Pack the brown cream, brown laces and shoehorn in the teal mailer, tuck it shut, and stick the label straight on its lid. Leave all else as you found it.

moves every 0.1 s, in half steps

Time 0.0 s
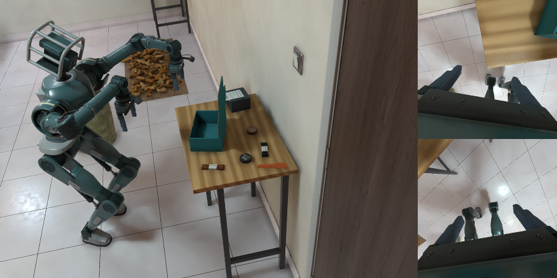C538 R386763626499600499479499402110e344719565 L440767720501600500479500402110e385724769

hold
R500494500 L500494500
R500482500e500482500 L500482500e500482500
R500466500e500464500 L500466500e500464500
R500452500e500454500 L500452500e500454500
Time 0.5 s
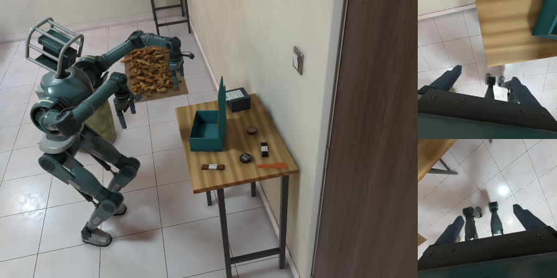C538 R386757626499600499479499402110e344715565 L440762720501600500479500402110e385720769

R500446500e500452502 L500446500e500452498
R500450500e500454502 L500450500e500456498
R500458500e500460500 L500458500e500460500
R500462500e500462500 L500462500e500460500
R500464500e500462500 L500464500e500462500
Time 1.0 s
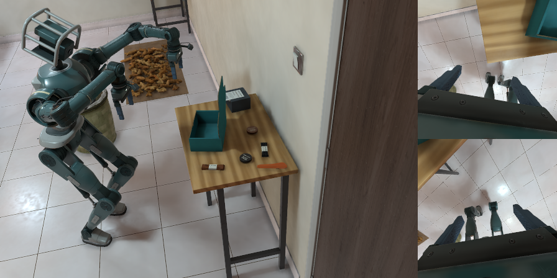C538 R386745626499600499479499402110e344703566 L440749720501600500479500402110e385708769

R500474500e500466498 L500474500e500466502
Re502480498 Le500482502
hold
hold
hold
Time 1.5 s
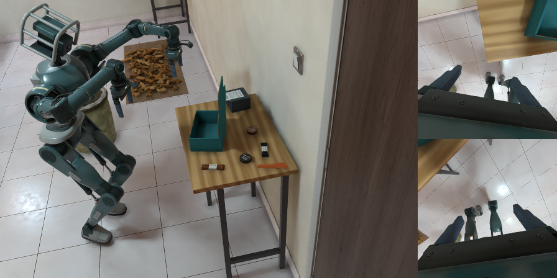C538 R386743626499600499479499402110e344699565 L440747720501600500479500402110e385704769

hold
B501500500
B507498500
B516496501
B526494502
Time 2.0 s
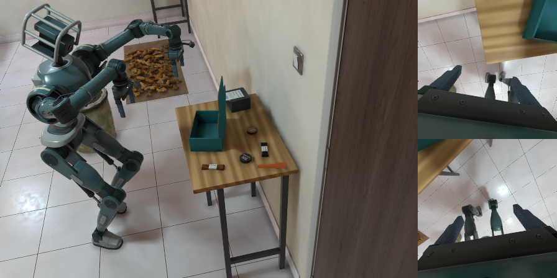C538 R390743625500600499479499402110e347699564 L444747718501600500479500402110e388703768

B536492502
B545490502
B552488503
B558487503
B562486503
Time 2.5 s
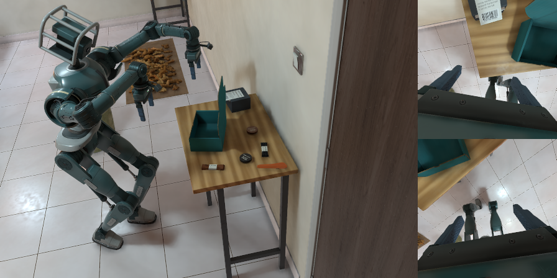C538 R416743614500600499480499402110e371699554 L468747708501600500480500402110e410704758

B565485503
B566485504
B566485504
B565485504
B561486503
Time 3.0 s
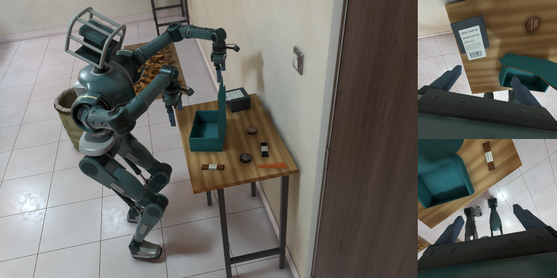C538 R450743601499600499482499402110e406699540 L501747696501600500482500402110e442703745

B555487503
B549489503
B542491502
B533493502
B523494501
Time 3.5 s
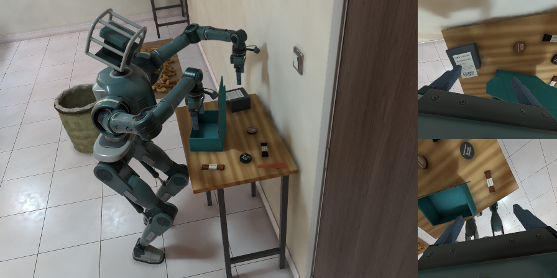C538 R473743592499600499483499402110e431699530 L523747688500600500483500402110e465703735

B513496501
hold
hold
hold
hold
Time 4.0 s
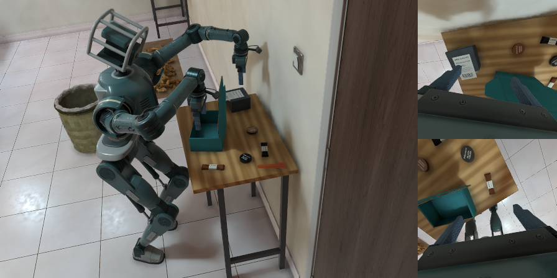C538 R474743591499600499483499402110e434699529 L524747687501600500483500402110e467703734

hold
R504524499500500498460 L504516489498510500475
R506550499497500496460 L508534476496520499500
R508574501497500496460 L517554467493528497500
R506588501497502494460 L520564462493532497500
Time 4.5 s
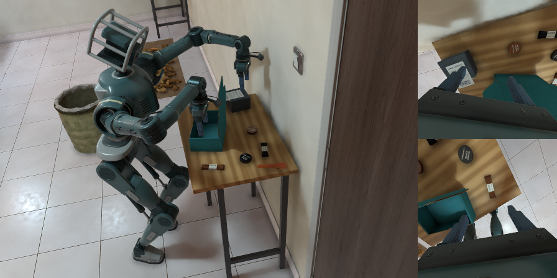C538 R475755592502600498483498402083e435703528 L527755682502600496467497406087e469707733

R504596497497500494464e507536493 L524570462493536497500
R500598490497500494500e502536490 L526568460491536495500
R505596481499498496500e498540486 L528566459491536493500
R512592474499496496500 L526564456493536493500
R524588470501496496500 L521560450495536493500
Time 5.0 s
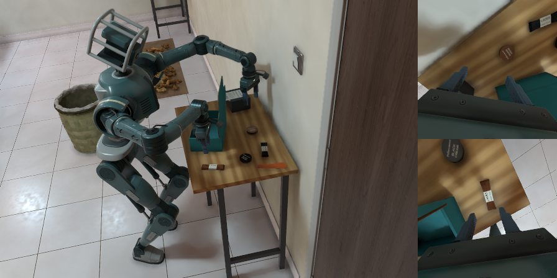C538 R477781587506600496484497401052e436714525 L534773670504599489437494422085e475716726

R530580473502496498500 L515556443495536495500e518526461
R526564482502496498500 L508550436495536495500e518522457
R517546491500496498500 L501548431497536494500e515524455
R508524497500498498500 L494544434497536494500e512522460
R502506500 L491540443497534494500
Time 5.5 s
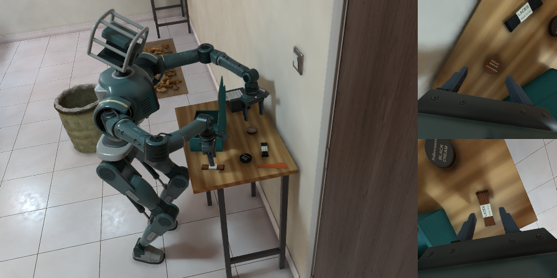C538 R482794584507600497487498401052e436721525 L535786653504599485415496448085e479723714

L491534465497528494500
L493524483497520494500
L497512494497510496500
L500504498
L502500500500500500500
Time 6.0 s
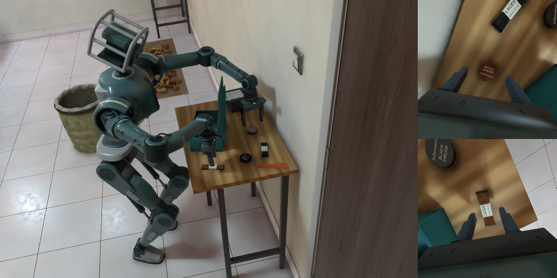C538 R482793584508600497487498401052e436722524 L534791649505598483409498459085e480726712

hold
hold
R500520502 L502520500
R501540504 L502538500502500500500
R499546504 L502546500
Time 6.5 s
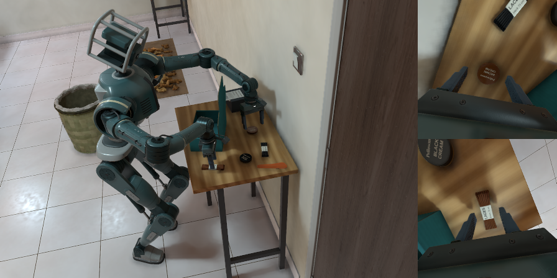C538 R482799584508600497487498401052e437724525 L534796649505599484409498459085e480728711

R500540502500498500461 L502542500502500500465
R500534500 L502536502
R500528500 L500530500
R500518500 L500516500
L500506500
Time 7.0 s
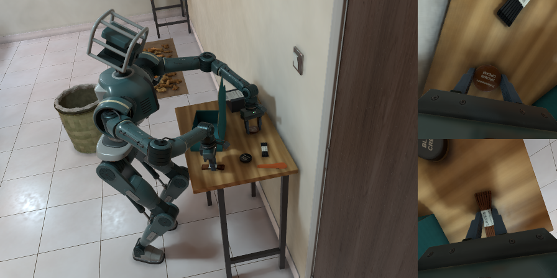C538 R482805585508600498488499401018e438727526 L534803650505599484409498459056e480733709

hold
hold
L502502500500500500492
hold
hold
hold
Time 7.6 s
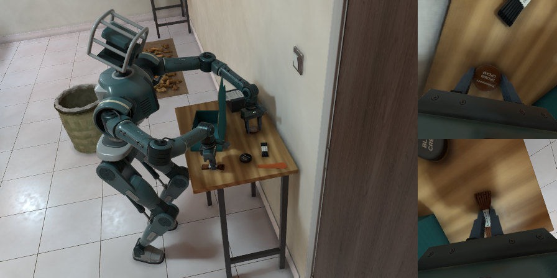C538 R482805585508600498488499401013e438728526 L534803650505599484409498459056e480733709

R495484497498496502500 L501478504
R488458504500492502500e495472495 L500452510500502500500e497472519
R475432524504486501500e495462497 L495424521498504500500e497456531
R462426542507482505500 L488412524
R456430555507480505500 L477414508500506502500
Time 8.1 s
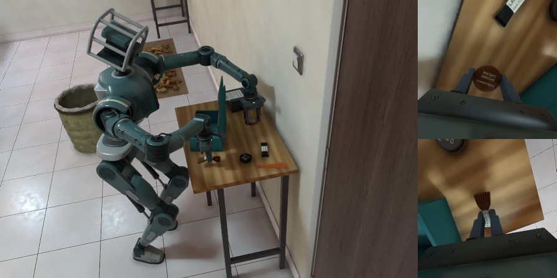C538 R477793590506600502497502400013e437721525 L533789653505598483408498461056e479725715

R457432565507482503500 L468424487500508502500
R467438572505484503500 L467440485502506500500
R482444580502484502500 L479454495502504498500
R504458588498484498500e551466569 L492476501
R518474592493486495500 Le498488500
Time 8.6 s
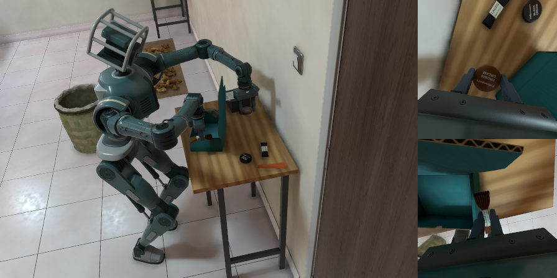C538 R471777610504600505513504401013e446713536 L527775651505599484406499465056e478719718

R530488592493488495500 L500500498
R534496586495488495500
R525498569495490497500
R514494548497492496500
R504494526
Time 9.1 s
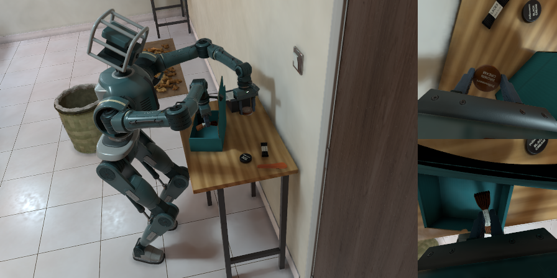C538 R477775630507600500523498403013e456711557 L527775651505599484406499465056e478717718

R501496508
hold
hold
hold
R500528498
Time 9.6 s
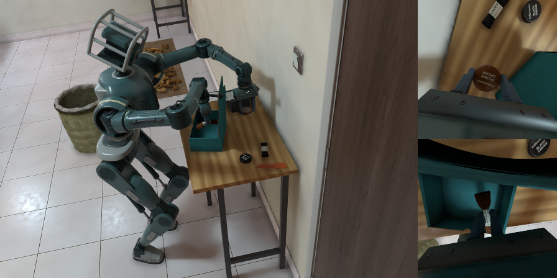C538 R477775631508600500523498403013e457710558 L527775651505599484406499465056e478717718

R498560498
R498584498
R498594500
R500586500
R500568500
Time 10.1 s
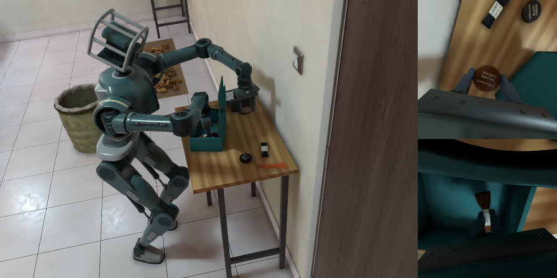C538 R477795631508600500523498403013e459722559 L527775651505599484406499465056e478717718

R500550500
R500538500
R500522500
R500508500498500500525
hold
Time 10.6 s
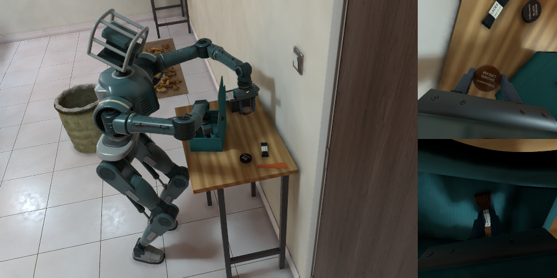C538 R477804631508600500524498403016e459726560 L527775651505599484406499465056e478717718

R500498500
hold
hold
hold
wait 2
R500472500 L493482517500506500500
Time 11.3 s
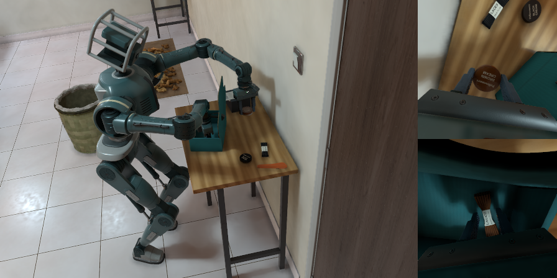C538 R477804631508600499524498403038e459726560 L527775651505599484406499465056e478717718

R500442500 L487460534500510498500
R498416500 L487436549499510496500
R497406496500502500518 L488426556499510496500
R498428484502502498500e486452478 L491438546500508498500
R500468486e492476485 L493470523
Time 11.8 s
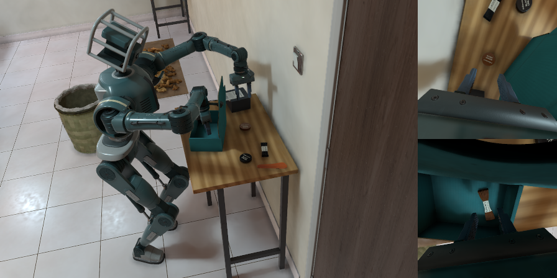C538 R477784629509600500522498403049e457715557 L524760663506598483404501473048e473712729

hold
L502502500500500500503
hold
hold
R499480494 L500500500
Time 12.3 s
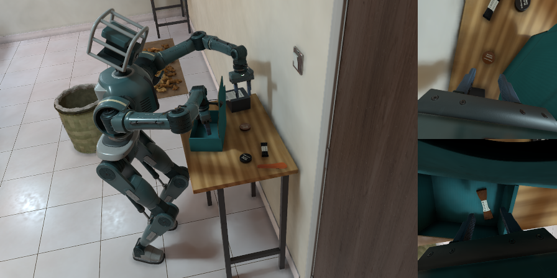C538 R477784629509600500523498403056e457715556 L523759664506598483403501474051e472712729

R498462488
R498458484
R500466484 L500502498500500500539
R510484470502502498500 L501516496501494504500
R519498453501506494500 L501534492502488510500
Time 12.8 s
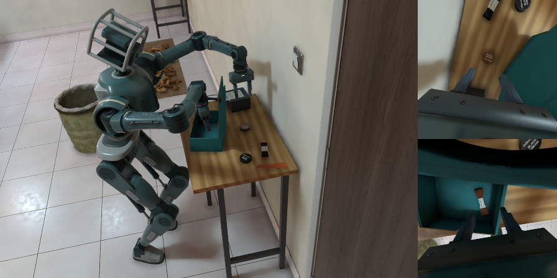C538 R477775625509600500522498403056e454711551 L523759663506598483404501473057e473712729

R513506427505508493500 L504548487502482514500
R500504409507508493500 L506556487503478518500
R497504399509508491500 L508566489508476515500
R501502399509508491500e423506409 L509574491514476510500
R517502402507508491500e425512421 L507578491517476503500
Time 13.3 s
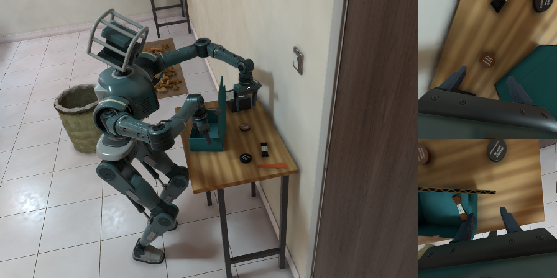C538 R479776600518598506515503401056e439713528 L525777660495599489412490454090e477719721

R536502407507508491500e436518441 L500576490518478497500
R558506420505508493500e460516466 L497564492514482498500
R579508435503508493500e488512490 L497546494510488498500
R592510453501508494500e511510506 L500524498
R598512465499508494500 L500506500
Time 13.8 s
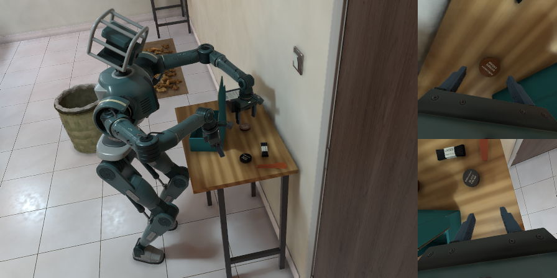C538 R495778581525596509508507401056e431717520 L525791658497600500419497441090e479723714

R602512478499508494500
R605514486497508494500
R606516494495508495500
R605518500495508493500
R604520506495508493500
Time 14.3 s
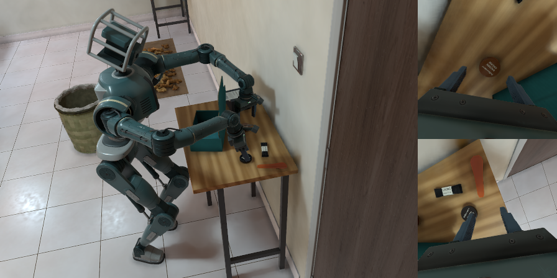C538 R523782576530595504501504400056e444721533 L525791659497600500419497441090e479723715

R603524510495508493500
R601526515495510493500
R594530516495510493500
R569532516497510492500
R545530513499508492500
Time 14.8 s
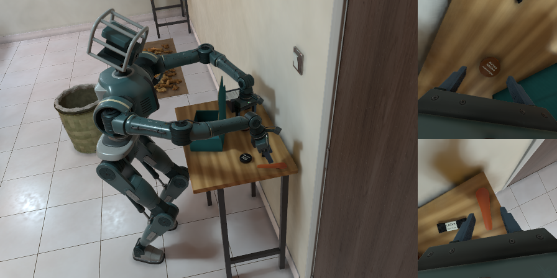C538 R547790579535594497492500400056e457728555 L525791659497600499419497441090e479723715

R522518509499506494500
R507508505
hold
hold
R500520502 L500520500
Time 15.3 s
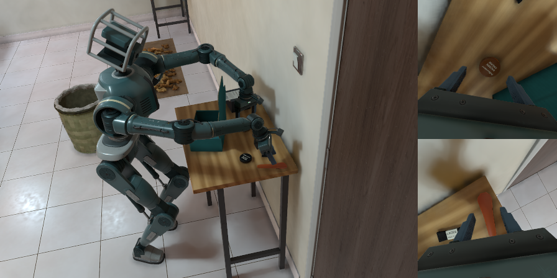C538 R550792580537593496490500401056e459730559 L525791659497600499419497441090e479723715

R500540500 L500540500e501516496
R500548502 L500546500e505516491
R500540502 L502540500500498500460
R500534502 L500534500
R500530500 L500530500500500500500
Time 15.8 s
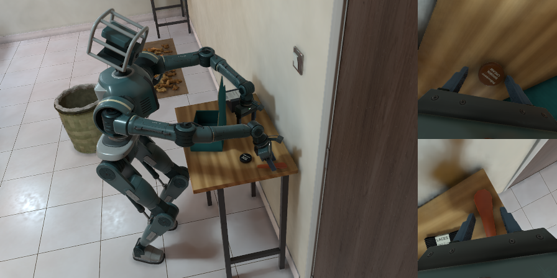C538 R550803580537593496490500401056e459736561 L525801659497600500420497440078e480728713

R500518500 L500516500
hold
hold
R500506500500500502469 L500502500
hold
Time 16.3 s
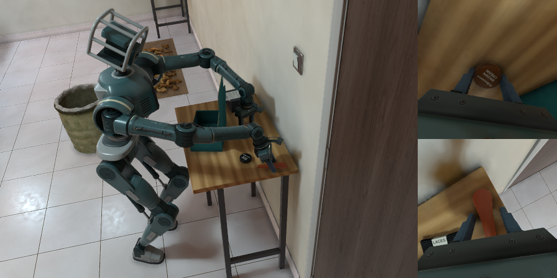C538 R550804580537593496490499401055e459737562 L525803659497600500420497441056e480729713

L500502500500500500492
hold
hold
hold
hold
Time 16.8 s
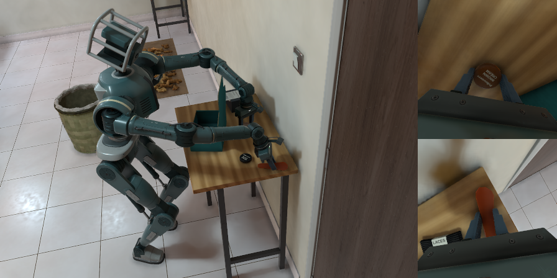C538 R550804580537593496490500401025e459737563 L525803659497600500420497441056e480729713

R498506500500500500497
R498506500500500500490
R498506500500500500505
R500506500500500502509
R500506498500500502500
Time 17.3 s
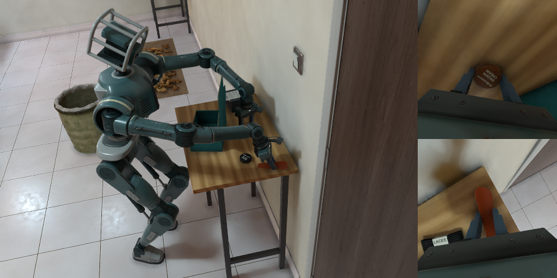C538 R550804580537593496490499401024e459737562 L525803659497600500420497441056e480729713

hold
hold
R498506498500500500531 L506476511500502500500
R498504498500500502500 L508452527500506500500
R490492500502500510500 L510434553498506500500
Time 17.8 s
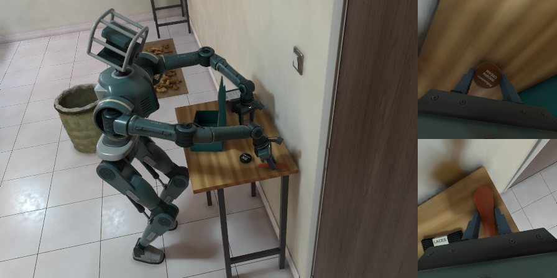C538 R550804580537593496490500400037e459737562 L526798662497600500418497442056e479727715

R480478499502500516500 L508432576496506503500e477462562
R477470506503500518500 L499432587496506503500
R475474506503500520500 L488436591498508500500
R484484504502500514500 L477440589498508500500
L465440586498506502500
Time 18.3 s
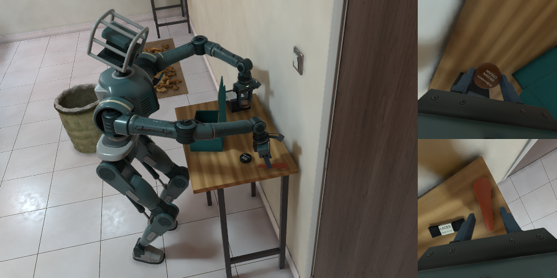C538 R545799581523597498490500400055e460734564 L524781684496600497415495448056e471719734

L449442579498506502500
L436444569498508500500
L421450551498508500500e437486566
L408456530500508502500e438488558
L399468503500508502500e448496544
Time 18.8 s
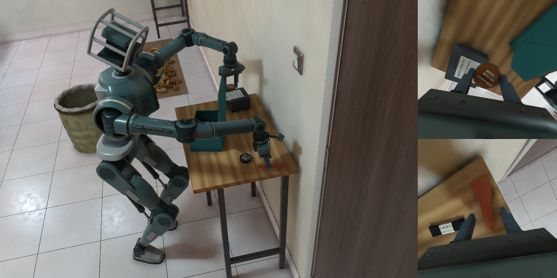C538 R545799581523597498490500401055e460733565 L508768699496600495412494453056e454715754

L399480477500508502500e464498528
L409496449502508502500
L422512425504510499500
L440526410504510499500
L455532404502508500500
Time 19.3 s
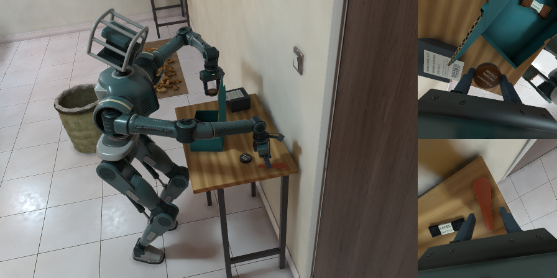C538 R545799581523597498490500401055e460733564 L484766687496600498408496461056e454714753

L468538400502508500500e568488429
L477538404502510500500e567490421
L480528426502510500500e550496434
L480514450500508500500e531500453
L486506476e513496478
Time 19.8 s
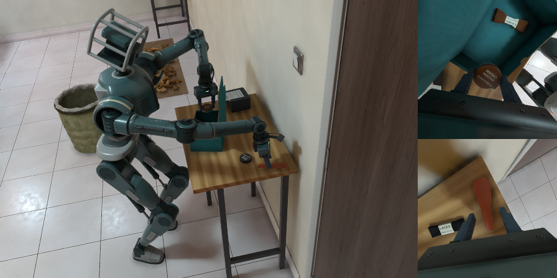C538 R545799581523597498490500401055e460733565 L476775664496600501405497469056e469712736

Le503498493
L500500500500500500500
hold
R500502500 L502504500
R502510502500504500500 L502526500
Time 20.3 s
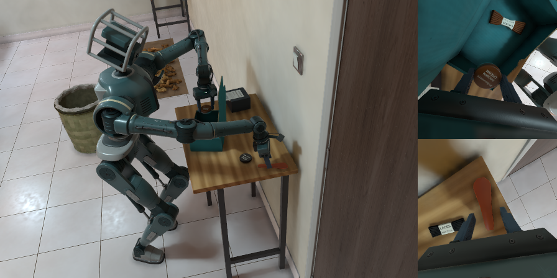C538 R545799581523597498490500401055e460733564 L476775663496600501405497469056e469712736

R505522503498508500500 L500552500
R505530503 L500578500
R502532500500502500467 L500592498498500500500
R500520498 L500582498
L500562500
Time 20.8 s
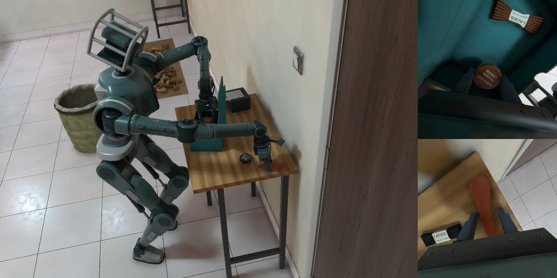C538 R545805580523597496486499401043e460737569 L476795662496600500405496469056e471722734

R501506506 L502548500e505516493
L502536500
L500520500
L500508500500500500513
L500500500
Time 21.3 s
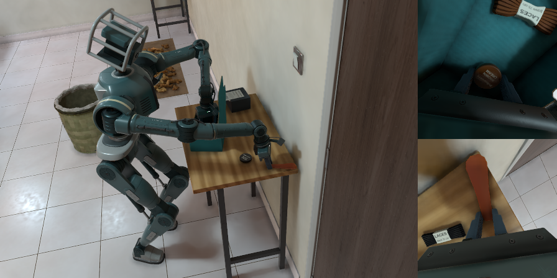C538 R546805581523597496486500401022e461737570 L476803662496600500405497469058e472725733

hold
hold
hold
hold
R488506502 L502470500
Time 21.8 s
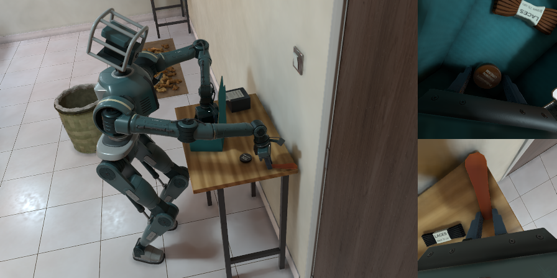C538 R545805581523597497486500401022e461737570 L476802663496600500405496469069e472725733

R478506503 L502436500
R472506502 L500408500
R470506503 L500398500
R478506501 L500410500
L500434500e492462501
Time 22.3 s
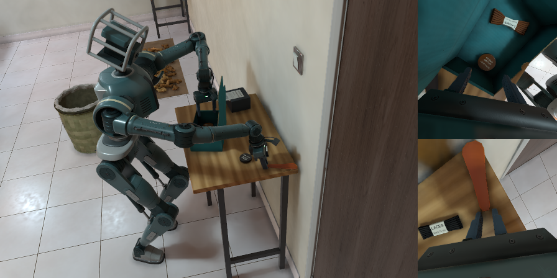C538 R540805582523597496486500401022e458735559 L476779662497600500405497469069e470716736

L500466500e496476499
hold
L500500500
hold
R496502501 L496500501502498500500
R496480501 L478494503506494499500
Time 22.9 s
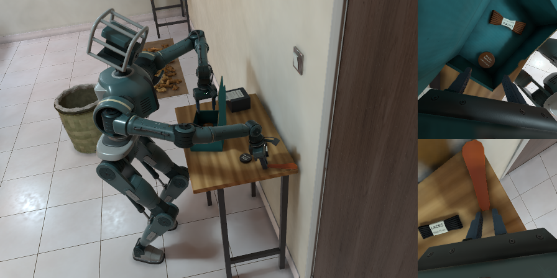C538 R540805582523597496486500401022e458735559 L475776662496600500405497469069e469712736

R492452503503500504500 L457488507510488500500
R479424507511500506500 L432482508514482502500
R463418512520500511500 L423480510516480502500
R463428512520498511500 L432484508514484500500
R473448510516498510500 L451488508512488500500
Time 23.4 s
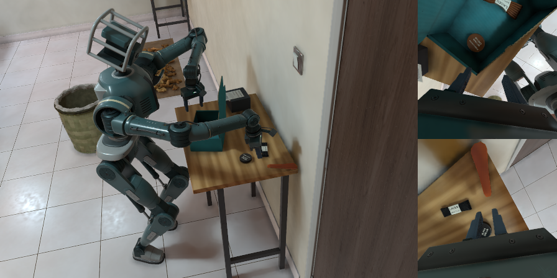C538 R534787584517598508486510401022e456727551 L459772664495599512411501455069e470708731

R487474506 L474494504506492501500
hold
R500500500
hold
hold
B500499500
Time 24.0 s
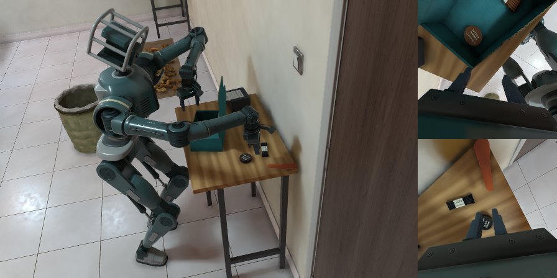C538 R532784585514598511486513402022e455725550 L456771665494599514412502452069e471706730

B501496500
B502493500
B502490500
B503487500
B503484500
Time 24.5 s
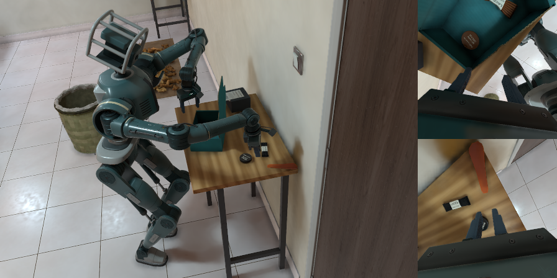C538 R532784580514598511486513402022e455726545 L456771660494599514412502452069e471706726

B504482500
B504480501
B505477501
B506475500
B506472500
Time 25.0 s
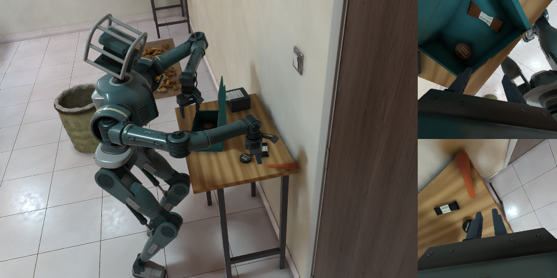C538 R533784569514598511487513402022e456726534 L457771649494599514412502452069e472706714

B506470500
B507469501
B507467501
B507465500
B508464500
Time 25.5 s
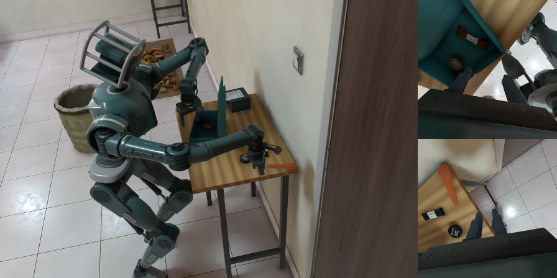C538 R534784549514598511487513402022e457726516 L457771629494599514412502452069e472706696

B508463500
B508462501
B509461501
B509460501
B509460500
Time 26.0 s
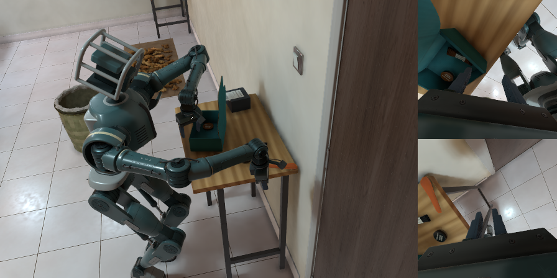C538 R535784531514598511487513402022e458726495 L458771610494599514412502452069e473706675

B508460500
B508460501
B509460501
B509461500
B508461500
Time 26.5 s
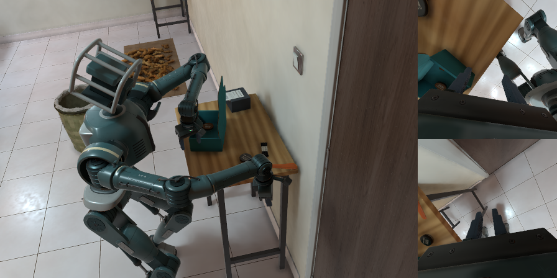C538 R536784507514598511487513402022e459726473 L460771586494599514412502452069e474706654

B508462501
B508463501
B508465500
B507466500
B507467501
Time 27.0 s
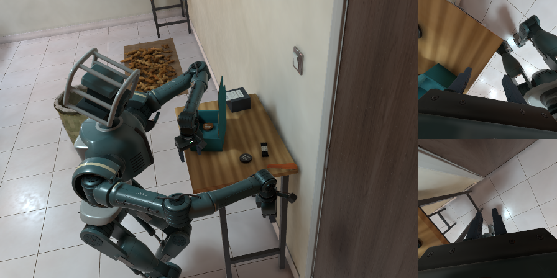C538 R537784487514598511487513402022e460726453 L460771567494599514413502452069e475706634

B507469501
B506472500
B506474500
B505476500
B505478500
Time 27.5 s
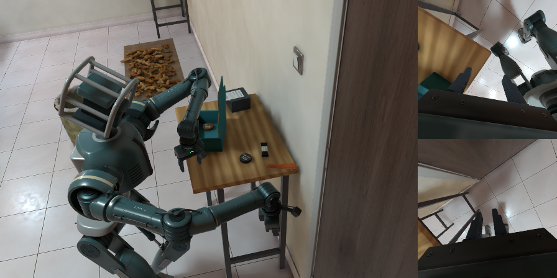C538 R538784472514598511487513402022e461726438 L461771552494599514413502451069e475706618

B504480500
B504483501
B503486501
B502489500
B502491500
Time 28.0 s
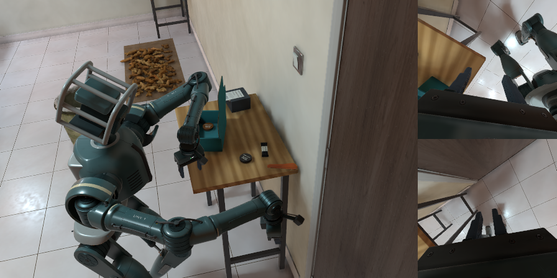C538 R538784465514598511488513402022e462726429 L461771544494599514413502451069e476706609

B502494500
hold
hold
hold
hold
hold
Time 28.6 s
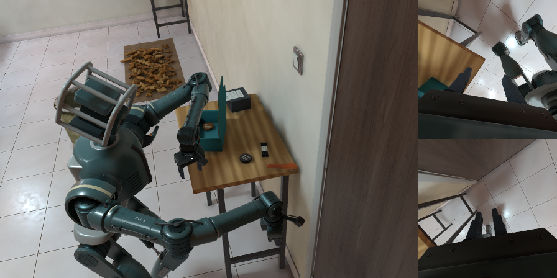C538 R539784464514598511488513402022e462726428 L462771543494599514413502451069e476706608

L528506510500492500477
L556510520500484498500
L581514528500478500500
L598512529500474502500
L606510528502470502500
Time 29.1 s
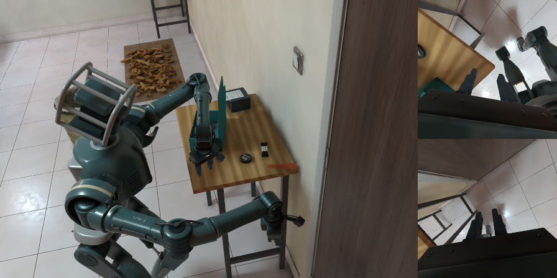C538 R539784464514598511488513402022e462726428 L478773548491599513421501439046e473711614

L607508526504470501500e502506500
L609506524502472502500e507502491
L611504523502472502500e513502480
L609504526502474500500
L609506526502474498500
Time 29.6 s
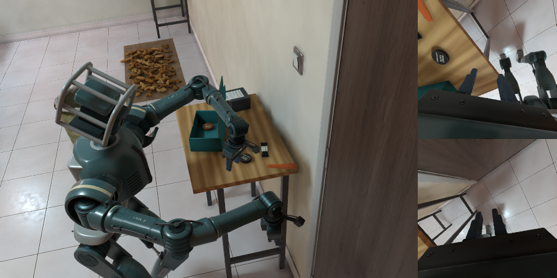C538 R539784464514598511488513402022e462726428 L507775556486598512440501420046e475712611

L608508530501476494500
L608512532499476492500
L607518536496478490500
L605522540496478488500e517514467
L602528547496478484500
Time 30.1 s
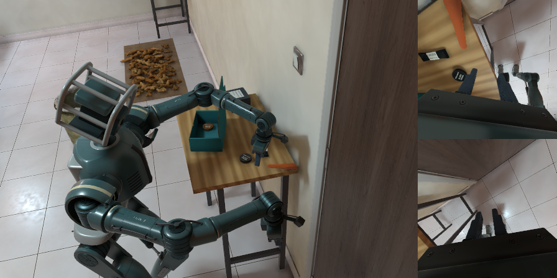C538 R539784464514598511488513402022e462726428 L533778565488599509457503410046e480717603

L597536550493478483500
L589546553491476483500
L576550549491474483500
L552544534494478487500
L529534518495482491500
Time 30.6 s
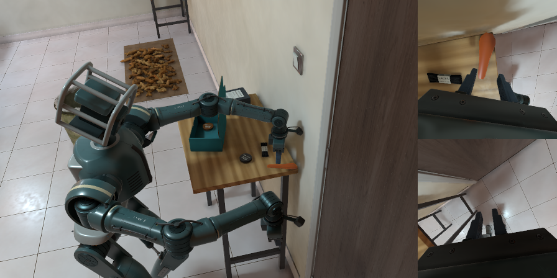C538 R539784464514598511488513402022e462726428 L556790580501600501481501402046e483726596

L513518504497490494500
L504506499500496498500
hold
L500500500
L500504500
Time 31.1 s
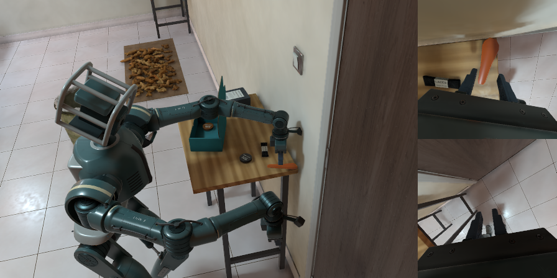C538 R539784464514598511488513402022e462726428 L558793580503600500486500401046e484728596

L501528504
L503552506502502500500
L503558506
L500548502
L500526498
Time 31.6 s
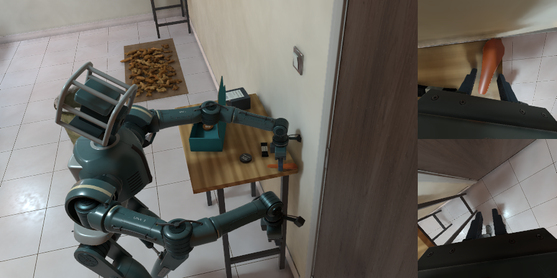C538 R539784464514598511488513402022e462726428 L558802581503600501485501401046e484734593

hold
L500506500
L500506500500500500480
hold
hold
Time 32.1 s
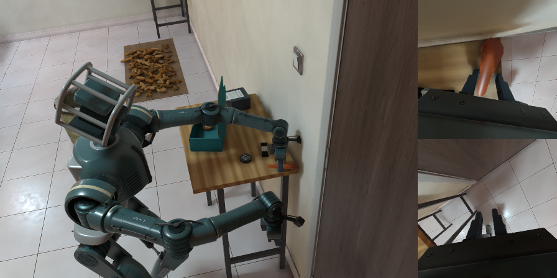C538 R539784463514598511488513402022e462726428 L558804581503600500484501401033e484734593

hold
L501506506500500500497
hold
hold
hold
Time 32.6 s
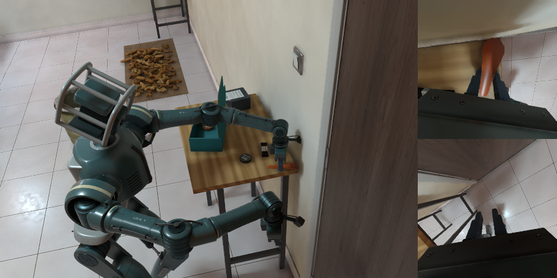C538 R539784463514598511488513402022e462726428 L558804581503600500484501401026e484734593

L501478504504492501500e502482500
L499448504509486503500e504460499
L496420499515480504500e501450496
L486410498521476505500
L475414496525474506500
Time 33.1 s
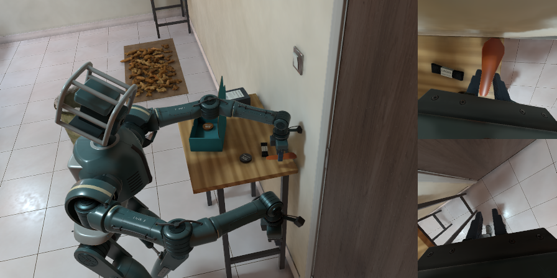C538 R539784464514598511488513402022e462726428 L556787581499599513501513401026e485725592

L465420493527474506500
L452430491527474504500
L442436489527476502500
L427444487529476502500e485450521
L415450485529476502500e483452521
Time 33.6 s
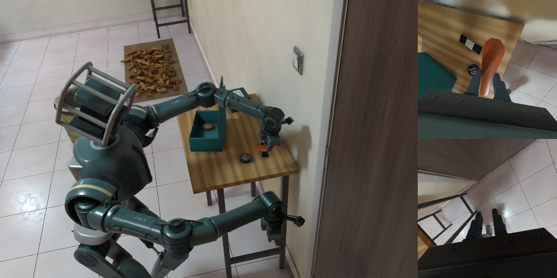C538 R539784464514598511488513402022e462725428 L540770578491593536523537410026e482712596

L403460487526476500500e480462529
L397470488522478499500e479466532
L393480490518482499500e476462530
L391488491516484498500e476462526
L390496495512486498500e474470530
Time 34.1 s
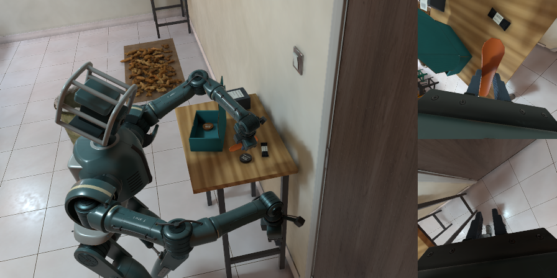C538 R539784464514598511488513402022e462726428 L512763574486585551539552424026e476701603

L391502501508486499500
L392510509506488497500
L393516517501490496500
L397522526495492497500
L403524537491494495500e450510570
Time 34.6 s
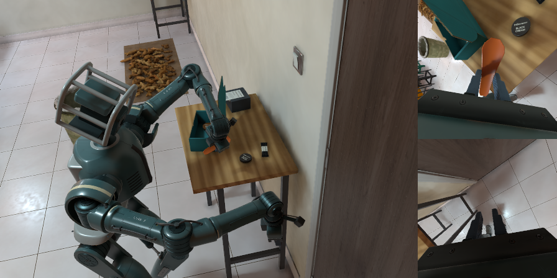C538 R539784464514598511488513402022e462726428 L484767579486585551547551428026e468700616

L413528554487496496500e434524585
L427532566483498495500e414552600
L445532579479500495500e386576611
L463526589477500493500
L482522596475502494500
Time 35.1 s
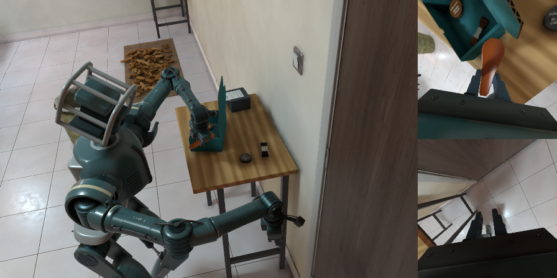C538 R539784464514598511488513402022e462726428 L469775599491594534551534421026e441716643

L497520598475504494500
L509514600477504493500e365584527
L518508602479504493500e388560509
L524502604479504493500e415532501
L528498601481502493500e445522496
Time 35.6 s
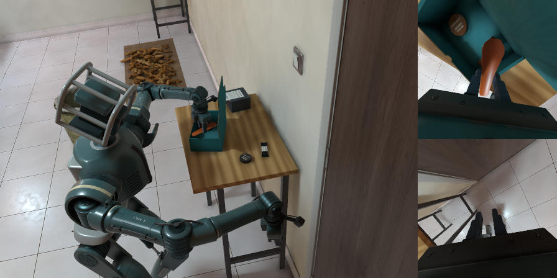C538 R539784464514598511488513402022e462726428 L471777623498599515550514414026e408735650

L525494599483502495500e463506498
L521490594485500494500e475500498
L506488576489498496500e480498499
L496488553493496495500e484496498
L494492527
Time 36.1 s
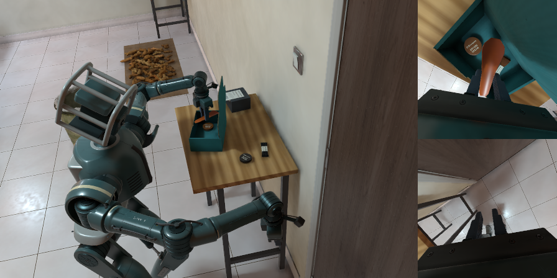C538 R539784464514598511488513402022e462726428 L474775645502600502551501414026e400736649

hold
hold
L502500500
hold
hold
L502528498
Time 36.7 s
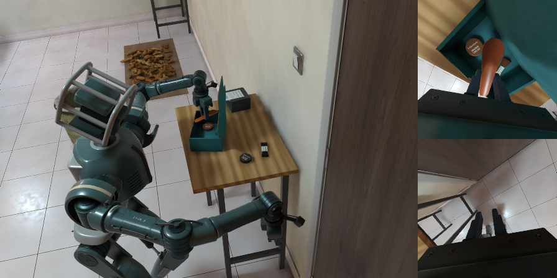C538 R539784464514598511488513402022e462726428 L474775646503600503551501414026e400736649

L501558496
L499584496e490504498
L500596498e496504499
L500586500e498506498
L500568500
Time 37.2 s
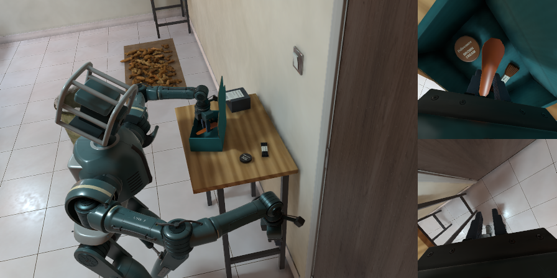C538 R539784464514598511488513402022e462726428 L474796645502600503551501414026e398737649

L500550500
L500538500
L500520500
L500506500498500500513
hold
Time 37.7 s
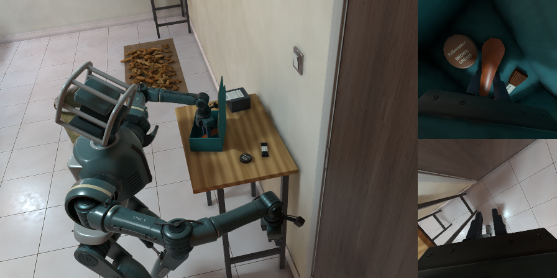C538 R539784464514598511488513402022e462725428 L474804645502600502551501414030e399736649

hold
hold
hold
hold
L500478500
L500452500
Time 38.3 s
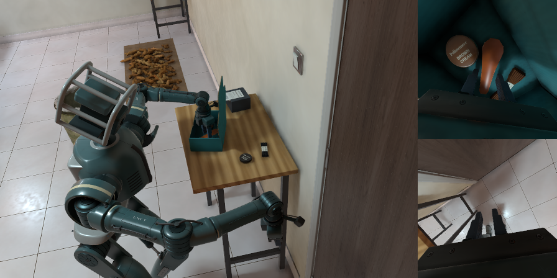C538 R539784464514598511488513402022e462725428 L474801645503600502551500414039e399736649

L500428498
L500416498e498502500
L500412500e500508500
L500416500
L500430500
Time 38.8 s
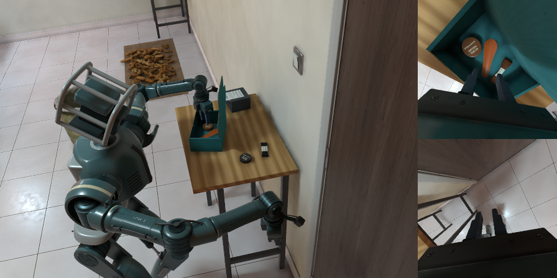C538 R539784464514598511488513402022e462725428 L474779645503600502551500414039e399737649

L500450498
L500474500
L500492500
hold
hold
R500496500 L500496500
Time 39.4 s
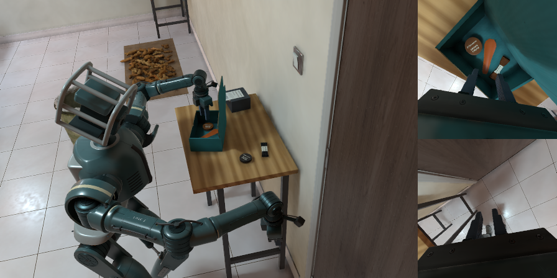C538 R539784464514598511488513402022e462725428 L474774645502600502551500414039e400736649

R500482500e500482500 L500484500e500484500
R500464500e500466500 L500466500e500468500
R500454500e500458500 L500456500e500460500
R500458500e500460500 L500458500e500460500
R500468500e500462500 L500468500e498462500
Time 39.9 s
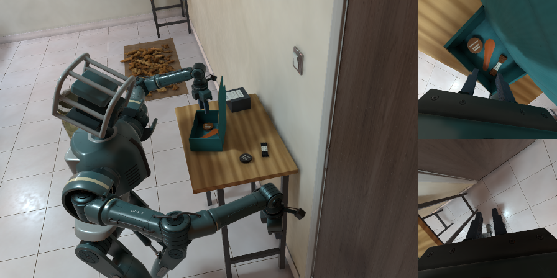C538 R539774464514598511488513402022e462717428 L474764645503600502551500414039e401728649

R500484500e500478500 L500484500e498476500
hold
L500500500
hold
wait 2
B499501500
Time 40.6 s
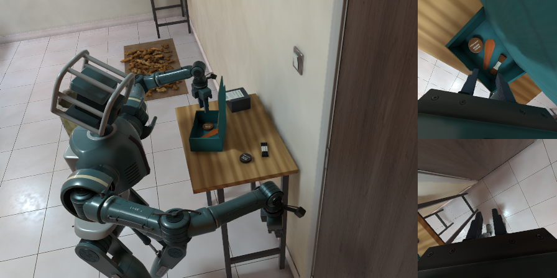C538 R539773464514598511488513402022e462715428 L474763645502600502551500414039e400725649

B498504501
B496508501
B494512502
B492515502
B491518503
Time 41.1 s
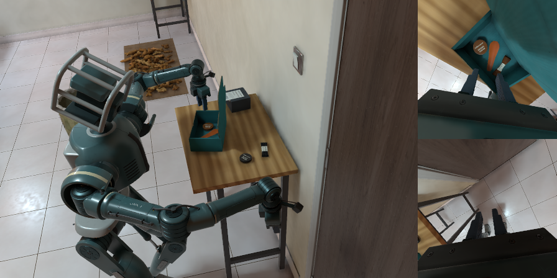C538 R537773469514598511488513402022e461715433 L472763650502600502552500415039e398725654

B490521503
B488524503
B486526504
B485529505
B484531505
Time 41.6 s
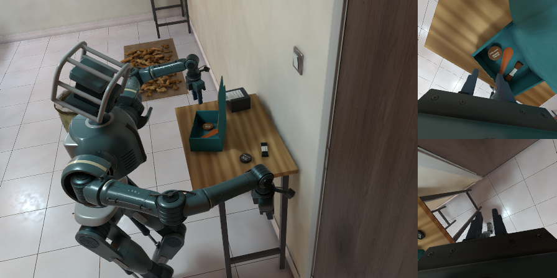C538 R533773486514598511489513401022e457715448 L465763665502600502553500415039e392725668

B483533504
B482535505
B481536506
B480538506
B480539505
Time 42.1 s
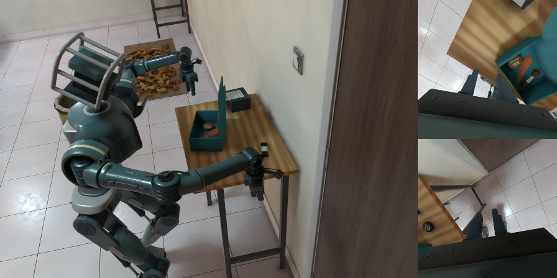C538 R527773509514598512491513401022e452715470 L455763687502600502555500416039e382725689

B480539505
B480539506
B480539506
B480539506
B480538506
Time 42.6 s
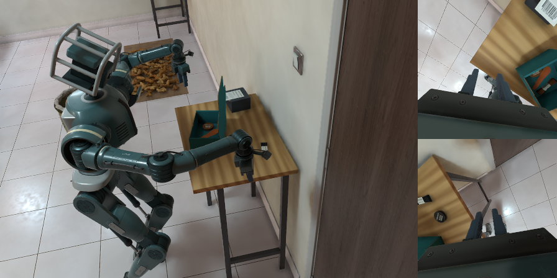C538 R520773535513598512494513401022e445715494 L444763711502600502557500418039e371725711

B480537506
B481536505
B482534505
B484532505
B485530505
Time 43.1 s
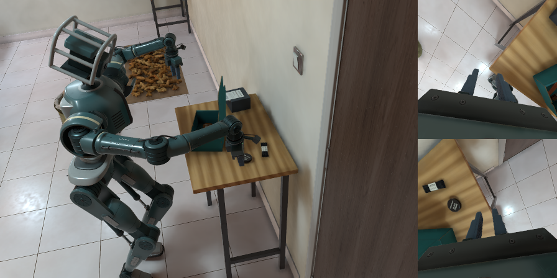C538 R513773558513598512496513401022e439715515 L433763733502600502558500419039e360725731

B486528504
B487525503
B488522503
B490519503
B492516503
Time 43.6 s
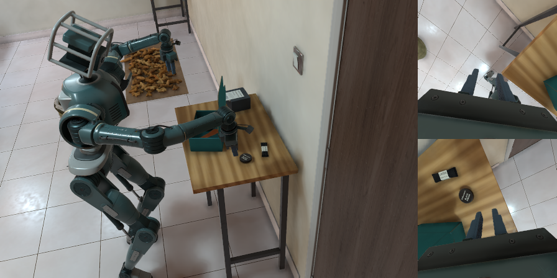C538 R507773573513598512497513401022e434715530 L426763747502600502559500419039e352725745

B493513502
B495510501
B497506501
hold
hold
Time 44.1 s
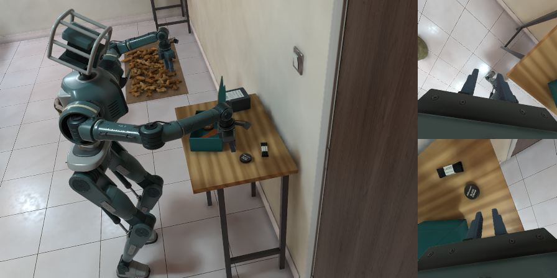C538 R506773579513598512497513401022e433715535 L423763753502600502560500420039e350725749

hold
hold
hold
R494496501504508501510 L511498490498510500492
R486490502511516504500 L525496480494520501500
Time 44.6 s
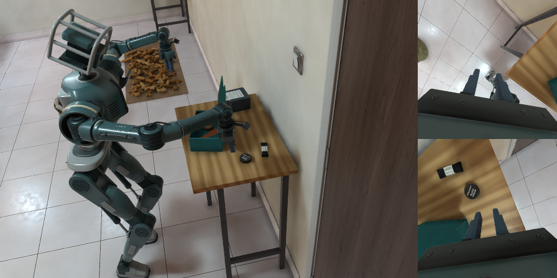C538 R505773579513598513495514401026e433715534 L424763752502600501558500418035e350725749

R474486500517522507500 L538492472492528499500
R463482498524524510500 L545490467490532500500
R455480495526524512500 L550486460490536500500
R452478493526524514500 L554484457490536498500
R452478493529522516500 L558484457489536496500
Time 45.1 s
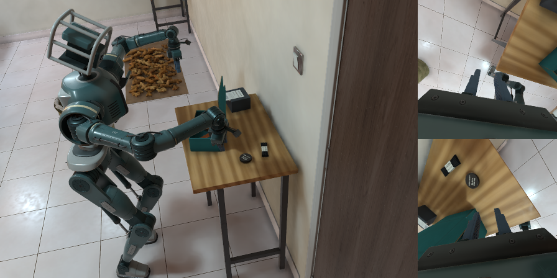C538 R495768578509595531472532409032e427715521 L436759742502600492531492405031e363720751

R452480493529520518500 L558484457491536493500
R455480495527520518500 L560484456491536493500
R459480496525520518500 L560484456491536493500
R464480500523522521500 L560484454489536494500
R470480505521524521500 L560484454489536492500
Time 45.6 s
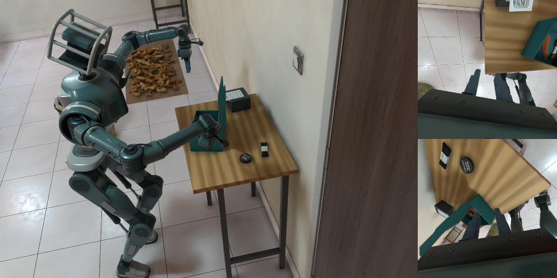C538 R483762577502584554446546429032e418718509 L454755729503598481493481402031e378714751

R477482510519524521500 L560486456491536491500
R484484513518524524500 L558488457491534491500
R493486517514526524500 L556490455491534491500e556474481
R499486522508528523500 L556490457488536490500
R506486527504530524500 L556490459488536490500
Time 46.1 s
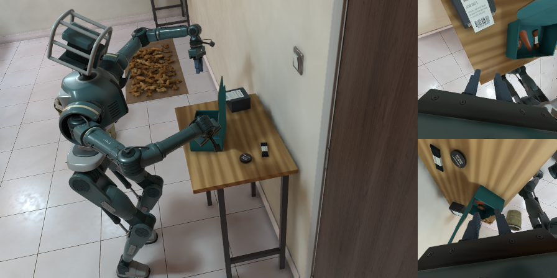C538 R480758581500577563422539452032e416719507 L470751718503596471460474412031e394708746

R512488528501530522500 L552496460488534490500
R516492528499532520500e517482518 L550498460488534490500
R519492529499532520500 L548498460488534490500
R521492529497532521500 L547498462488534488500
R521494529497532521500 L545500465488534488500
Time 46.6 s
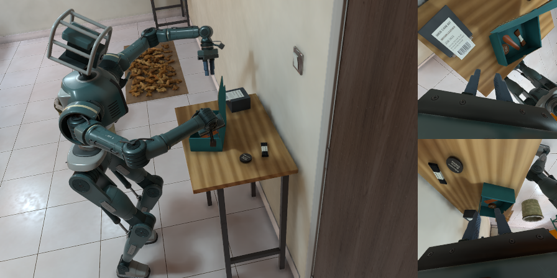C538 R485755589503579562405521477032e421715512 L483751707501592460432472433031e408706739

R520494527497532519500 L541502467488532488500
R518496526497532519500 L539504466488532488500
R516500524499532518500 L538504468486532486500
R513502518501530518500 L534506470486534486500
R508504513504524516500 L532506473485532484500
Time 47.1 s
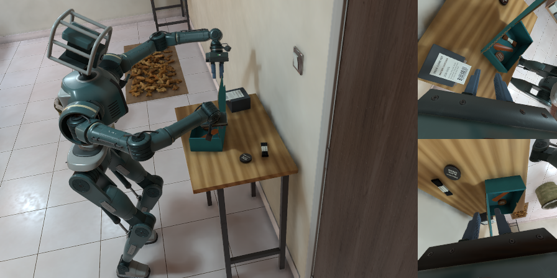C538 R489755595507580560400504505032e425712518 L493752699498586449412475461031e419708730

R503502508506516511500 L529506475485532484500
R501502504503508508500 L525506478485530484500
L523508478485530484500
L519508481485530482500
L516508483485530482500
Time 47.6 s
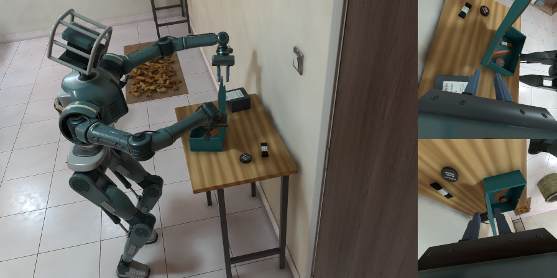C538 R490755596506579561401499511032e425713519 L500753693495579439401486490031e427713722

L510508486485528482500
L508508489487526480500
L505506493489520483500
L501504496492514489500
L502502498495508493500
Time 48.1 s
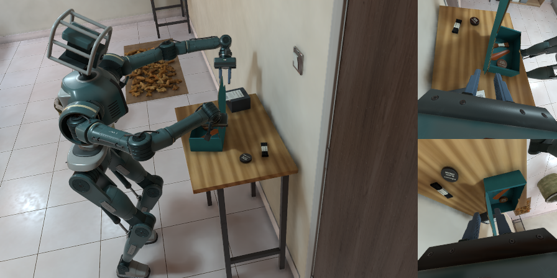C538 R490755596506579561401500511032e425713519 L501755691493574433401500510031e431716717

hold
L500500500
hold
R500504502 L500502498
R502520514498502500500 L498518486
R503538530 L498536472502500500500e495510509
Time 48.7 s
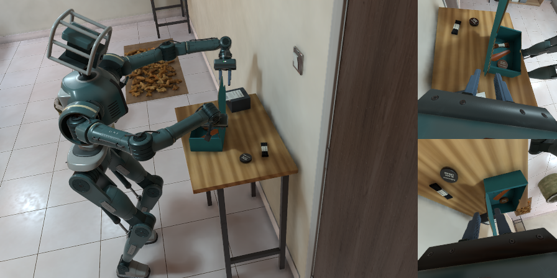C538 R490758598507580560401499512032e426713519 L501758689493574433401501511031e431717717

R504546536 L497542466e495512509
R503542534500500500468 L497538466500500500468e497512505
R504532524 L496528476
R502518516 L498516486
L499508494
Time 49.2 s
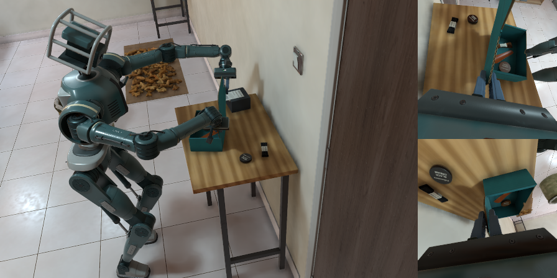C538 R491767605507580560401499512005e428717525 L500765683493574433401501511005e430720719

hold
R500500500
hold
R498500500500502500500 L500500500500498500500
R496500501500510500500 L496500501502490500500
R492500501500518500500 L494500501502482500500
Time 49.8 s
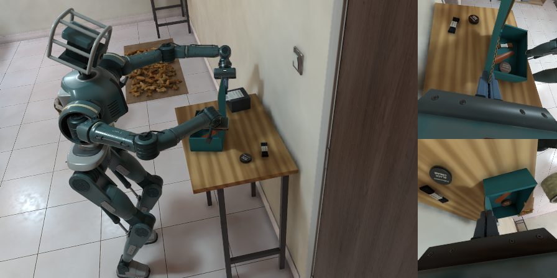C538 R490767605508580560401499515002e428717524 L500765682496574433400501508002e428720721

R488500504500526500500 L488502500502474500500
R486500504500534500500 L486502500502466500500
R485500506500536500500 L486500498502464502500
R487500506500536500500 L486500498502464502500
R487500508500536500500e496456499 L485502496502464502500e457484539
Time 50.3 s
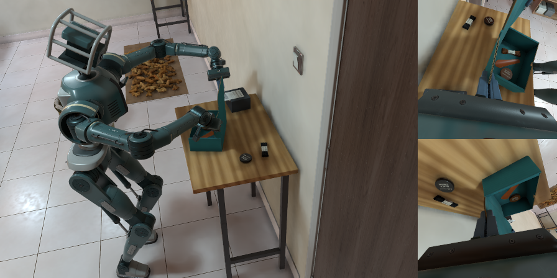C538 R487767606526580555410500543002e425711519 L497765682516574434402502478002e415719734

R487500508500538500500e499454508 L485502496502464502500
R487500510500538500500 L485502496502462502500
R487502510498536502500 L487502494502462502500
R488502512500536502500 L487502494502464502500
R488502512500536500500 L487502494502464502500
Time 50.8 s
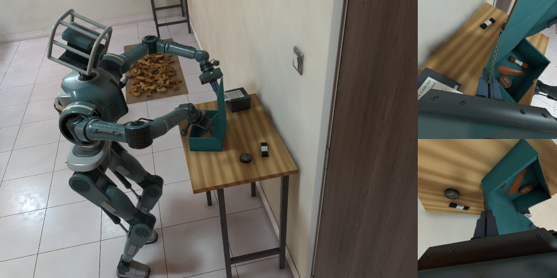C538 R483766608543579543430500571002e425701521 L493765681538573443416502446002e405716741

R490502514500538500500 L487502492502464502500
R490504514500536498500 L487504492502464500500
R490504514500536498500e515494532 L487504492502464498500
R490506514499536496500 L487506492502464498500
R490506514499536496500 L488506490499464496500
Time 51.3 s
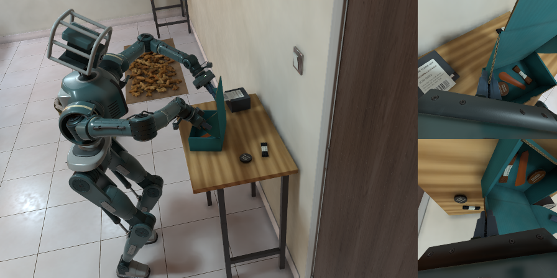C538 R481767612558578525457502590002e429699529 L489765678557571458438503421002e399715744

R490508514501536494500 L488508490499464496500
R490508516501536492500 L488508490499464494500
R490510516501536492500 L488508490499466492500
R490512514502534488500 L488510490496466488500
R488514514502532486500e515516558 L486512490496468486500e515512490
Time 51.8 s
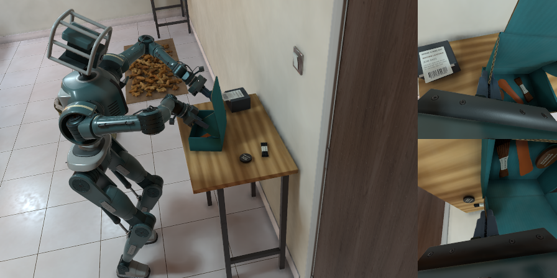C538 R478768616571570505489504599002e434703542 L485767675574563477468504406002e399718744

R488516512503530481500e513518561 L486514490493470483500
R488518512503528479500 L486516490493474481500
R485522510504524475500 L485518492492478477500
R485524508504520473500 L485520494492482473500
R485526506500510472500 L486522498493490471500
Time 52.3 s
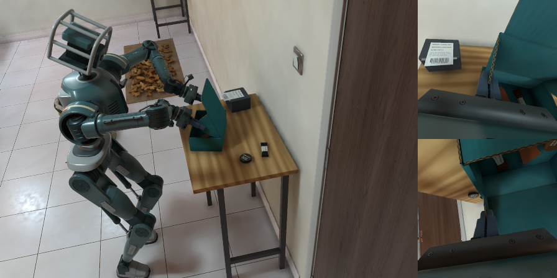C538 R474771619585551489513500599002e437710558 L481771673590543492491500400002e402725742

R486528502498502472500e501520544 L488524500497498470500
R488526500497498478500e499502543 L490520502500502476500
R490520500498498486514e497498535 L494516501502502486500
R494514499499498494500e498500516 L498508500503502493500
Re500506500
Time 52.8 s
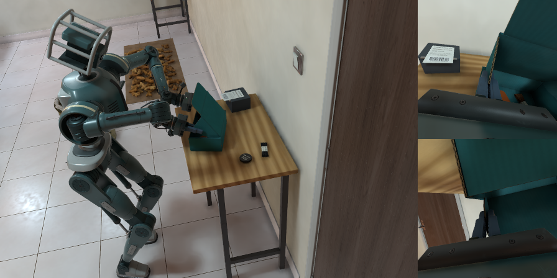C538 R471776619594532488512500599011e436712569 L478775673597523491490500400002e401732742

hold
R496498499
R476490502
R452484505498500502529
R443480509493498507500e497480519
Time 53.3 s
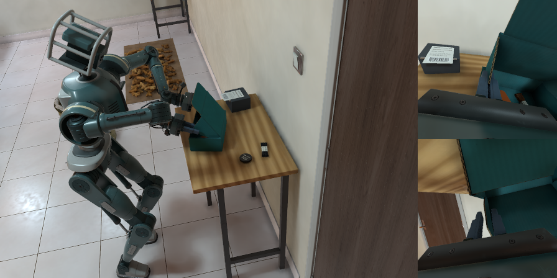C538 R466774620594533489512500599025e436712569 L479775673597524491490500400002e401732742

R447478508486494512500e491454532 L500504500
R457474509480490517500e491446520
R467472511477486522500e492450501
R474466514475484524500
R475458520477482524500
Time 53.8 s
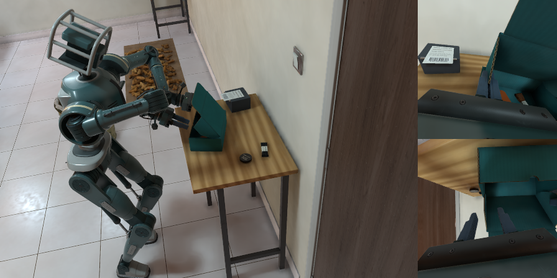C538 R455767623588547491500519598045e434699572 L479775673597523491490500400002e401732742

R477450524477480524500
R484448525477480522500
R490446526479480521500
R496444527481478521500
R502444528481476521500
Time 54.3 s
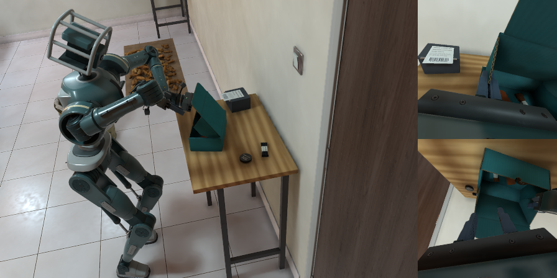C538 R451753629578563495477536590045e431687567 L479775673597523490490501400002e401732742

R511446529479476521500
R518450528479476521500
R524454527481476521500
R530458526481476521500
R536460523481474519500
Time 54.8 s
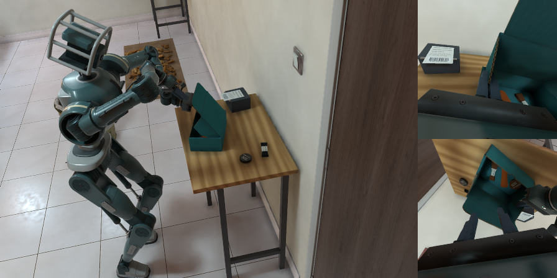C538 R456739637564577498450544575045e429682565 L478775673597523491490501400002e401732742

R540466522481474519500
R544472520481474519500
R545480517481474519500
R547484515483472519500
R547492515483472521500
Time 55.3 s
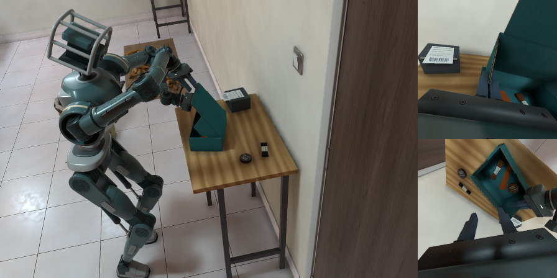C538 R467732642549587497426543552045e429683569 L478775673597523490490501400002e401732742

R544498511483472521500
R542506510485472519500
R539514506487472518500
R531526505489470520500
R523532503491472520500
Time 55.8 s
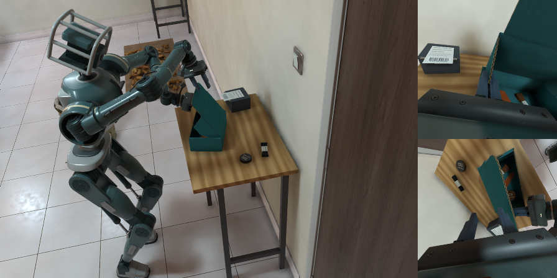C538 R478735644532595496409532525045e430690578 L478775673597523490490501400002e401732742

R514532502494478515500
R508526501496482511500
R504516501
R502506500
hold
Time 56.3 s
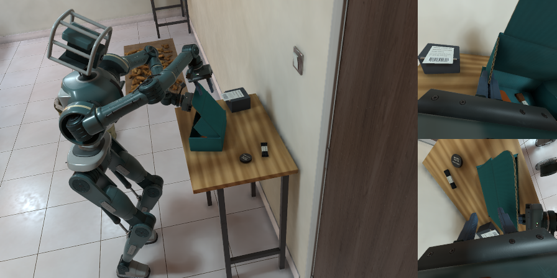C538 R480741645524597496404524511045e431694581 L478775673597523490490501400002e401732742

hold
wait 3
R502498500
hold
hold
hold
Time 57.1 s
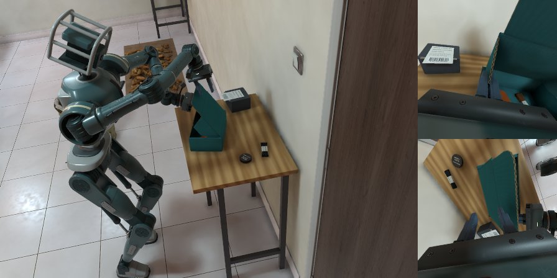C538 R480740645524597496404525512045e431694581 L478775673597523490490501400002e401732742

R484512500
R468522503500500502500
R464532504501502504500
R468538503501502504500
R474546504501500506500
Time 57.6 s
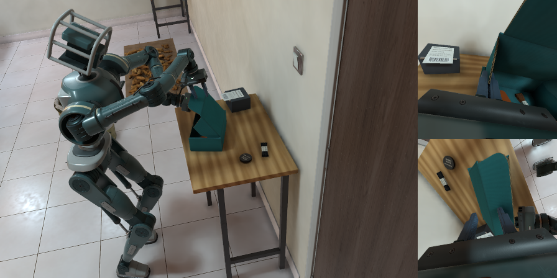C538 R472747645522597496403523513045e432695578 L478775673597522490490501401002e401732742

R484554502499498506500
R496556501499500506500
R506556499501500506500
R516550498501500504500
R520540499501500504500
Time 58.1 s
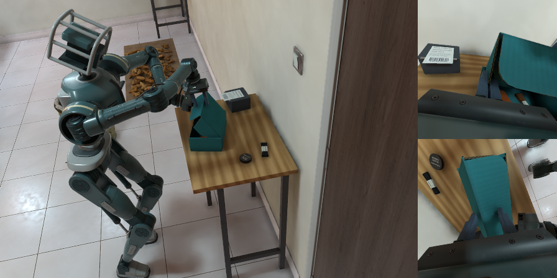C538 R473759645517598497402517513045e434702578 L478775673597523490490501401002e401732742

R504516499
R486492502
R482476501
R484474500 L502502500501500504514
R492484501
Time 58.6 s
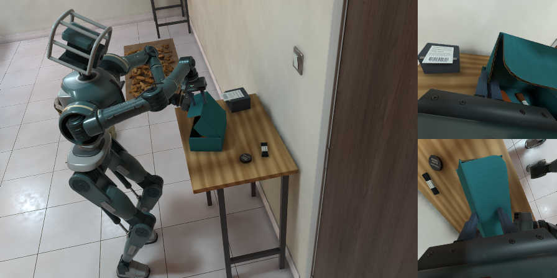C538 R470755646517599497402517513045e433701577 L478775673597524490490500401009e401732742

hold
L500500500
R500500500 L494498501
L472492504
L447488508500500500540
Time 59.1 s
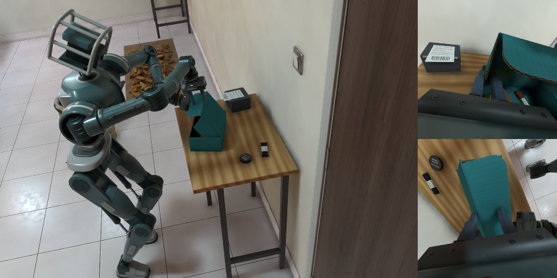C538 R470755646516599497402517513045e433700577 L476774673596525490490501401016e400731742

L435490514499502508540
L441500521497504521540
L453514536494506529540
R500502500 L467526550493508533533
R492510501499500496500 L489528558492508538500
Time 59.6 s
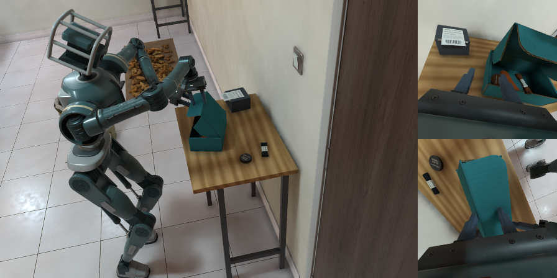C538 R469755646517599497402517513045e433700577 L462777682588546484486494401060e382722750

R482518503499500494500 L509522559492508538500
R480522503499500494500 L529510546491508532500
R484520502499500496500 L543500532492508528500
R486520502499500496500 L552496520492506526500
R488520500499500496500 L562492507494506527500
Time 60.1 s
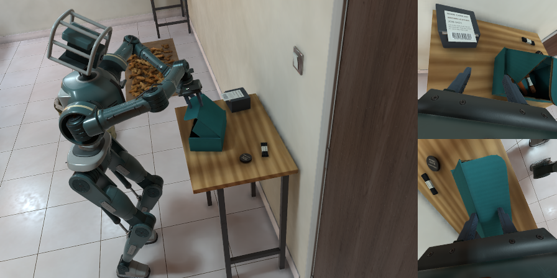C538 R465760646522597496403522512045e434701576 L472778692571566475483482403070e377718751

R488520500 L572486497494506527500
R490516500500500498500 L581484485494508529500e590502478
R496510501 L589484472495508531500
L592486453497508531500
L588494438497508531500
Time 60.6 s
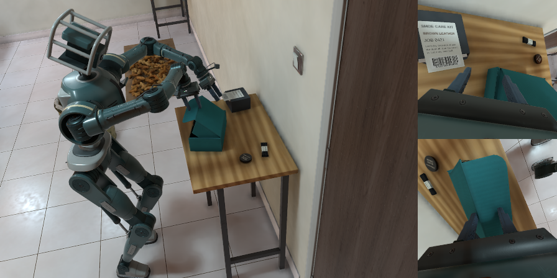C538 R463762646524597496404524512045e434701575 L495774685549581468483473405070e402719743

L576504428499508533500
L562516416499508533500
L544532406499508533500
L521548402499508535500e583510398
L499558405499508535500e566516403
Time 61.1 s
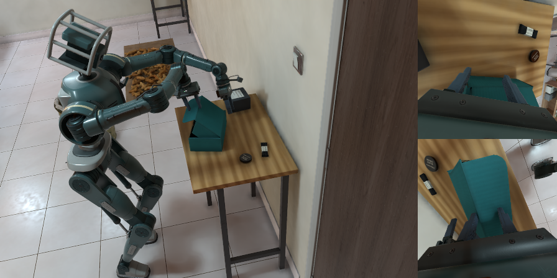C538 R463762646524597496404524512045e434701575 L507780664521591464485467407070e430722718

L483562416499508535500
L476558435499506531500
L479540459497504523500
L487520480498504514500
L495508493499502506500
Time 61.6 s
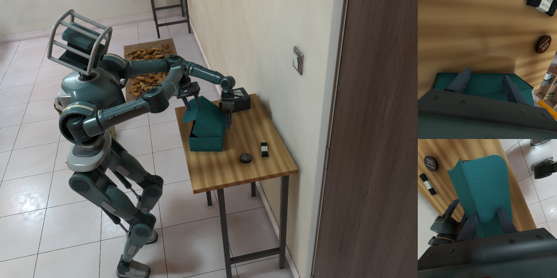C538 R463762646524597496404524512045e434702575 L503792649496592462488462408070e438728701

hold
hold
hold
hold
L484498504
R502504500 L473498508
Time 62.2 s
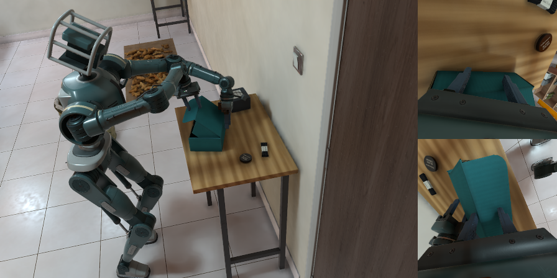C538 R463762646523597496404524512045e434702575 L501792649496592462488462408070e438728702

R510516500 L479498507
R520530501498500498500
R528534500
R530534497499500496500
R520536499500500488500
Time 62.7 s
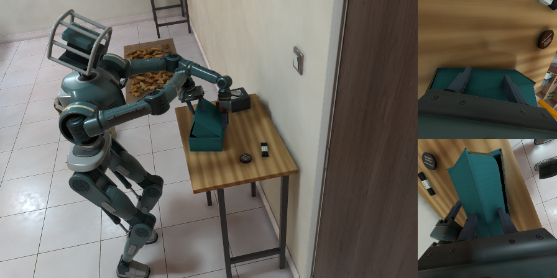C538 R468769646525597495404526512045e434705577 L499792650497592462488462408070e436728705

R508538499497500482500
R498538500497500478500
R494540501496500476500
R492536501499500478500
R494532501499500482500
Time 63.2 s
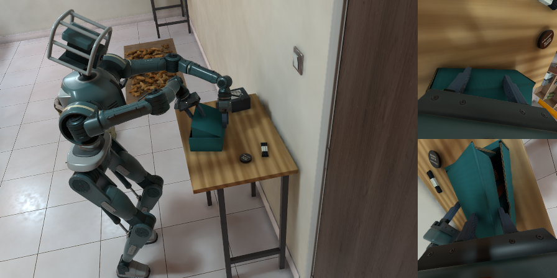C538 R467778647544590494411544511046e434706578 L499792650497592462488462408070e436728705

R498522500498500490500
hold
hold
hold
R486510500502502510524
R472518502503502520500
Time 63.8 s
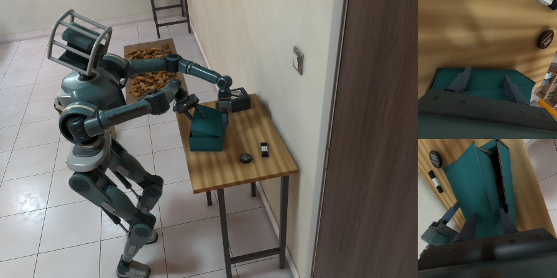C538 R466780647545589493412546511050e434707579 L499792650497592462488462408070e436728705

R472526504505500530500 L500502500
R480532503505500534500 L500498502
R490534502505500530500 L504482512
R494530501501500522500 L510462523502500500500
R496518501502500512500 L513444532
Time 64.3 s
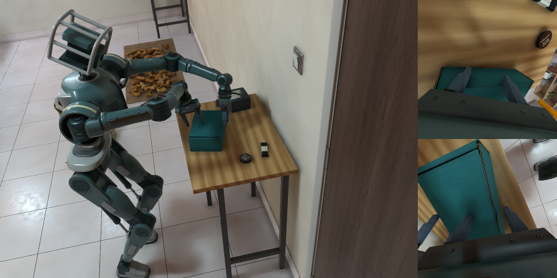C538 R461787647523597496403523512070e435714578 L500788652496593462488462408070e436726706

L514438538
L511446535
L508460525e499478506
L506478513e500484502
hold
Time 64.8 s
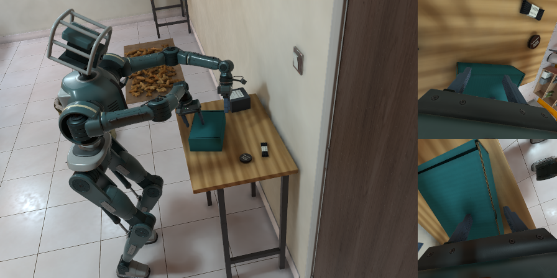C538 R461787647522598496403522513070e435714578 L502776660497593463488462408070e435720709

hold
hold
R499482496501500504460
R503460493501500504460
R512436484503500504460
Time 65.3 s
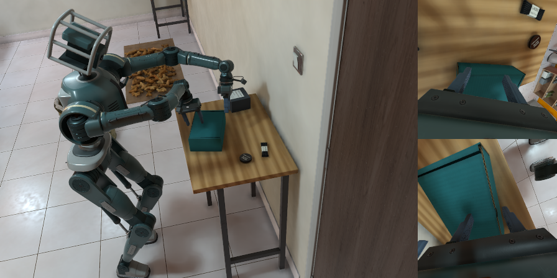C538 R461783646520598497403520513060e435713576 L502776660496593463488462408070e436720709

R518428475505500503460
R536440460507500505460
R549464450507500507467
R555498449507500507500
R554522455507500507500 L500500500500502500462
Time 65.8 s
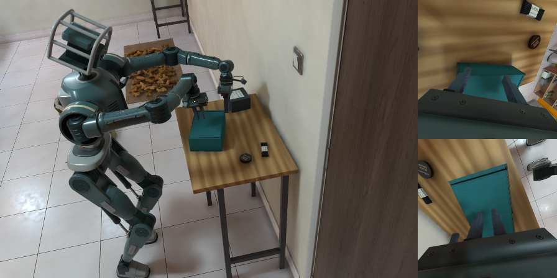C538 R471772636515599502402515514015e436708565 L502776659497593463488462408070e436720709

R543516465507500507500 L498492502503506493500
R530498473507500505500 L499486504508510485500
R514492486 L498484512513516478500
L495490521516518475500
L494496529518520475500
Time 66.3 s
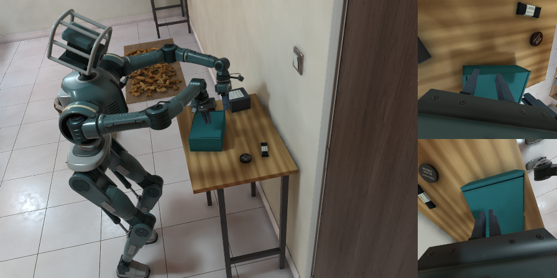C538 R478773630511599507402510514008e437711560 L502773662507595471473473407033e433717714

L493502533520522475500
L492506540523522476500
L490510542523520478500
L491514546523520478500e475492532
L489516548523522478500e471490535
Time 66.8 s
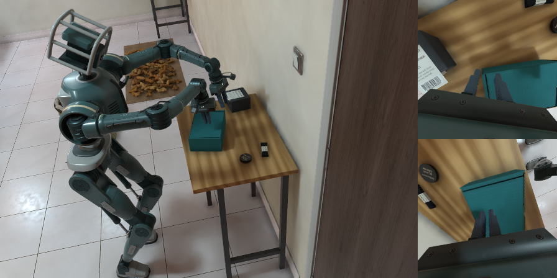C538 R478773630511599507402510514008e437711560 L499775673524596488452501412032e427715723

L487514549523522478500
L487514549525520478500
L488516550525520478500
R500500500 L488514550525520480500
L485514549523520480500
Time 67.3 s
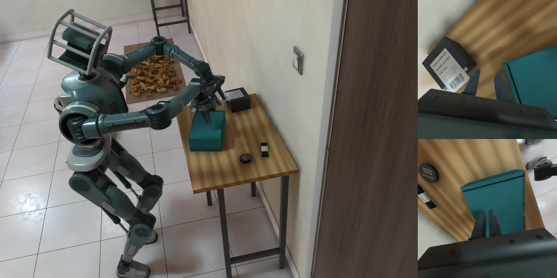C538 R478773630511599507402510514008e437711560 L496779686542591503439530427032e418715732

L487512547523522478500
L487510547525522478500
L487508545525520480500
L488508540525518480500
L490508538525518478500
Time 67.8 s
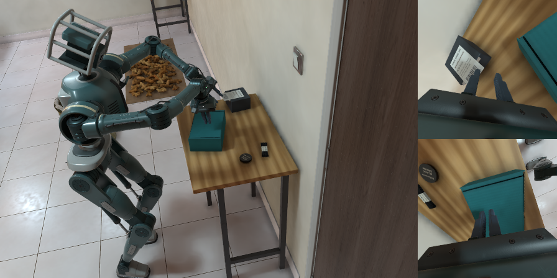C538 R478773630511599507402510514008e437711560 L492781698560579513436557449032e407717740

L491508536527518478500
L493506533527518480500
L496508527528516482500
L501508520528514482500
L504508512524510486500
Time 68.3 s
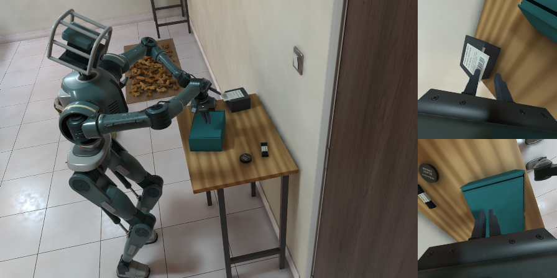C538 R478773630512599507402510514008e437711560 L490784705576562520442578476032e401720743

L505506505519508491500
L504502501509504495500
hold
hold
L517504503e513492494
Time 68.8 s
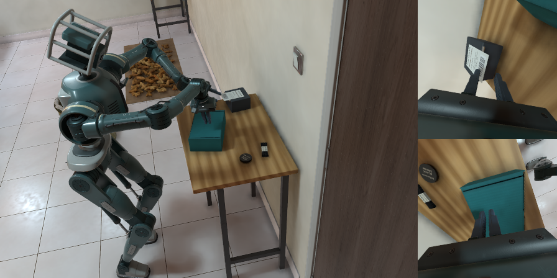C538 R478773630512599506402511514008e437711560 L491784706579557522445582485032e402721743

L534508509e522494488
L542506510
L536502511502500500468
L523492507
L507488503
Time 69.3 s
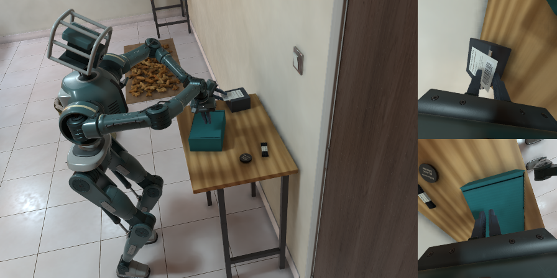C538 R478773630511599506402510514008e437711560 L499785708579557523445582486021e406720740

L502484500500500500500
L504484501
hold
hold
L500502500
hold
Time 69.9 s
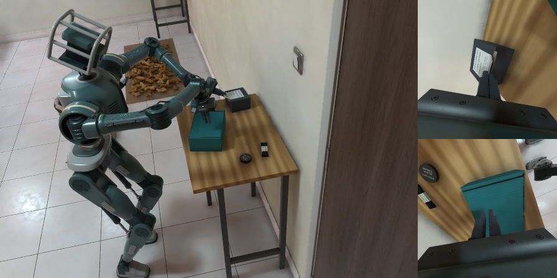C538 R478773630512599507402511514008e437711560 L500782709579557523445582486000e406720741

L498498500
L491480497
L481456495
L472438486500502500500
L468434475500508500500
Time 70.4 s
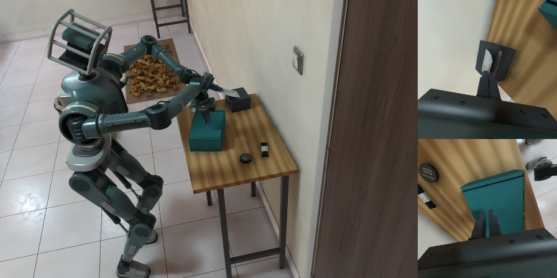C538 R478773630511599507402510514008e437711560 L495772706579557522445582486000e402717743

L469448444500512498500
L471464417500516498500
L473478401500516498500e530494487
L472482399501516496500e541494475
L470484399501516496500e545494475
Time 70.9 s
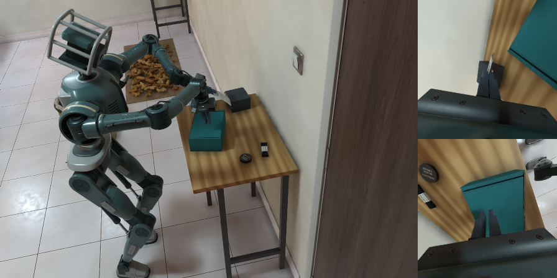C538 R478773630512599506402511514008e437711560 L487764683583555510446584495000e405715741

L467486402500516498500e544494473
L463490403500518500500e546496469
L461496403500518500500e550500460
L461502403500518500500e552504460
L462504409500518500500e550504454
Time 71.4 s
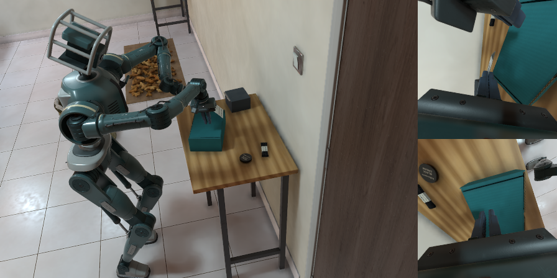C538 R478773630511599506402510514008e437711560 L477762657584554497446584504000e419715731

L469502428500516500500
L480502448500510500500
L490500473
L496500490500502500500
hold
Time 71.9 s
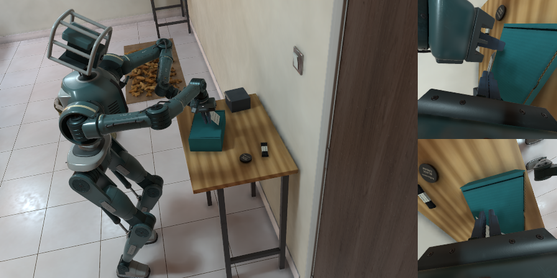C538 R478773630512599506402510514008e437711560 L473763647584554491446584507000e425716724

hold
L498518500498500500500
R502502502 L496536499
R509506517 L490544500
R518512536 L482542499500502500500
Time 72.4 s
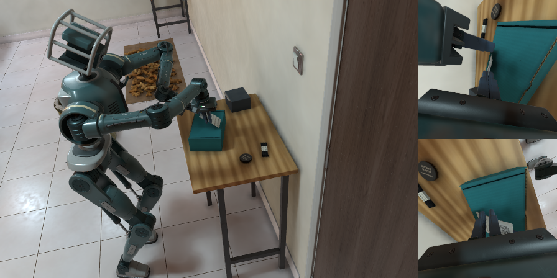C538 R479774632511599507402510514008e437711562 L472770647584554491446584507000e425719724

R526516553 L478542501
R531518558 L478542503e501520494
R523522547 L480540503
R515526530 L484534500
R508530513 L492520499
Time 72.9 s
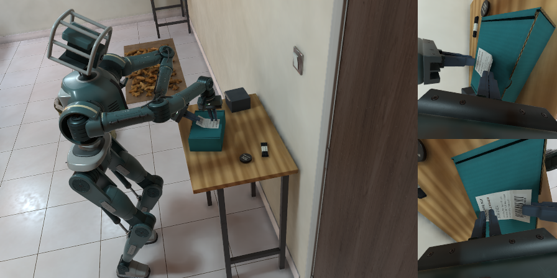C538 R485780644511599506402510514008e434716580 L467780648583554490446584507000e425726723

R503534504
R500534500 L500500500
R500532500
R500520500
hold
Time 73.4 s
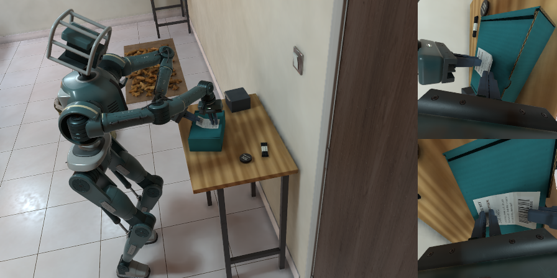C538 R485785644512599507402511514008e434720581 L467780648584554491447584507000e426726723

hold
L500502500498500500512
hold
hold
hold
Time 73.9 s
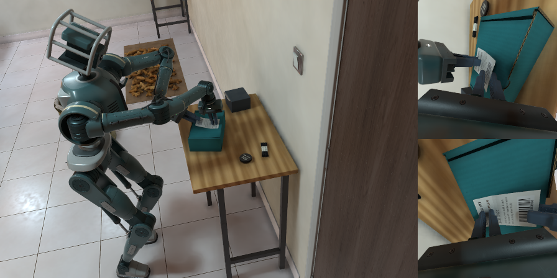C538 R485785644512599506402511514008e434720581 L466780648584554490447584507012e425726723

L490498504
L470496505
L467490509500500502500
L484484515
R500508500 L517474530
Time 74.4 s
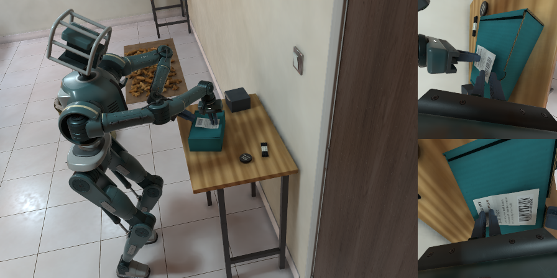C538 R485785644512599506402511514008e434720581 L461777650583555490446584507012e423726726

R498492502 L550466549
R486484504 L561456567
R466486505 L545450582e419454565
R456494503 L526448591
R458498502 L512448593502500500500
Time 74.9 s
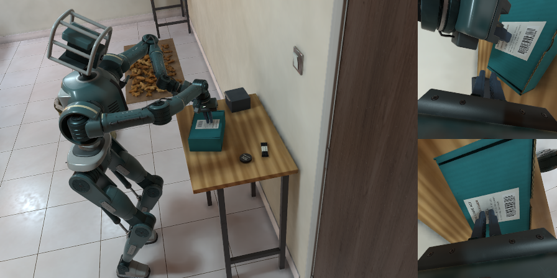C538 R478783645512599507402511514008e435718577 L472765670583555490446584507012e404715742

R470506503 L505454582
R484520502 L506462564
R496524501 L508476539500500500540
R502514500 L505490517500500500540
L503500504500500500540
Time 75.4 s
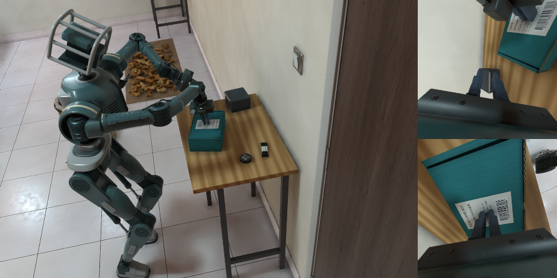C538 R475785645512599507402511514008e435718575 L473757682583554490446584507026e387715749

L502502500500498500540
L502502500500498500540
L502500500500500500540
hold
hold
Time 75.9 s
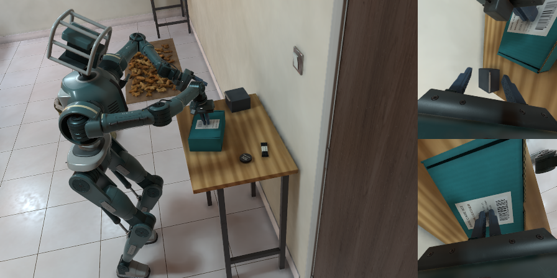C538 R475785645511599506402510514008e435718575 L473758682583554491446584507067e387715749

hold
L500502500
R502500500
R502488500
R490482502
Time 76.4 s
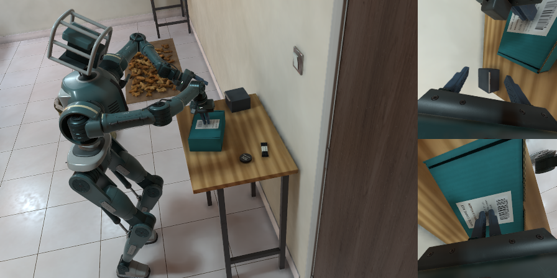C538 R475784645511599506402510514008e435718575 L473758682583554491446584507080e387715749

R470486503
R458496504
R458500504
R468508503
R484522502
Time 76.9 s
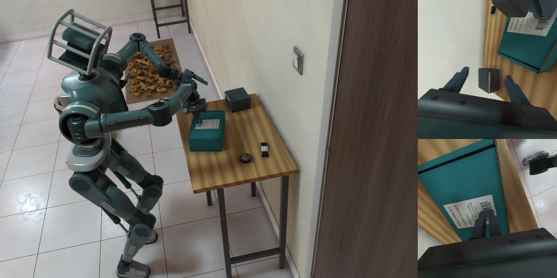C538 R466784646512599507402511514008e436716572 L473758682583554491446584507080e387715749

R496526501
hold
hold
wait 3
L502502502
hold
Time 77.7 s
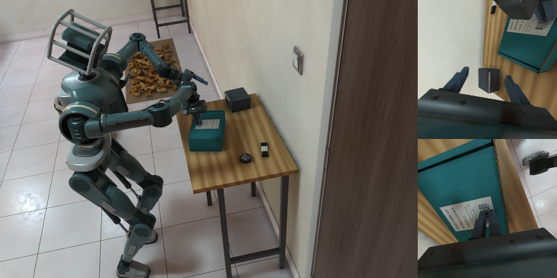C538 R466785646512599507402511514008e436717572 L473758682583554491446584507080e387715749

hold
hold
R500482500
R499456496500500500540
R494432475502500500540
R486424450500500500540
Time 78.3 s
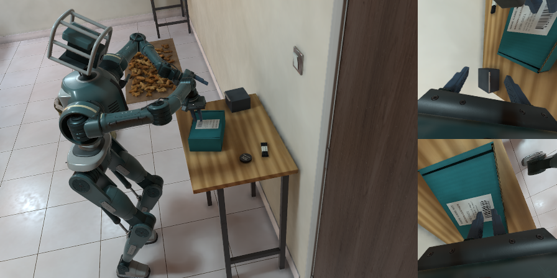C538 R465779645512599507402511514019e436712569 L474758682583554491446584507080e387715749

R483428432500500500540
R480432424500500500540e496452420
R478434424500500502539e490454421
R477436429
R481450442
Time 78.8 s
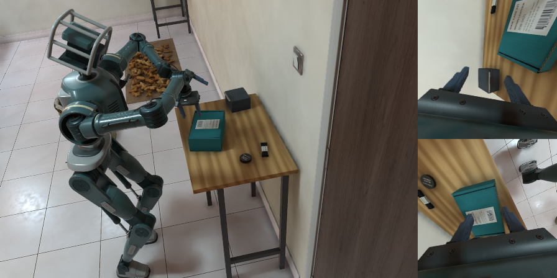C538 R460760627512599507402510515064e435700548 L473758682583554491446584507080e387715749

R487464457498500500500
R493482479
R497494492
hold
hold
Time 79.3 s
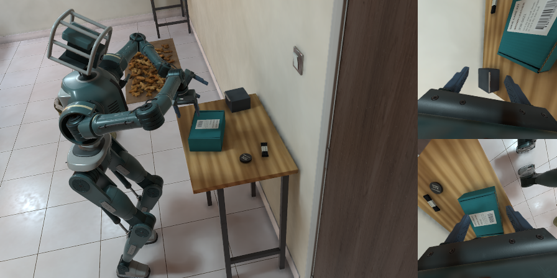C538 R458754619512599507402511514081e433698543 L473758682583554491446584507080e387715749

hold
hold
hold
hold
hold
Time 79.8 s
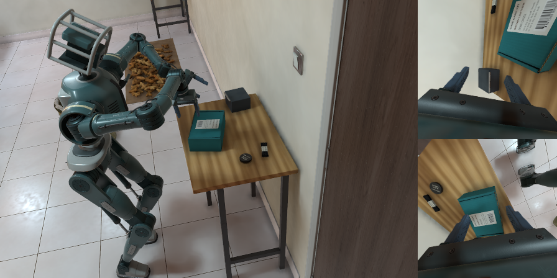C538 R458754619511599507402510514081e433698543 L473758682583554491446584507080e387715749

done
